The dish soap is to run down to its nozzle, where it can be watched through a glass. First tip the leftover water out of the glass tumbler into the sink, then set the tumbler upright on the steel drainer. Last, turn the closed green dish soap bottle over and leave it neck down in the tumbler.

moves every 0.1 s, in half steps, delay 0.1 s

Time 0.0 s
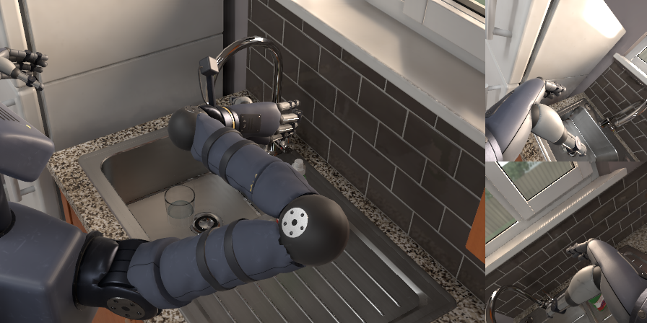C539 R512683518513540591599502485096t515488623i521606624m504606625r487607622l472604602e524660413 L394698567591540513516495401096t515512623i521394624m504394625r487393622l472396602e309743521

hold
L507510501501502504500
L518524504500508511500
L535548507500514523500
L556574512501520533500
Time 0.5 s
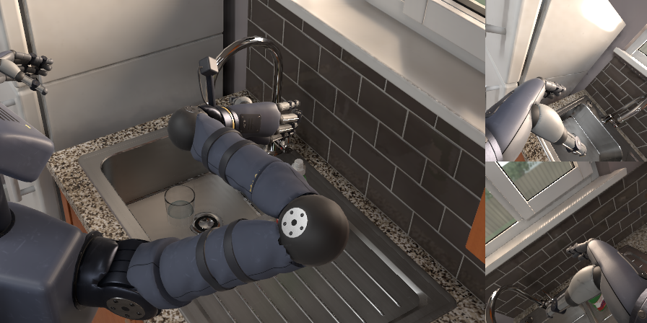C539 R512683518513540591599502485096t515488623i521606624m504606625r487607622l472604602e524660413 L397702567588546509512495401096t515512623i521394624m504394625r487393622l472396602e309743521

L571590515502526537500
L576598515504530538500
L580600514505530534500
L582602515507528530500
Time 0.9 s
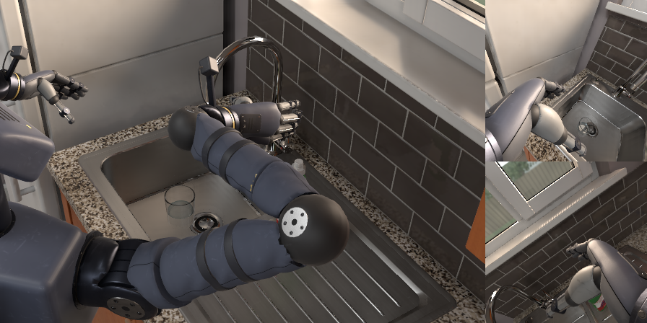C539 R512683518513540591599502485096t515488623i521606624m504606625r487607622l472604602e524660413 L412723570573568493492498400096t515512623i521394624m504394625r487393622l472396602e317744525

L582600515508524526500
L583600517508520523500
L585600518510516521500
L585598518511512517500
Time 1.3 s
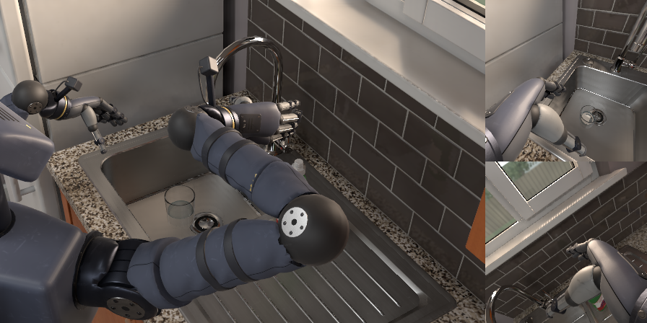C539 R512683518513540591599502485096t515488623i521606624m504606625r487607622l472604602e524660413 L432749574554583485473500404096t515512623i521394624m504394625r487393622l472396602e334749529

L585596521513506516500
L583596522515500516500
L582590524515496513500
L576584524515492510500e575514491
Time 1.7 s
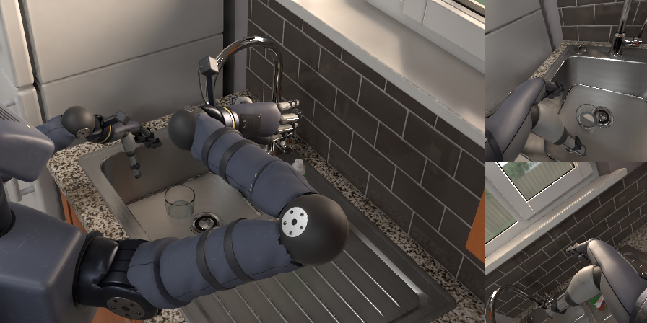C539 R512683518513540591599502485096t515488623i521606624m504606625r487607622l472604602e524660413 L450770579543590492470506405096t515512623i521394624m504394625r487393622l472396602e350753528

L561566519514490509500e562508489
L541542513510490504500e545506492
L521522507
L507506504503496500500
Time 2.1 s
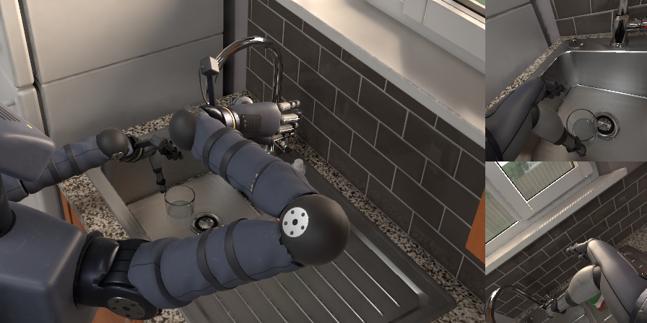C539 R512683518513540591599502485096t515488623i521606624m504606625r487607622l472604602e524660413 L459781582539592500475511404096t515512623i521394624m504394625r487393622l472396602e359754527

hold
hold
L500502500
L503510500
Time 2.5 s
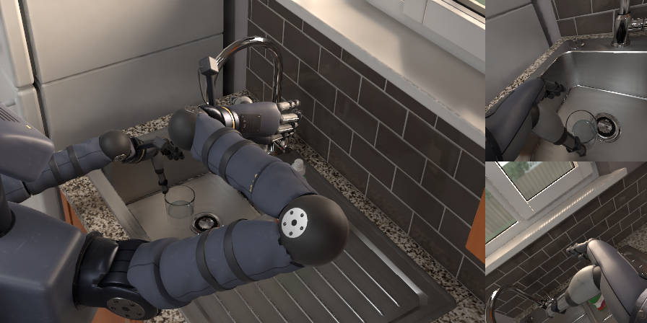C539 R512683518513540591599502485096t515488623i521606624m504606625r487607622l472604602e524660413 L459781583539592502476512404096t515512623i521394624m504394625r487393622l472396602e361754527

L507520499
L511538497
L516552499
L518558499
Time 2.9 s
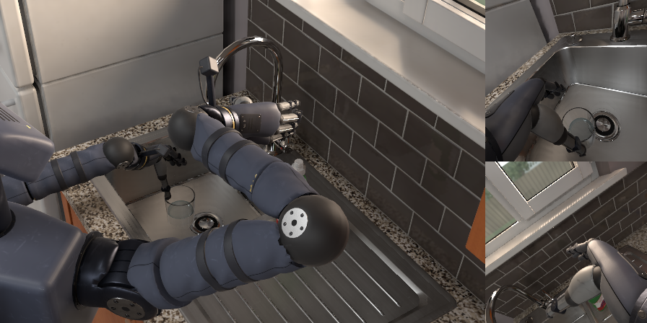C539 R512683518513540591599502485096t515488623i521606624m504606625r487607622l472604602e524660413 L462789583539592501476512404096t515512623i521394624m504394625r487393622l472396602e364757524

L517560500
L511556497
L504548499t500496501i500504501m500504500r500504500l500503502
L501542499m500505500r500505500
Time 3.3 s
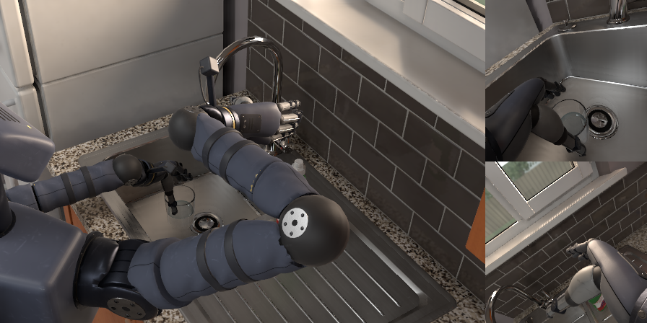C539 R512683518513540591599502485096t515488623i521606624m504606625r487607622l472604602e524660413 L464800582539592501476512404096t515512623i521394624m504394625r487393622l472396602e367759522

L500534500i500505501m500505500r500505500l500503502
L500524500t500493500i500506500m500505500r500505500l500504502
L500516500t500494500m500505500r500505500
Lt500494500i500504500m500505500r500505500l500503502
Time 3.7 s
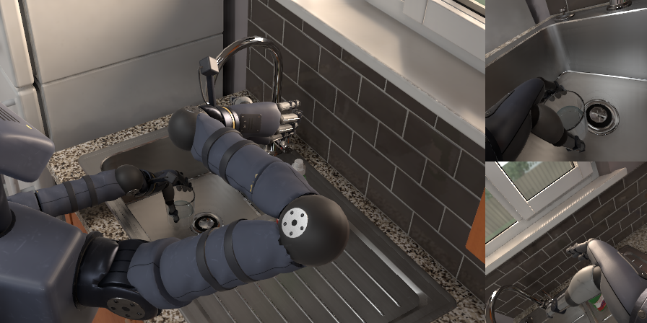C539 R512683518513540591599502485096t515488623i521606624m504606625r487607622l472604602e524660413 L465807583539592502476512404089t515505624i521402625m504400625r488400622l472400605e368761519

Lt500495500i500498500m500505500r500505500
Lt500494500m500505500r500505500l500502501
Lt500494500m500505500r500505500l501505502
Lt500494500m500505500r500505500l500505502
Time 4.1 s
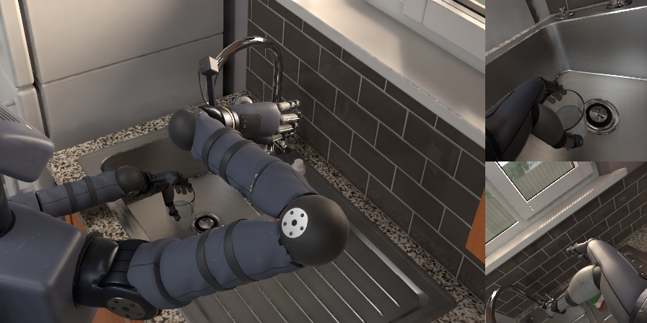C539 R512683518513540591599502485096t515488623i521606624m504606625r487607622l472604602e524660413 L465807583539592502476512404080t515498624i521401625m504407625r488406622l472404607e369762519

Lt500499500m500505500r500505500
Lm500505500r500505500l500504501
Lt500482500i500510502r500501500l500501500
Lt502463495i499520502m500508499r500499500
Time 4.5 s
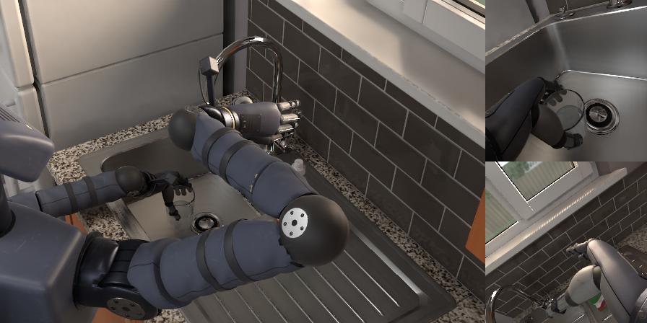C539 R512683518513540591599502485096t515488623i521606624m504606625r487607622l472604602e524660413 L465807583539592502476512404076t515497624i521402626m504410625r488413622l472410609e369762519

Lt503449488i499527501m500512498
Li499524501m500513498
Lt503450487i500523500m500515498r500501500l500501501
L500494500
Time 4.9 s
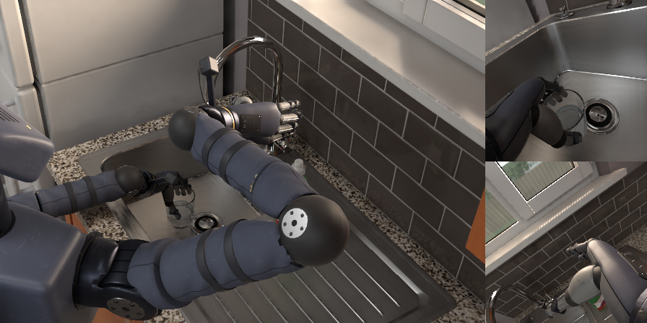C539 R512683518513540591599502485096t515488623i521606624m504606625r487607622l472604602e524660413 L465807582539592501476512404070t515494625i521407626m504411625r488411622l472409608e369762519

L500484497e490492507
L497466494
L497450491i499518501m501516498
L496444490
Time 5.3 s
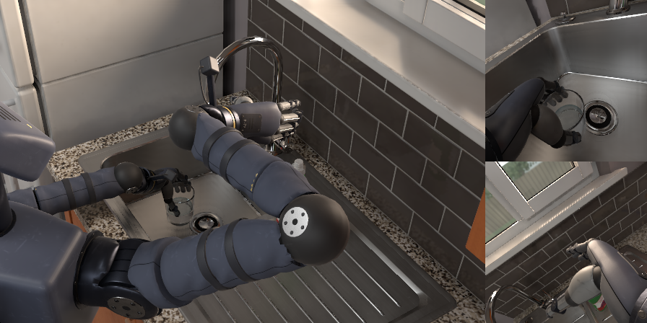C539 R512683519513540591599502485096t515488623i521606624m504606625r487607622l472604602e524660413 L464803582539592502476512404069t514494625i521409625m504410625r488412622l472410609e367761520

L499446490
L499460493
L499474496
L497486497
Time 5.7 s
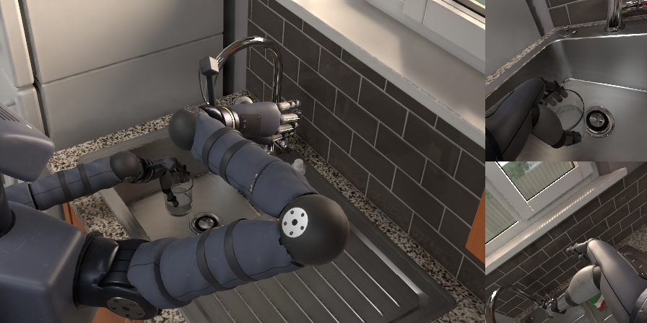C539 R512683519513540591599502485096t515488623i521606624m504606625r487607622l472604602e524660413 L464793580539592502476512404069t514494625i521408626m504410625r488412622l472410609e365759522

L499494499
Lt506450486i499520500m500516498
hold
hold
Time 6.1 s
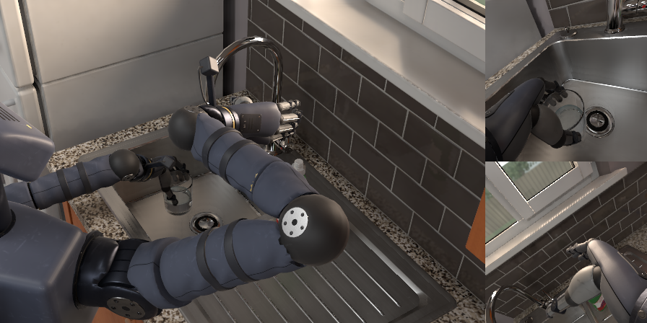C539 R512683519513540591599502485096t515488623i521606624m504606625r487607622l472604602e524660413 L464792580539592502476512404069t515493625i521409625m504410625r488412622l472410609e365759522

L499490499501504504500
L497482500504508510500
L494472500508512520500t504451487i500519501
L492462500511516528500
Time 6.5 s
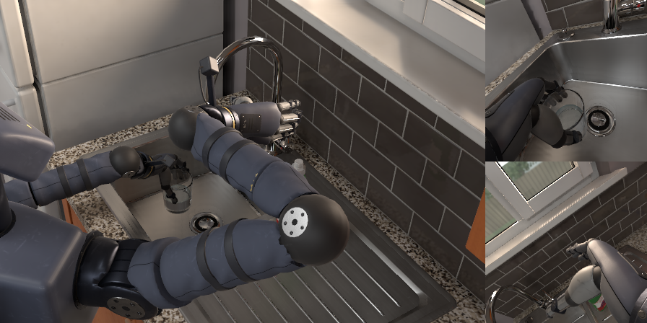C539 R512683519513540591599502485096t515488623i521606624m504606625r487607622l472604602e524660413 L463790580531595503470513406069t516493625i520409625m504410625r488412622l472410609e365756525

L492452500514520534500
L493446499518522538500
L493444496521524541500
L493444496524524541500e518442524
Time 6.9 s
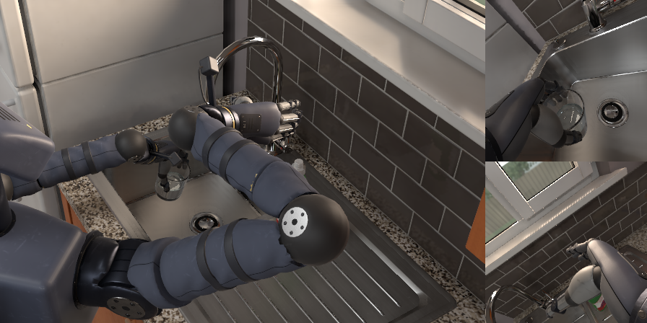C539 R512683519513540591599502485096t515488623i521606624m504606625r487607622l472604602e524660413 L461781580509599510454513412069t516493625i520408625m504410625r488412622l472410609e368748529

L494446497525524540500e515444521
L496446496526524539500e515450516
L496448493525524537500t502451486e515454513
L499452493526524536500
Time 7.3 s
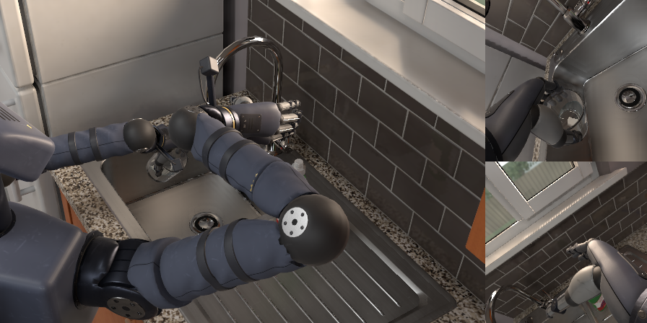C539 R512683519513540591599502485096t515488623i521606624m504606625r487607622l472604602e524660413 L459769580483594530435512425069t517493625i520408625m504410625r488412622l472410609e371737533

L499460493528522531500
L500468492527518527500
L502476490525516523500
L504484490527516519500
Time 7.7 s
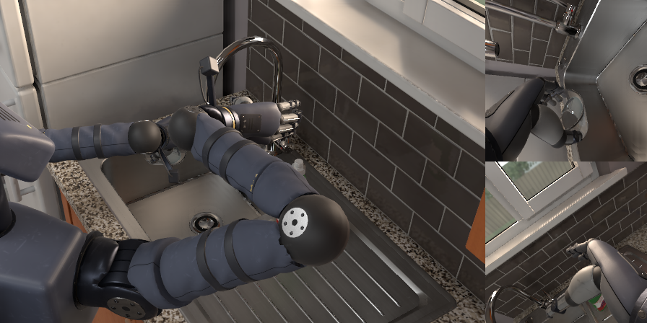C539 R512683519513540591599502485096t515488623i521606624m504606625r487607622l472604602e524660413 L458760579468578553421508440069t516493625i520408625m504410625r488412622l472410609e374729535

L504488490527516516500
L506490489525516514500
L504490490527514516500t501452487i500520501
L504490490527514516500
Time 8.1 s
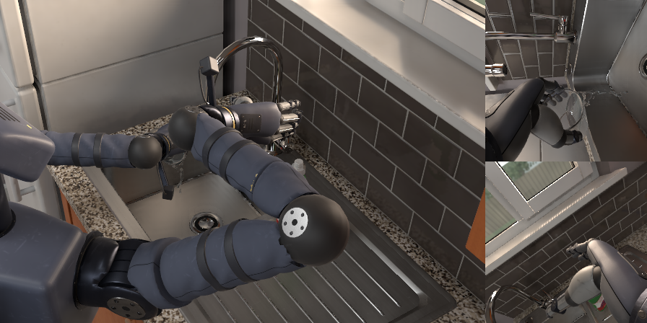C539 R512683519513540591599502485096t515488623i521606624m504606625r487607622l472604602e524660413 L459758578467564569414509450069t516493625i520408625m504410625r488412622l472410609e373727535

L504490490525514514500
L504490490525514514500e500486503
L503492492527514516500e500486503
L503492492527516516500e497490503
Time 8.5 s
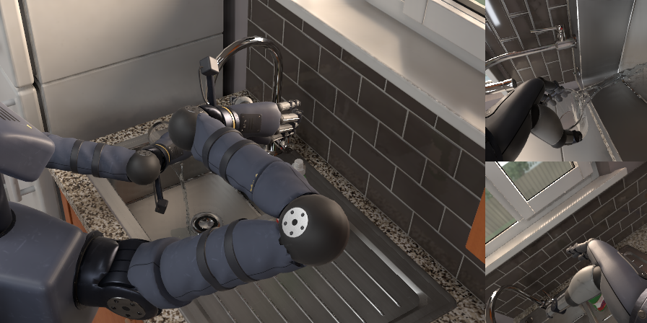C539 R512683519513540591599502485096t515488623i521606624m504606625r487607622l472604602e524660413 L460756577469545584408507462069t516493625i521408625m504410625r488412622l472410609e373725536

L503492492525516514500e500488503
L503492492525514514500
L501492493525514514500
L501492493525514514500t500451487i500520501
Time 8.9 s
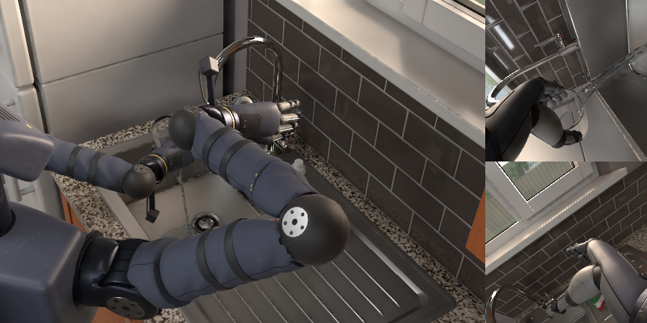C539 R512683519513540591599502485096t515488623i521606624m504606625r487607622l472604602e524660413 L461753575476522595403502475069t516493625i521408625m504410625r488412622l472410609e373722537

L503492494522512514500
L501494496520510512500
L501494496513508507500
L500496497508506506500
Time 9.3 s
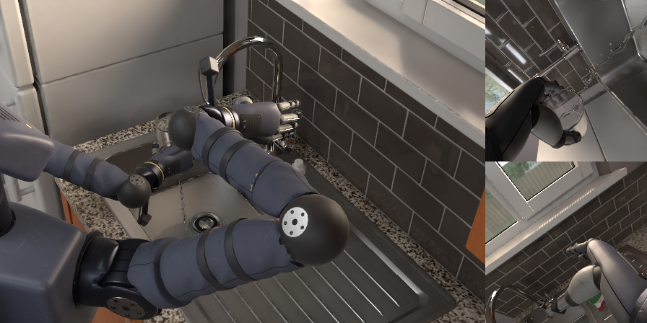C539 R512683519513540591599502485096t515488623i521606624m504606625r487607622l472604602e524660413 L462751575482507598402497482069t514493625i521408625m504410625r488412622l472410609e372721537

hold
hold
hold
L503498494494498497500t503452487
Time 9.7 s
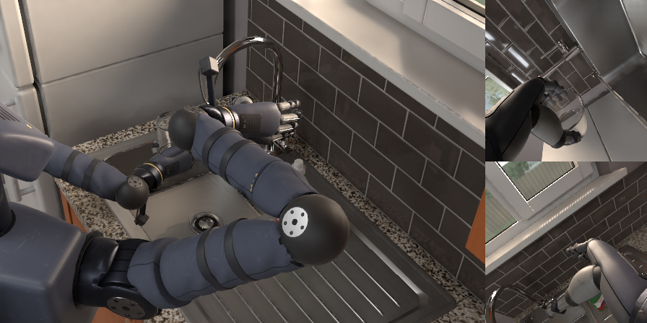C539 R512683519513540591599502485096t515488623i521606624m504606625r487607622l472604602e524660413 L462751574484504599401495484069t514493625i521408625m504409625r488412622l472410609e372720537

L506498486489498494500
L510498473479500493500
L513498465470498490500
L516498456462498487500e509500497
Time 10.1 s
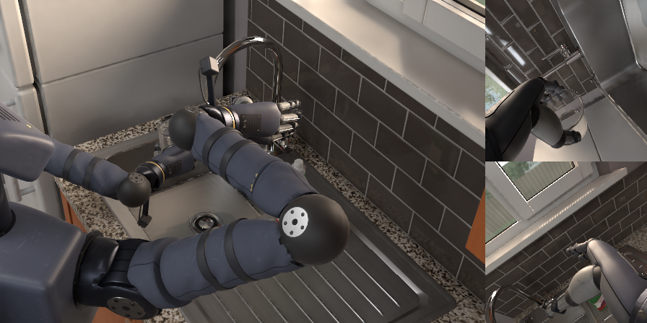C539 R512683519513540591599502485096t515488623i521606624m504606625r487607622l472604602e524660413 L464752570484517597401498484069t514493625i521408625m504410625r488412622l472410609e372721537

L518498449455498485500e509502497
L520498447454496484500e510508496
L520500449451496484500t504452487e511512494
L520498449451496484500
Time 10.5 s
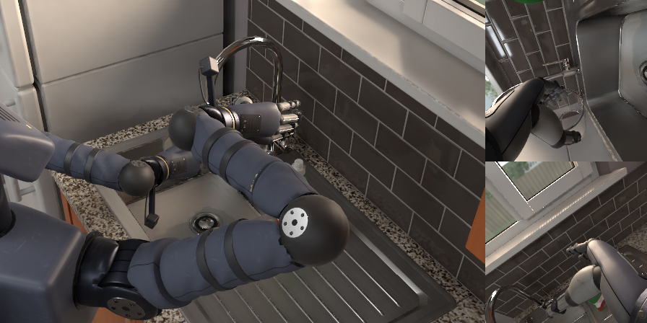C539 R512683518513540591599502485096t515488623i521606624m504606625r487607622l472604602e524660413 L468753559485551585402504481069t514493625i521408625m504410625r488412622l472410609e374722536

L519498451452496482500
L519500451452498482500e504512496
L519500451452498482500e501490501
L520502447452496485500e501476504
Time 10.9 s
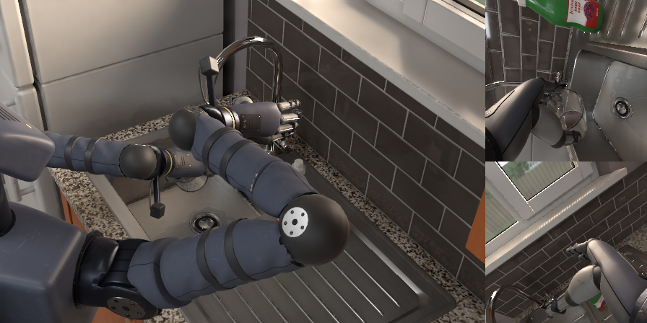C539 R512683519513540591599502485096t515488623i521606624m504606625r487607622l472604602e524660413 L474755546494583556403509476069t515493625i521408625m504410625r488412622l472410609e376724535

L522502442452496485500e501474504
L525500431452498482500e501470504
L526500424452498482500e506466503
L528500417451496484500e507464501
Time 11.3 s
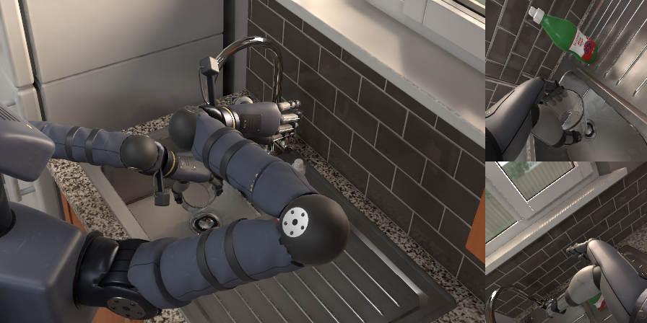C539 R512683519513540591599502485096t515488623i521606624m504606625r487607622l472604602e524660413 L479756532503596526405511471069t515493625i521408625m504410625r488412622l472410609e377720536

L531500414451496484500e511486497
L531500414454498484500e514502495
L529504415455498485500t505452487i499521501e513516493
L523510430462498487500e511530492
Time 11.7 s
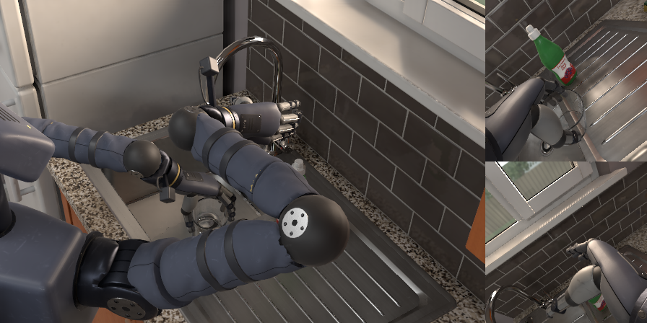C539 R512683518513540591599502485096t515488623i521606624m504606625r487607622l472604602e524660413 L487757509516598486407510464069t515493625i521408625m504410625r488412622l472410609e380717535

L518514446470498490500e504536493
L510520465480498494500
L504524482490500496500
L501526493496500499500
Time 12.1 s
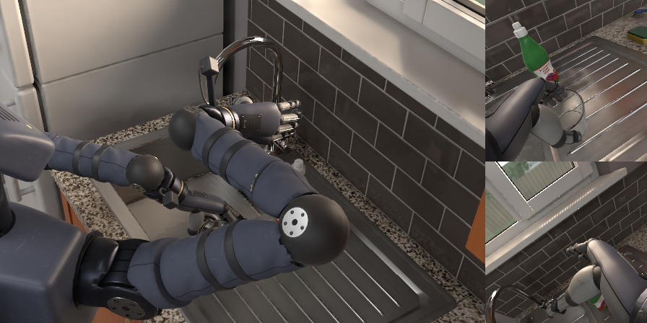C539 R512683518513540591599502485096t515488623i521606624m504606625r487607622l472604602e524660413 L490761501521593472408509461069t515493625i521407625m504410625r488412622l472410609e382723533

L499522499
L500516500
L500512500t503463493i500516501m500513499
Lt501487500i500505501m500504500
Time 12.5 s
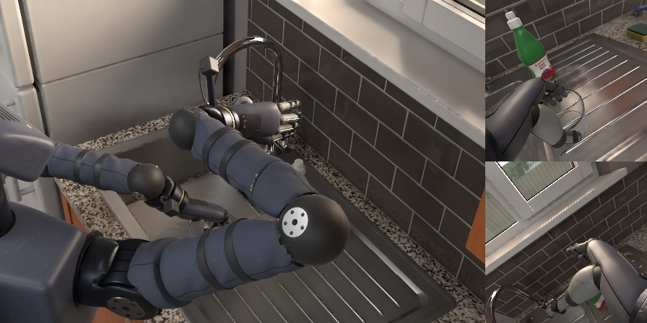C539 R512683518513540591599502485096t515488623i521606624m504606625r487607622l472604602e524660413 L491765500522593470408509461070t515493625i521407625m504410625r488412622l472410609e381727533

Lt500501500i500499500m500499500r500499500l500499500
Lt499502500i500498500m500498500r500497500l500498499
Lt500502499i500497500m500496500r500496500l500497499
Lt500502499i500496500m500495500r500495500l500495498
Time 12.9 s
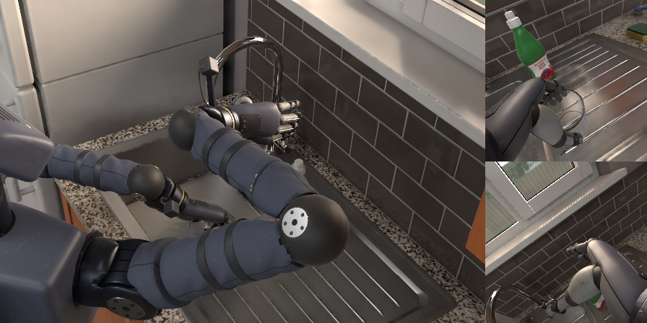C539 R512683518513540591599502485096t515488623i521606624m504606625r487607622l472604602e524660413 L491766500522593470408509461075t515497625i521405625m504408625r488410622l472411609e381727533

Lt500514498i500492500m500489500r500489500l500492497
Lt500514499i500492499m500489500r500490500l500489495
Lt500508500i500493498m500494500r500494500l499492497
Lt500500501i500496498m500501500l500497498
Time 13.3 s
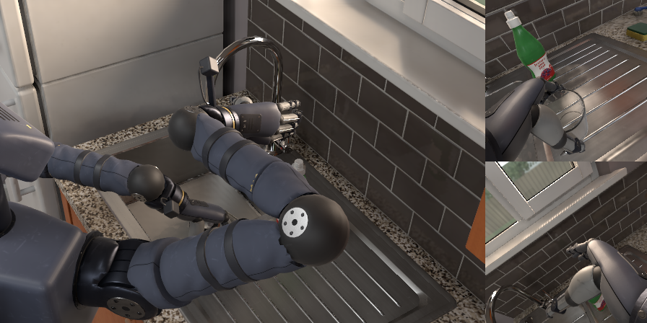C539 R512683518513540591599502485096t515488623i521606624m504606625r487607622l472604602e524660413 L490766500522593470408509461096t515510623i521396625m504396625r488399622l472400605e381727533

Li500495498m500504500
Lt500498501
Lt500496501i500499500m501500500r500503500l500501501
Lt500489502i500506502m500501500
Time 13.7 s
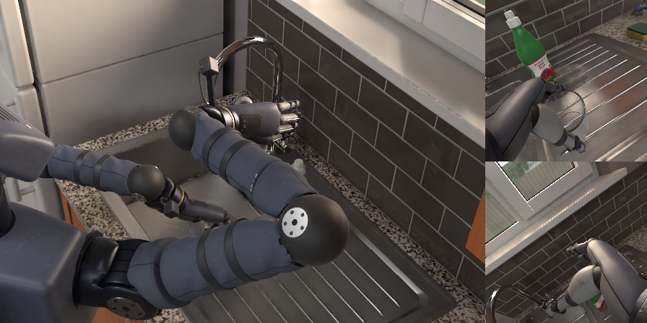C539 R512683518513540591599502485096t515488623i521606624m504606625r487607622l472604602e524660413 L490766500522593470408509461096t515508624i521394624m504400625r488399622l472401604e381727533

Lt500481502i500511503m500503500
R501500499 Lt500479501i500512503m500505500
R506502497500496500500 L499492501t500490502i500506502m500501501r500498500l500499500
R514506495501492501500 L499482501t500506500i500499500m500495500r500494500l500496498
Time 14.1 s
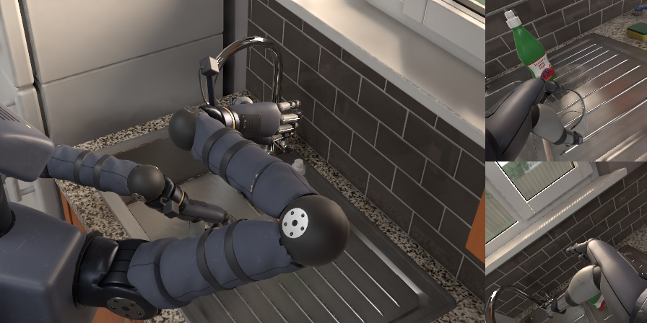C539 R512683518512540591599501486096t515488623i521606624m504606625r487607622l472604602e524660413 L490766500522593470408509461080t515496626i521399626m504403625r488402622l472401605e381727533

R528510489504486501500 L500466500t500515498i500496499m500491500r500493500l500494497
R538512485506480500500 L500456500t501514496i500498499m500492499r500493500
R537512486506480500500e543632475 L500462500500500500500t501511497e500470508
R527510493503484500500e517588478 L499476504t500504499e498468507
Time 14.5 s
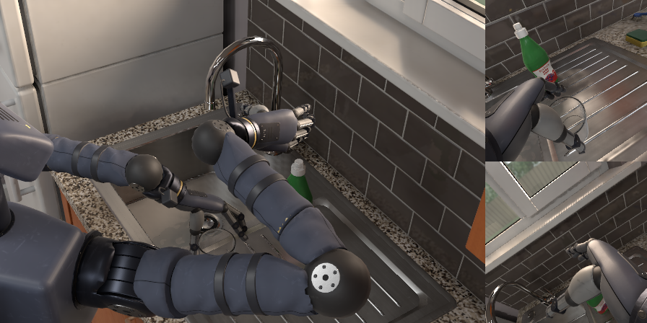C539 R519686516499537593600503500096t515488623i521606624m504606625r487607622l472604602e535687406 L490757500522593471408509461096t515512623i521397625m504394625r487393622l472397603e381722534

R513504499501486499500e500544472 L494482506e497472506
R510502499501488499500e485510456 L491480506i500497499e496474501
R518504493503488500500e474492445 L493480504e497476506
R523506489504488501500 L497482503e497484503
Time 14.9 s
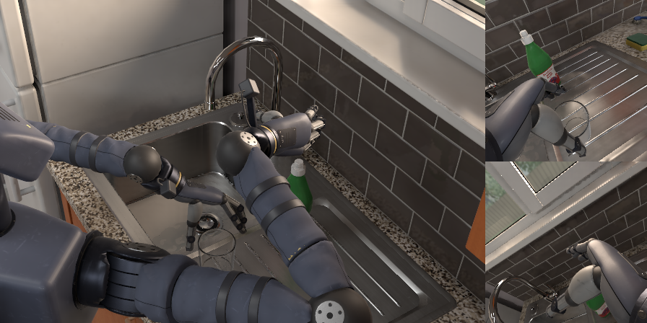C539 R522686516491536593600502509096t515488623i521606624m504606625r487607622l472604602e534692401 L489754502522593470409509461096t515513623i521397625m504394625r487393622l472396603e381718535

R524508490504488501500t500501500i500499500m500498500r500499500l500499501 L497482506500498500500e493486504
R535518491504478501500t500505501i500498501m500499500 L486478522500496500500
R548532489504466501500t500501500m500498500r500498500 L470472541500494500500
R550546485507466501500t500501501m500498500r500498500l500499501 L455474557500492500500
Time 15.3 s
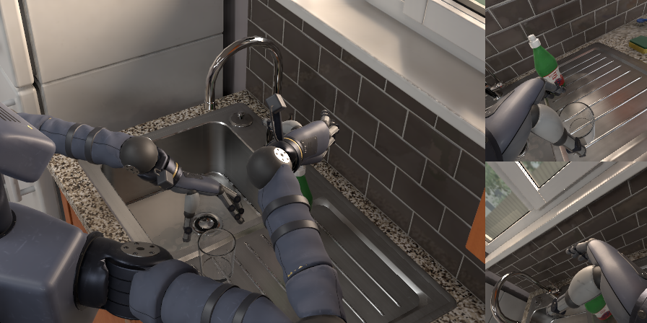C539 R528690514476533591597503524096t515491624i521604625m504605625r487606622l472603603e527690388 L487749505522593471409509459096t515513623i521396625m504394625r487393622l472396603e379714536

R545560486508470500500t500500501i500498501m500497500r500497500l500498501 L445480573500490500500
R540578492506476500500 L438488583500488500500
R531592498503484500500t500503501l500499501 L437492587500486500500e423492513
R521602502503488500500t500505501i500499500m500499500r500498500 L438492586499488501500
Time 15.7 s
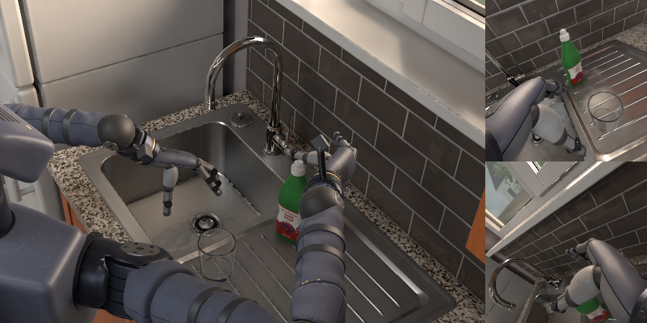C539 R538708511456528585589502545095t515492624i521601626m504602625r488603622l472599605e521686382 L473745524526593473414510450096t515513623i521396625m504393625r487393622l472396603e360712540

R518606502503488500500t500502500i500502499r500499500l499500500 L440490584500488500500
R520608500501490501500t500502500i500499500m500497500r500497500l500499500 L445490576500488500500
R518608502501490501500m500496500l500499501 L451492564500490500500
R517604503503490500500i500501499m500497500 L461496549500494500500
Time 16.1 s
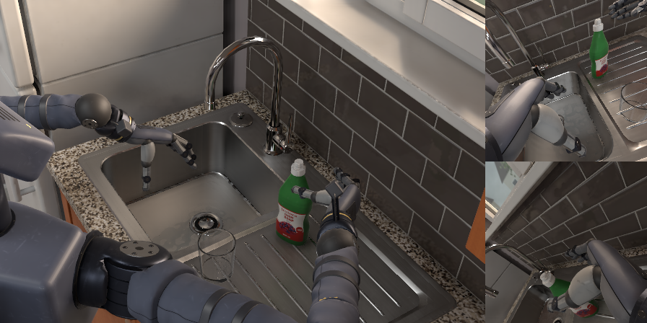C539 R541728511449526582585501552089t515495624i521597627m504601625r488600622l472599605e525693385 L462743539528593475418509443096t515513623i521396625m504393625r487393622l472396603e349712541

R517600503503490500500r500499500 L474498534500496500500
R516588502500490500500i500504498 L488498517
R513574499500492500500t500501500i500507498
R508552500t500507501i500505499m500498500 L500500500
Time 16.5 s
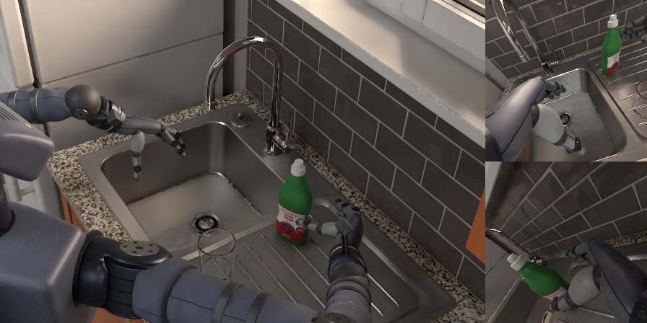C539 R545749512443525578581500559087t515495624i521595627m504599625r488599622l472599605e532698394 L457743545529593476420510441096t515513623i521396625m504393625r487393622l472396603e343712541

R506532500500498500500t500501500i500504498m500499500
R503516500t500499500m500501500
Ri500499499m500501500
hold
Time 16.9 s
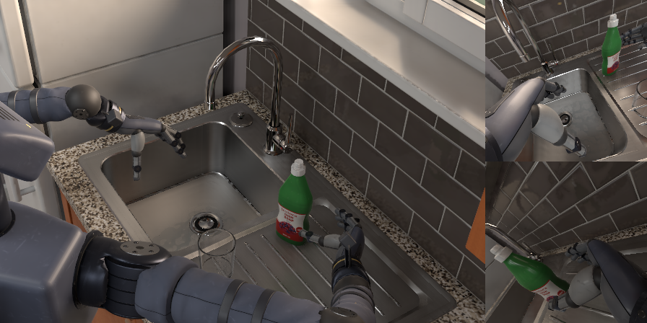C539 R545756512442524577580500560088t515496625i521599625m504598625r488599622l472599605e535701398 L457743545529593476420510441096t515513623i521396625m504393625r487393622l472396603e343712541

hold
hold
R494502506t500501500i500498500m500498500r500498500l500501500
R487506513t500505501i500497501r500496500l500497502
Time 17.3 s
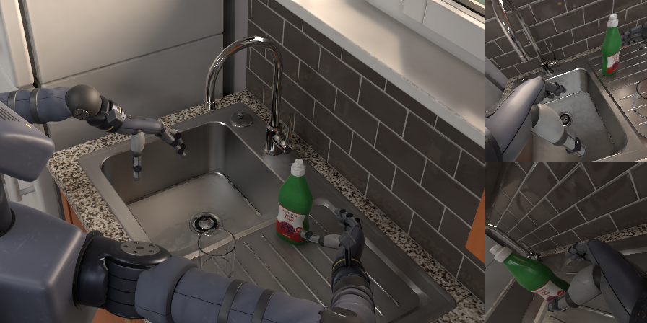C539 R546756512442524578580500560088t515495625i521598625m504598625r488599622l472599605e535701398 L457743545528593476420510441096t515513623i521396625m504393625r487393622l472396603e343712541

R478512524t500520501i500490501m500494500r500496500
R473518532t500503500i500496500r500495500l501496502
R468520539500498500500t500499499r500497500
R467520541t500499499i500501499m500497500r500494500l501494502
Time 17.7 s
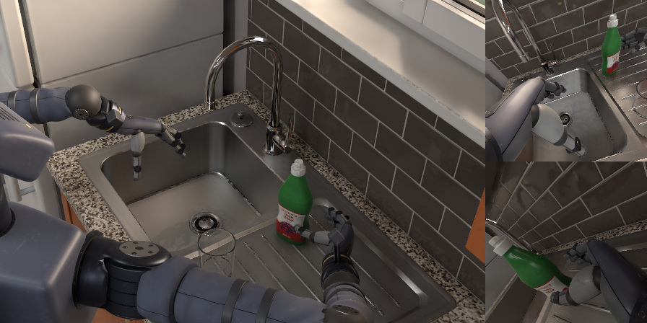C539 R540759518441524577580500560071t515506626i521590626m504593625r488594622l472596607e536704401 L457743545529593476420510441096t515513623i521396625m504393625r487393622l472396603e343712541

R467520541t501519500i500491501m500494500r500495500
R468518536t500502500i500496500m500495500r500495500l500497501
R477514525t500500499i500497500m500495500r500495500l500493501
R484508515t499498499i500500499m500495500r500495500
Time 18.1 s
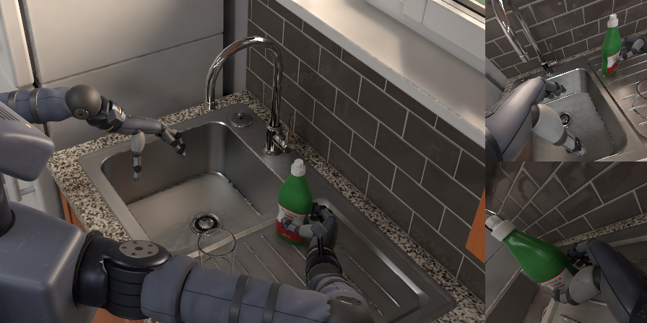C539 R533763526441524577579500561063t515509625i521586626m504587625r488587622l473589609e539708410 L457743545528593476420510441096t515513623i521396625m504393625r487393622l472396603e343712541

R493504507t500500499i500498499m500495500r500495500l500494500
Rt500503500i500496500m500495500r500495500l500496500
Rt500504500i500495500m500495500r500495500l500496500
Ri500495500m500495500r500495500l500495500
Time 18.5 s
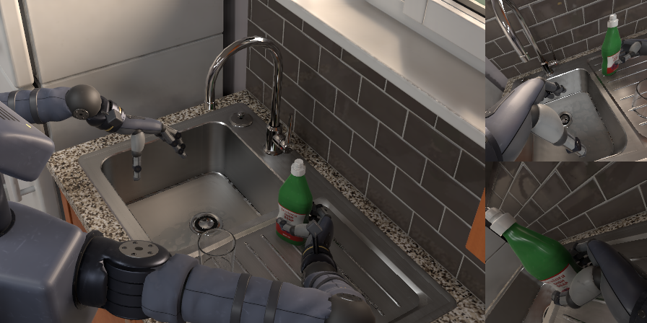C539 R532764527441524577579500561057t515511624i521584625m504582625r488582622l473582609e540709411 L457743545529593476420510441096t515513623i521396625m504393625r487393622l472396603e344712541

Rt500504500i500495500m500495500r499500500l500496500
Rt500504500i500495500m500495500r500501500l500496500
Rt500504500i500495500m500495500l500501500
Rt500504500i500495500m500501500
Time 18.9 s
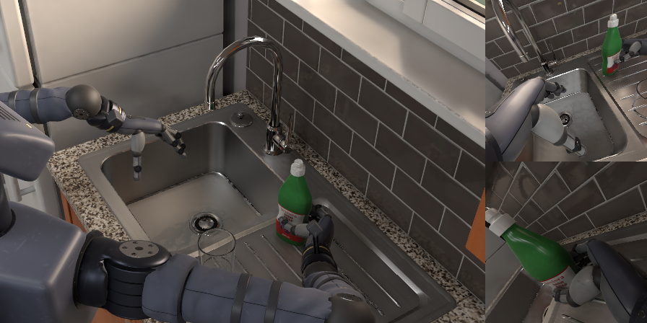C539 R532764527441524577579500561047t515516624i521577625m504577625r487581622l473578609e540709411 L457743545528593476420510441096t515513623i521396625m504393625r487393622l472396603e343712541

Rt500504500i500495500m500501500
Rt500499500i500495500
Rt501514498i500493499m500495499r500498500l500499500
Rt503531491i500484496m500490497r500496500
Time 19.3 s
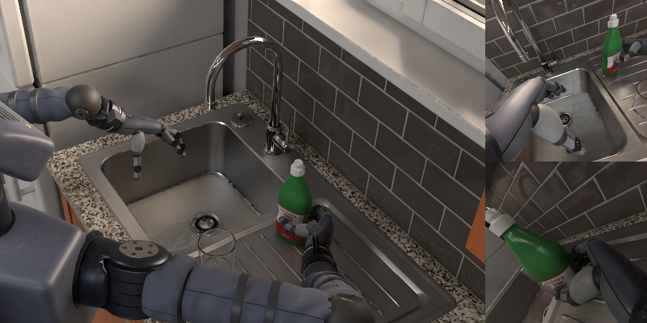C539 R532764527441524577579500561044t515517625i521574626m504577626r488582622l473580609e540709411 L457743545528593476420510441096t515513623i521396625m504393625r487393622l472396603e343712541

Rt505546482i500477493m500486496r500494499l500497500
R500498500i500476492r500494499
R500490500t504544482i499474492m500484496r500494499
R500478500l500497500
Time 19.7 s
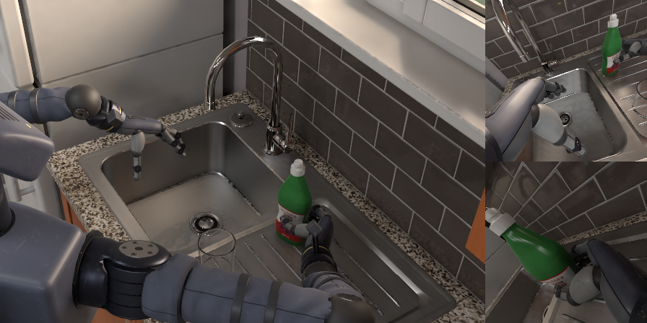C539 R532764527441525577579500561039t516521624i521573625m504576625r488579621l473578609e540709411 L457743545529593476420510441096t515513623i521396625m504393625r487393622l472396603e343712541

R500462500r500494499
R497452500t505544481
R499456499e495498477
R499468499
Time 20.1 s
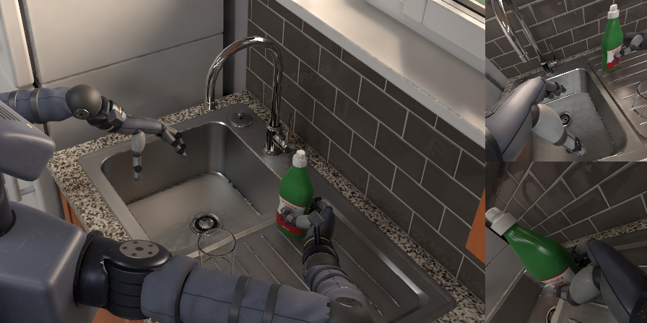C539 R532756527441524577579500561039t515520624i519573625m503575625r487578621l472577609e539707408 L457743545528593476420510441096t515513623i521396625m504393625r487393622l472396603e343712541

hold
hold
hold
R497496500
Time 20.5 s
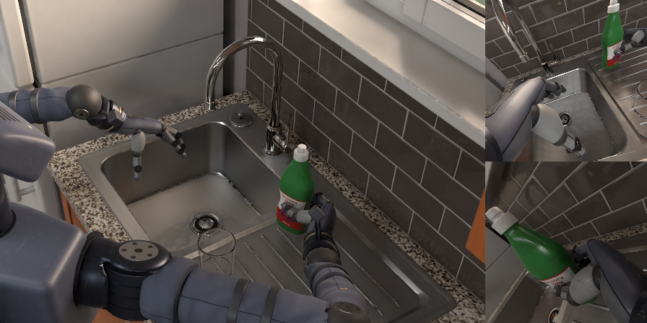C539 R532754527441524577579500561039t516520624i519573625m503575625r487578621l472576609e538707406 L457743545528593476420510441096t515513623i521396625m504393625r487393622l472396603e344712541

Rt503544481r501495500l501498500
hold
R496490499497500506500
R490484498491500514500
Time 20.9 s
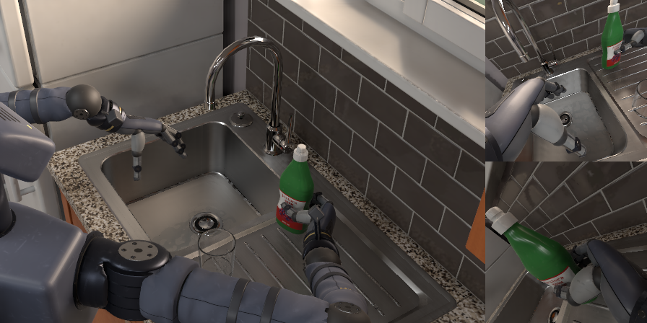C539 R532754527441524577579501561039t516520624i519573625m503575625r487578622l472576609e538707406 L457743545528593476420510441096t515513623i521396625m504393625r487393622l472396603e344712541

R480474497483500522500
R475468497477500531500
R472466500474500534500e496502484
R470468498476500532500e494504489 Le500490500
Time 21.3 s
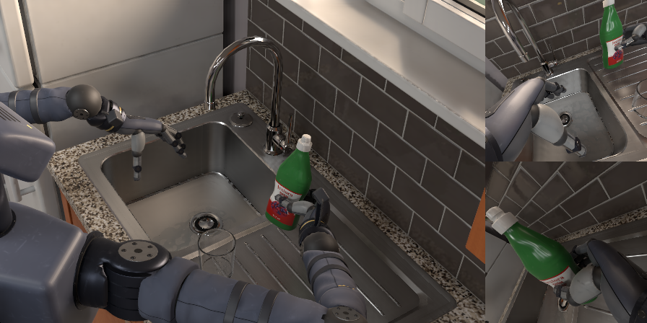C539 R528749527437523574577525559039t516520624i519573625m503575625r487578622l472576609e537706403 L457743545528593476420510441096t515513623i521396625m504393625r487393622l472396603e344712541

R470466498477498534500
R466462497473498541500
R459458495467500546500t502544481i501474492r501494499
R456456492464500549500
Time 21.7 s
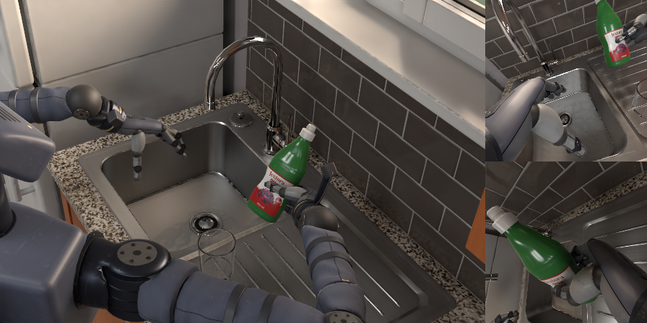C539 R521741526430519569565558550039t516521624i519573625m503575625r487578622l472576609e536707401 L457743545528593476420509441096t515513623i521396625m504393625r487393622l472396603e343711541

R455458488464498549500
R455460485464498549500
R455462482463500550500
R454462481464500552500
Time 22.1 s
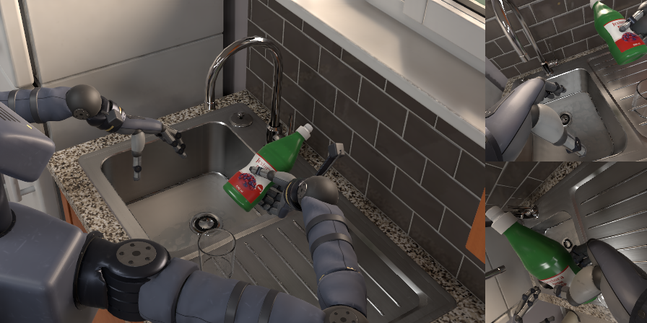C539 R509731523424509565532591525039t516521624i521573625m504575625r488578622l473576609e537707404 L457743545528593476420510441096t515513623i521396625m504393625r487393622l472396603e343711541

R454464481465500550500
R458466480464500549500
R462468478463498550500
R466472477464498552500t500544482m501485496r500494499
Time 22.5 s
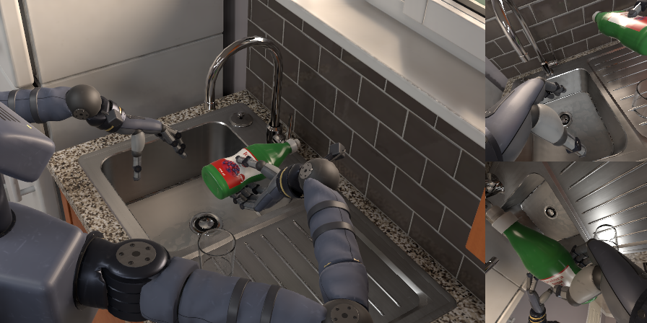C539 R500724518423498564494600497039t516521624i521573625m504575625r488578622l473576609e539707408 L457743545528593476420510441096t515513623i521396625m504393625r487393622l472396603e343711541

R469474474465500550500
R469474474465500550500
R471476473464500552500
R476480473463500550500
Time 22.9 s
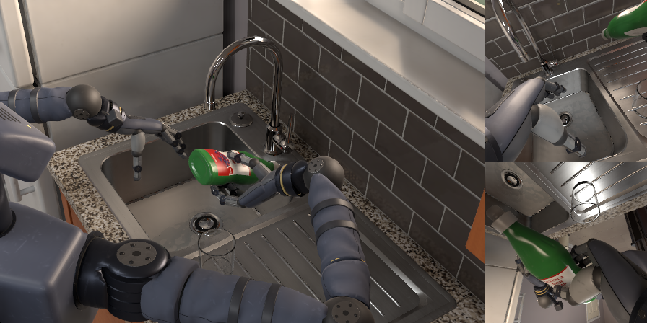C539 R494718513426487566462588473039t516521624i521573625m504575625r488578622l473576609e539707408 L457743545528593476420510441096t515513623i521396625m504393625r487393622l472396603e343711541

R481484474464500549500
R485488473465500550500
R488492473464500552500
R492494474465500550500e496504487
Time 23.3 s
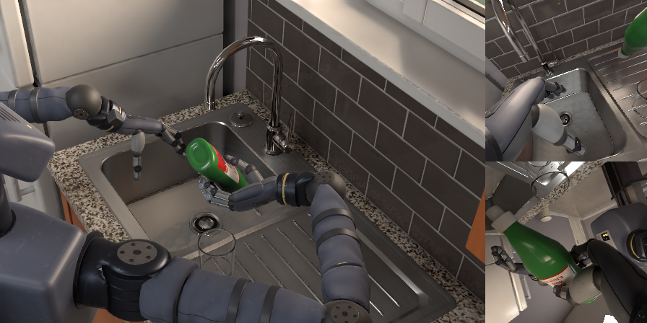C539 R491715507432479571433557452039t516521624i521573625m504575625r488578622l473576609e538706406 L457743545528593476420510441096t515513623i521396625m504393625r487393622l472396603e343711541

R495496474465498550500
R496496476468498545500
R496498479473500538500t499544481
R496496484481500527500
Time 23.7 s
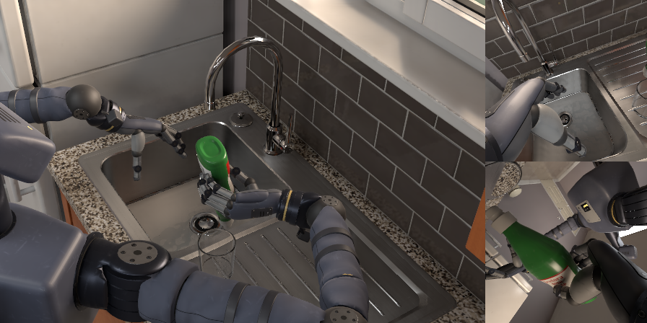C539 R490715502440476576420516442039t516521624i521573625m504575625r488578622l473576609e537706403 L457743545528593476420510441096t515513623i521396625m504393625r487393622l472396603e343711541

R496496490488500517500
R496498496496500510500
R499498499
hold
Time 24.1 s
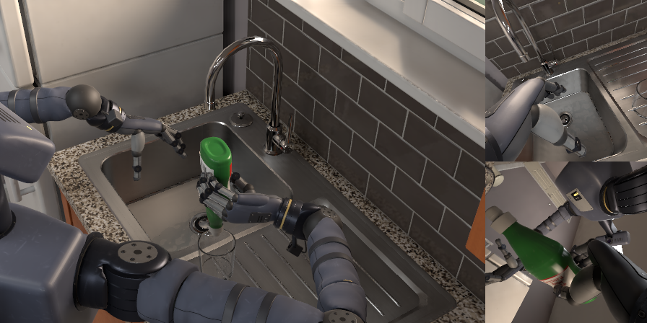C539 R490714500444475579419501442039t516520624i521573625m504575625r488578622l473576609e536705401 L457743545528593476420510441096t515513623i521396625m504393625r487393622l472396603e343711541

hold
hold
hold
R497498500
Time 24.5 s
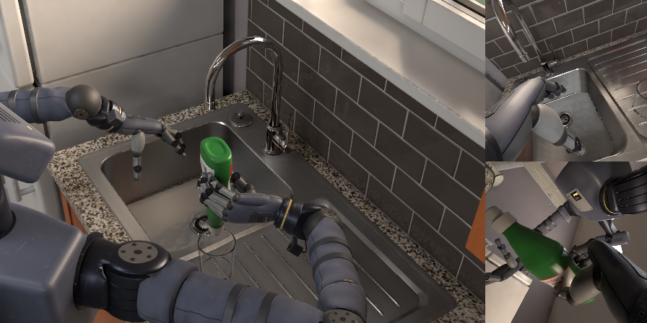C539 R490714500444475579419502442039t516520624i521573625m504575625r488578622l473576609e536705401 L457743545528593476420510441096t515513623i521396625m504393625r487393622l472396603e343711541

R496498499
hold
hold
hold
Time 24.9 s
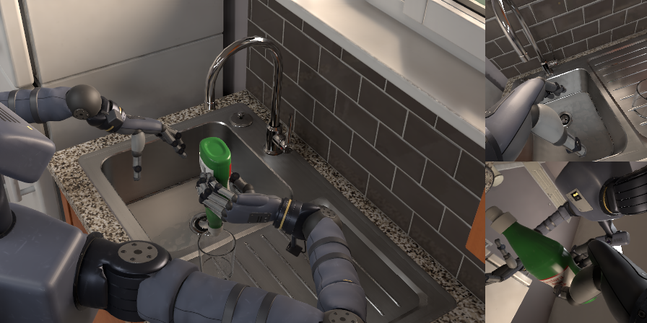C539 R490714500443475578419502442039t516520624i521573625m504575625r488578622l473576609e536705401 L457743545528593476420510441096t515513623i521396625m504393625r487393622l472396603e343711541

R499508499t498544481l501498500
R499522499
R497538500501500499500
R496554499
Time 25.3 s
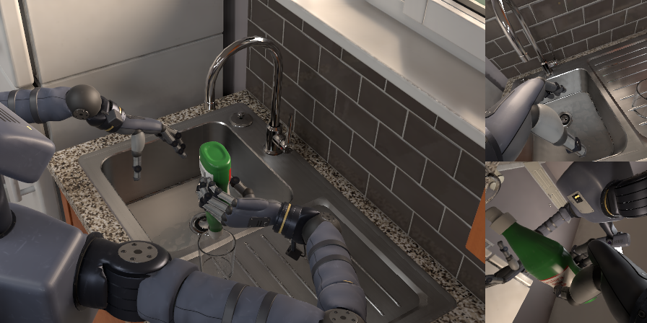C539 R490718500444475579419502442039t516520624i521573625m504575625r488578622l474577609e536705401 L457743545528593476420510441096t515513623i521396625m504393625r487393622l472396603e343711541

R496564499500498497500
R499566499500500497500
R499558499501500499500
R497548500
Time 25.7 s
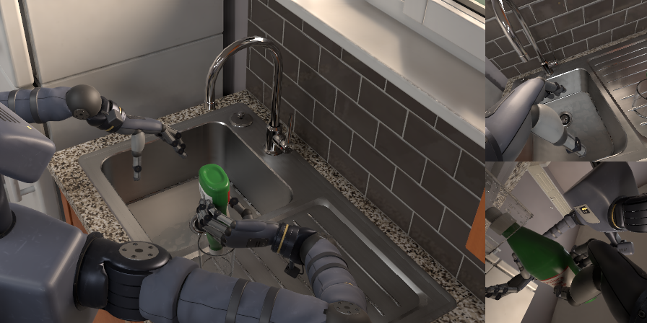C539 R489732500443475578419503442039t515520624i521573625m504575625r488578622l474577609e538706405 L457743545528593476420510441096t515513623i521396625m504393625r487393622l472396603e343711541

R497536500
R499526499
R499516499
R497508500
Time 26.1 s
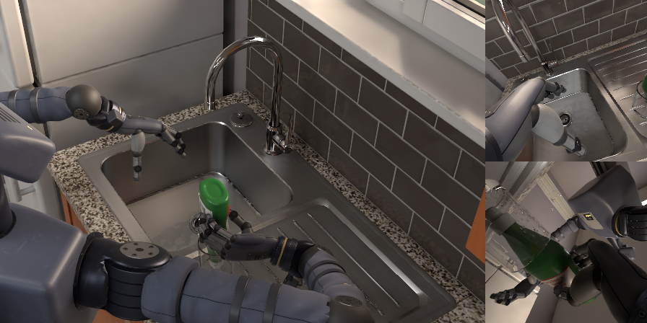C539 R489740500443474578419504442039t515520624i521573625m504575625r488578622l474577609e539708409 L457743545528593476420510441096t515513623i521396625m504393625r487393622l472396603e343711541

R499502501
hold
hold
R499500499t498534488i499481495m500489497r500495499l500499500
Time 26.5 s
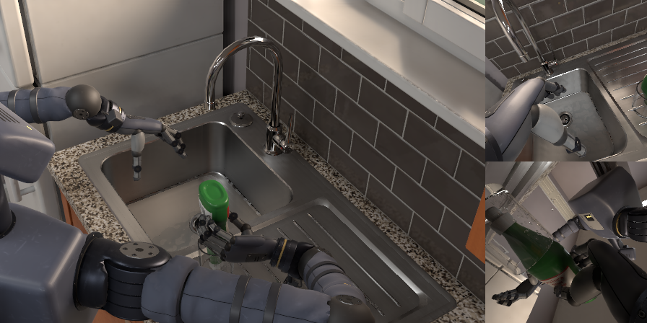C539 R489741500443474578419504442039t515520624i521573625m504575625r488578622l473577609e539708410 L457743545529593476420510441096t515513623i521396625m504393625r487393622l472396603e343711541

Rt499512498i500493499m500496499r500498500
Rt500499500i500501500m500501500r500501500l500501500
R500500500t500498500i501502500m500502500r500502500l500502500
Rt500498500i500504500m500504500r500504500l500504500
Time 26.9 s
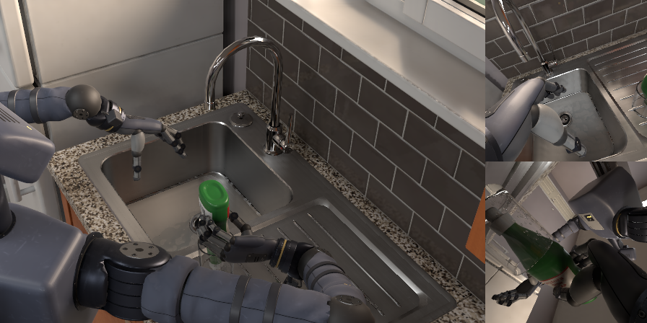C539 R489741500443474578419504442042t516518625i521574625m504576625r488578622l473577609e539708410 L457743545529593476420510441096t515513623i521396625m504393625r487393622l472396603e343711541

Rt500497500i500504500m500504500r500505500l500505500
Rt500488499i500512500m500511500r500512500l500512500
Ri500510500
Rt499493500i500507500m500505500r500505500l500505500
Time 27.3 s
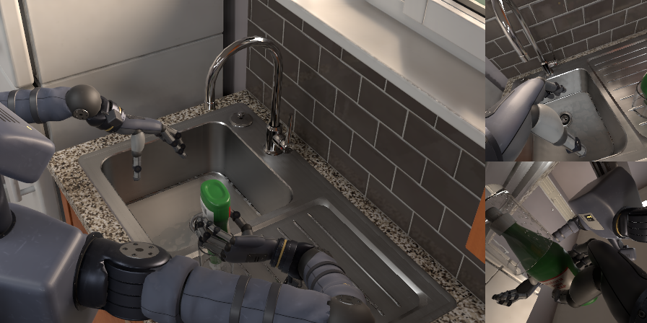C539 R489741500443475578419504442062t516508624i521585626m504586626r488590622l473590609e539708410 L457743545529593476420510441096t515513623i521396625m504393625r487393622l472396603e343711541

Rr500498500l500499500
Rt500497501i500504500m500503500r500499500l499503499
R503498494t500489500i500512500m500512500r500509500l499510496
R509498489t500482499i500519499m500519500r500515500l499515493
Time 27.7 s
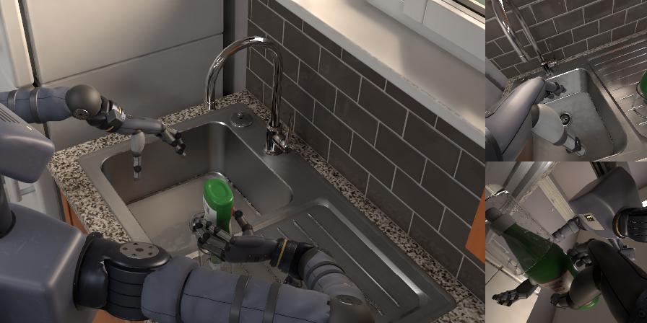C539 R489741500443475578419504442069t515505625i521588626m504588626r488589622l473591609e539708410 L457743545529593476420510441096t515513623i521396625m504393625r487393622l472396603e343711541

R514496480
R519494471r500508500
R526492464r500505500
R530488457e486490460
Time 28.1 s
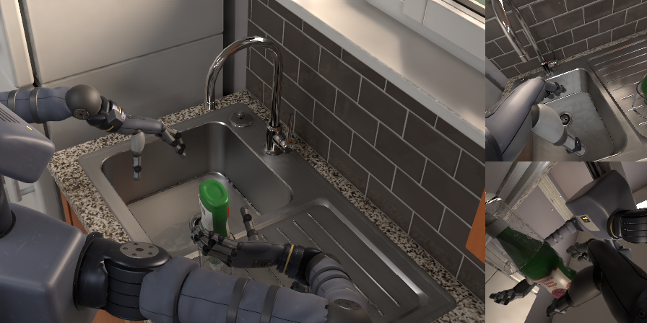C539 R493740495443475578419504442096t515489623i521606624m504606626r488605622l472604602e538707406 L457743545529593476420510441096t515513623i521396625m504393625r487393622l472396603e343711541

R533482454
R535476450
R540468444
R542458443
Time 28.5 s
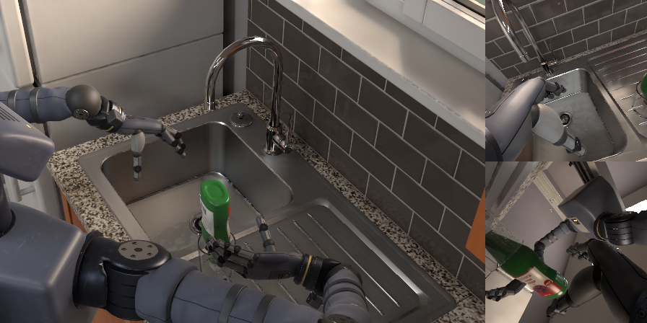C539 R501736484443475578419504442096t515488623i521606624m504606626r488607622l472604602e534704397 L457743545529593476420510441096t515513623i521396625m504393625r487393622l472396603e343711541

R539456445
R533458451
R524468465
R516480479
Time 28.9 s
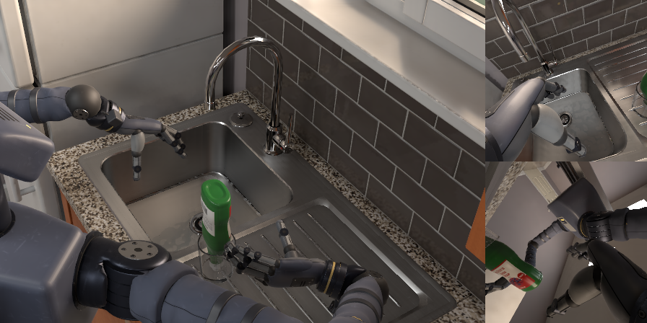C539 R509727472443475578419504442096t515488623i521606624m504606626r488607622l472604602e528699387 L457743545529593476420510441096t515513623i521396625m504393625r487393622l472396603e343711541

R506490492
hold
R500500500
hold
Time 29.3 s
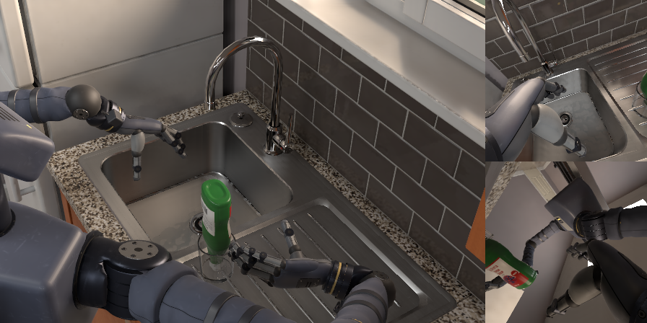C539 R511725470443475578419504442096t515488623i521606624m504606626r488607622l472604602e527698386 L457743545529593476420510441096t515513623i521396625m504393625r487393622l472396603e343711541

hold
hold
hold
hold
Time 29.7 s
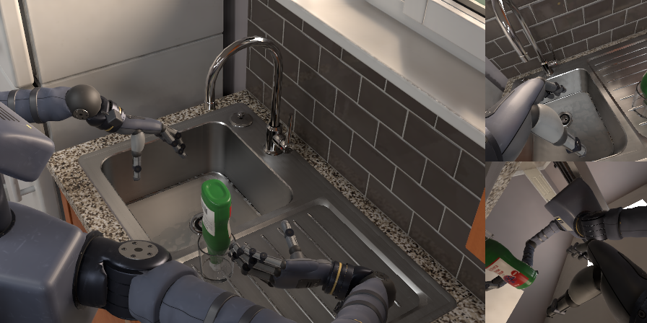C539 R511725470443475578419504442096t515488623i521606624m504606626r488607622l472604602e527698386 L457743545529593476420510441096t515513623i521396625m504393625r487393622l472396603e343711541

hold
hold
hold
hold
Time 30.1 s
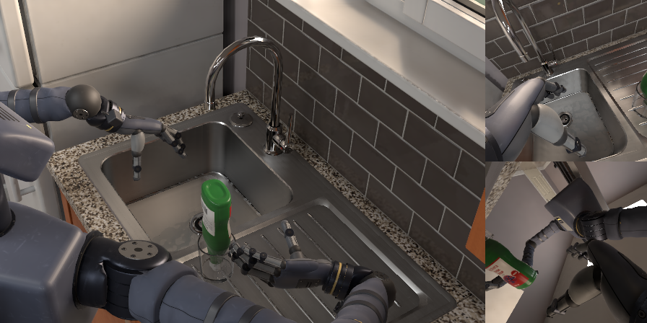C539 R511725470443475578419504442096t515488623i521606624m504606626r488607622l472604602e527698386 L457743545529593476420510441096t515513623i521396625m504393625r487393622l472396603e343711541

hold
hold
hold
hold
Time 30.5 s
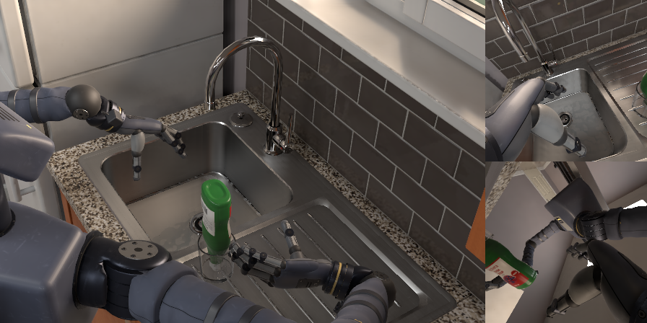C539 R511725470443475578419504442096t515488623i521606624m504606626r488607622l472604602e527698386 L457743545529593476420510441096t515513623i521396625m504393625r487393622l472396603e343711541

hold
hold
hold
hold
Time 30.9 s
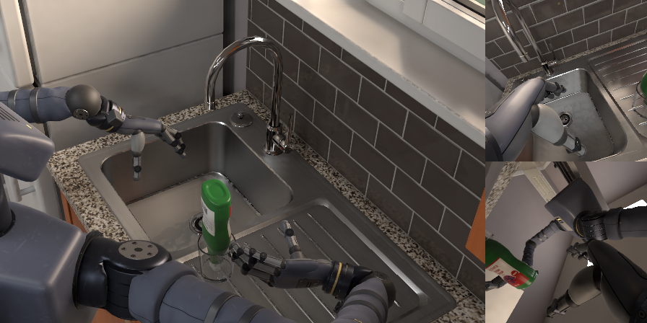C539 R511725470443475578419504442096t515488623i521606624m504606626r488607622l472604602e527698386 L457743545529593476420510441096t515513623i521396625m504393625r487393622l472396603e343711541

hold
hold
hold
hold
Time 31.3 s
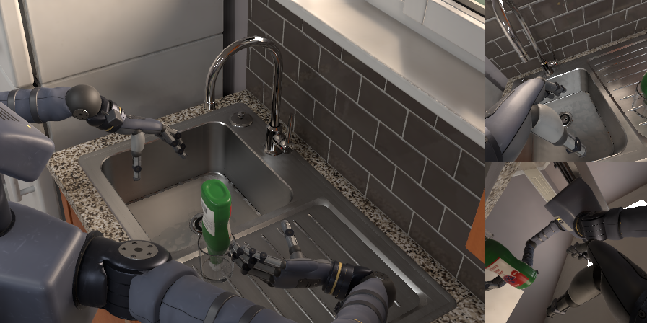C539 R511725470443475578419504442096t515488623i521606624m504606626r488607622l472604602e527698386 L457743545529593476420510441096t515513623i521396625m504393625r487393622l472396603e343711541

done
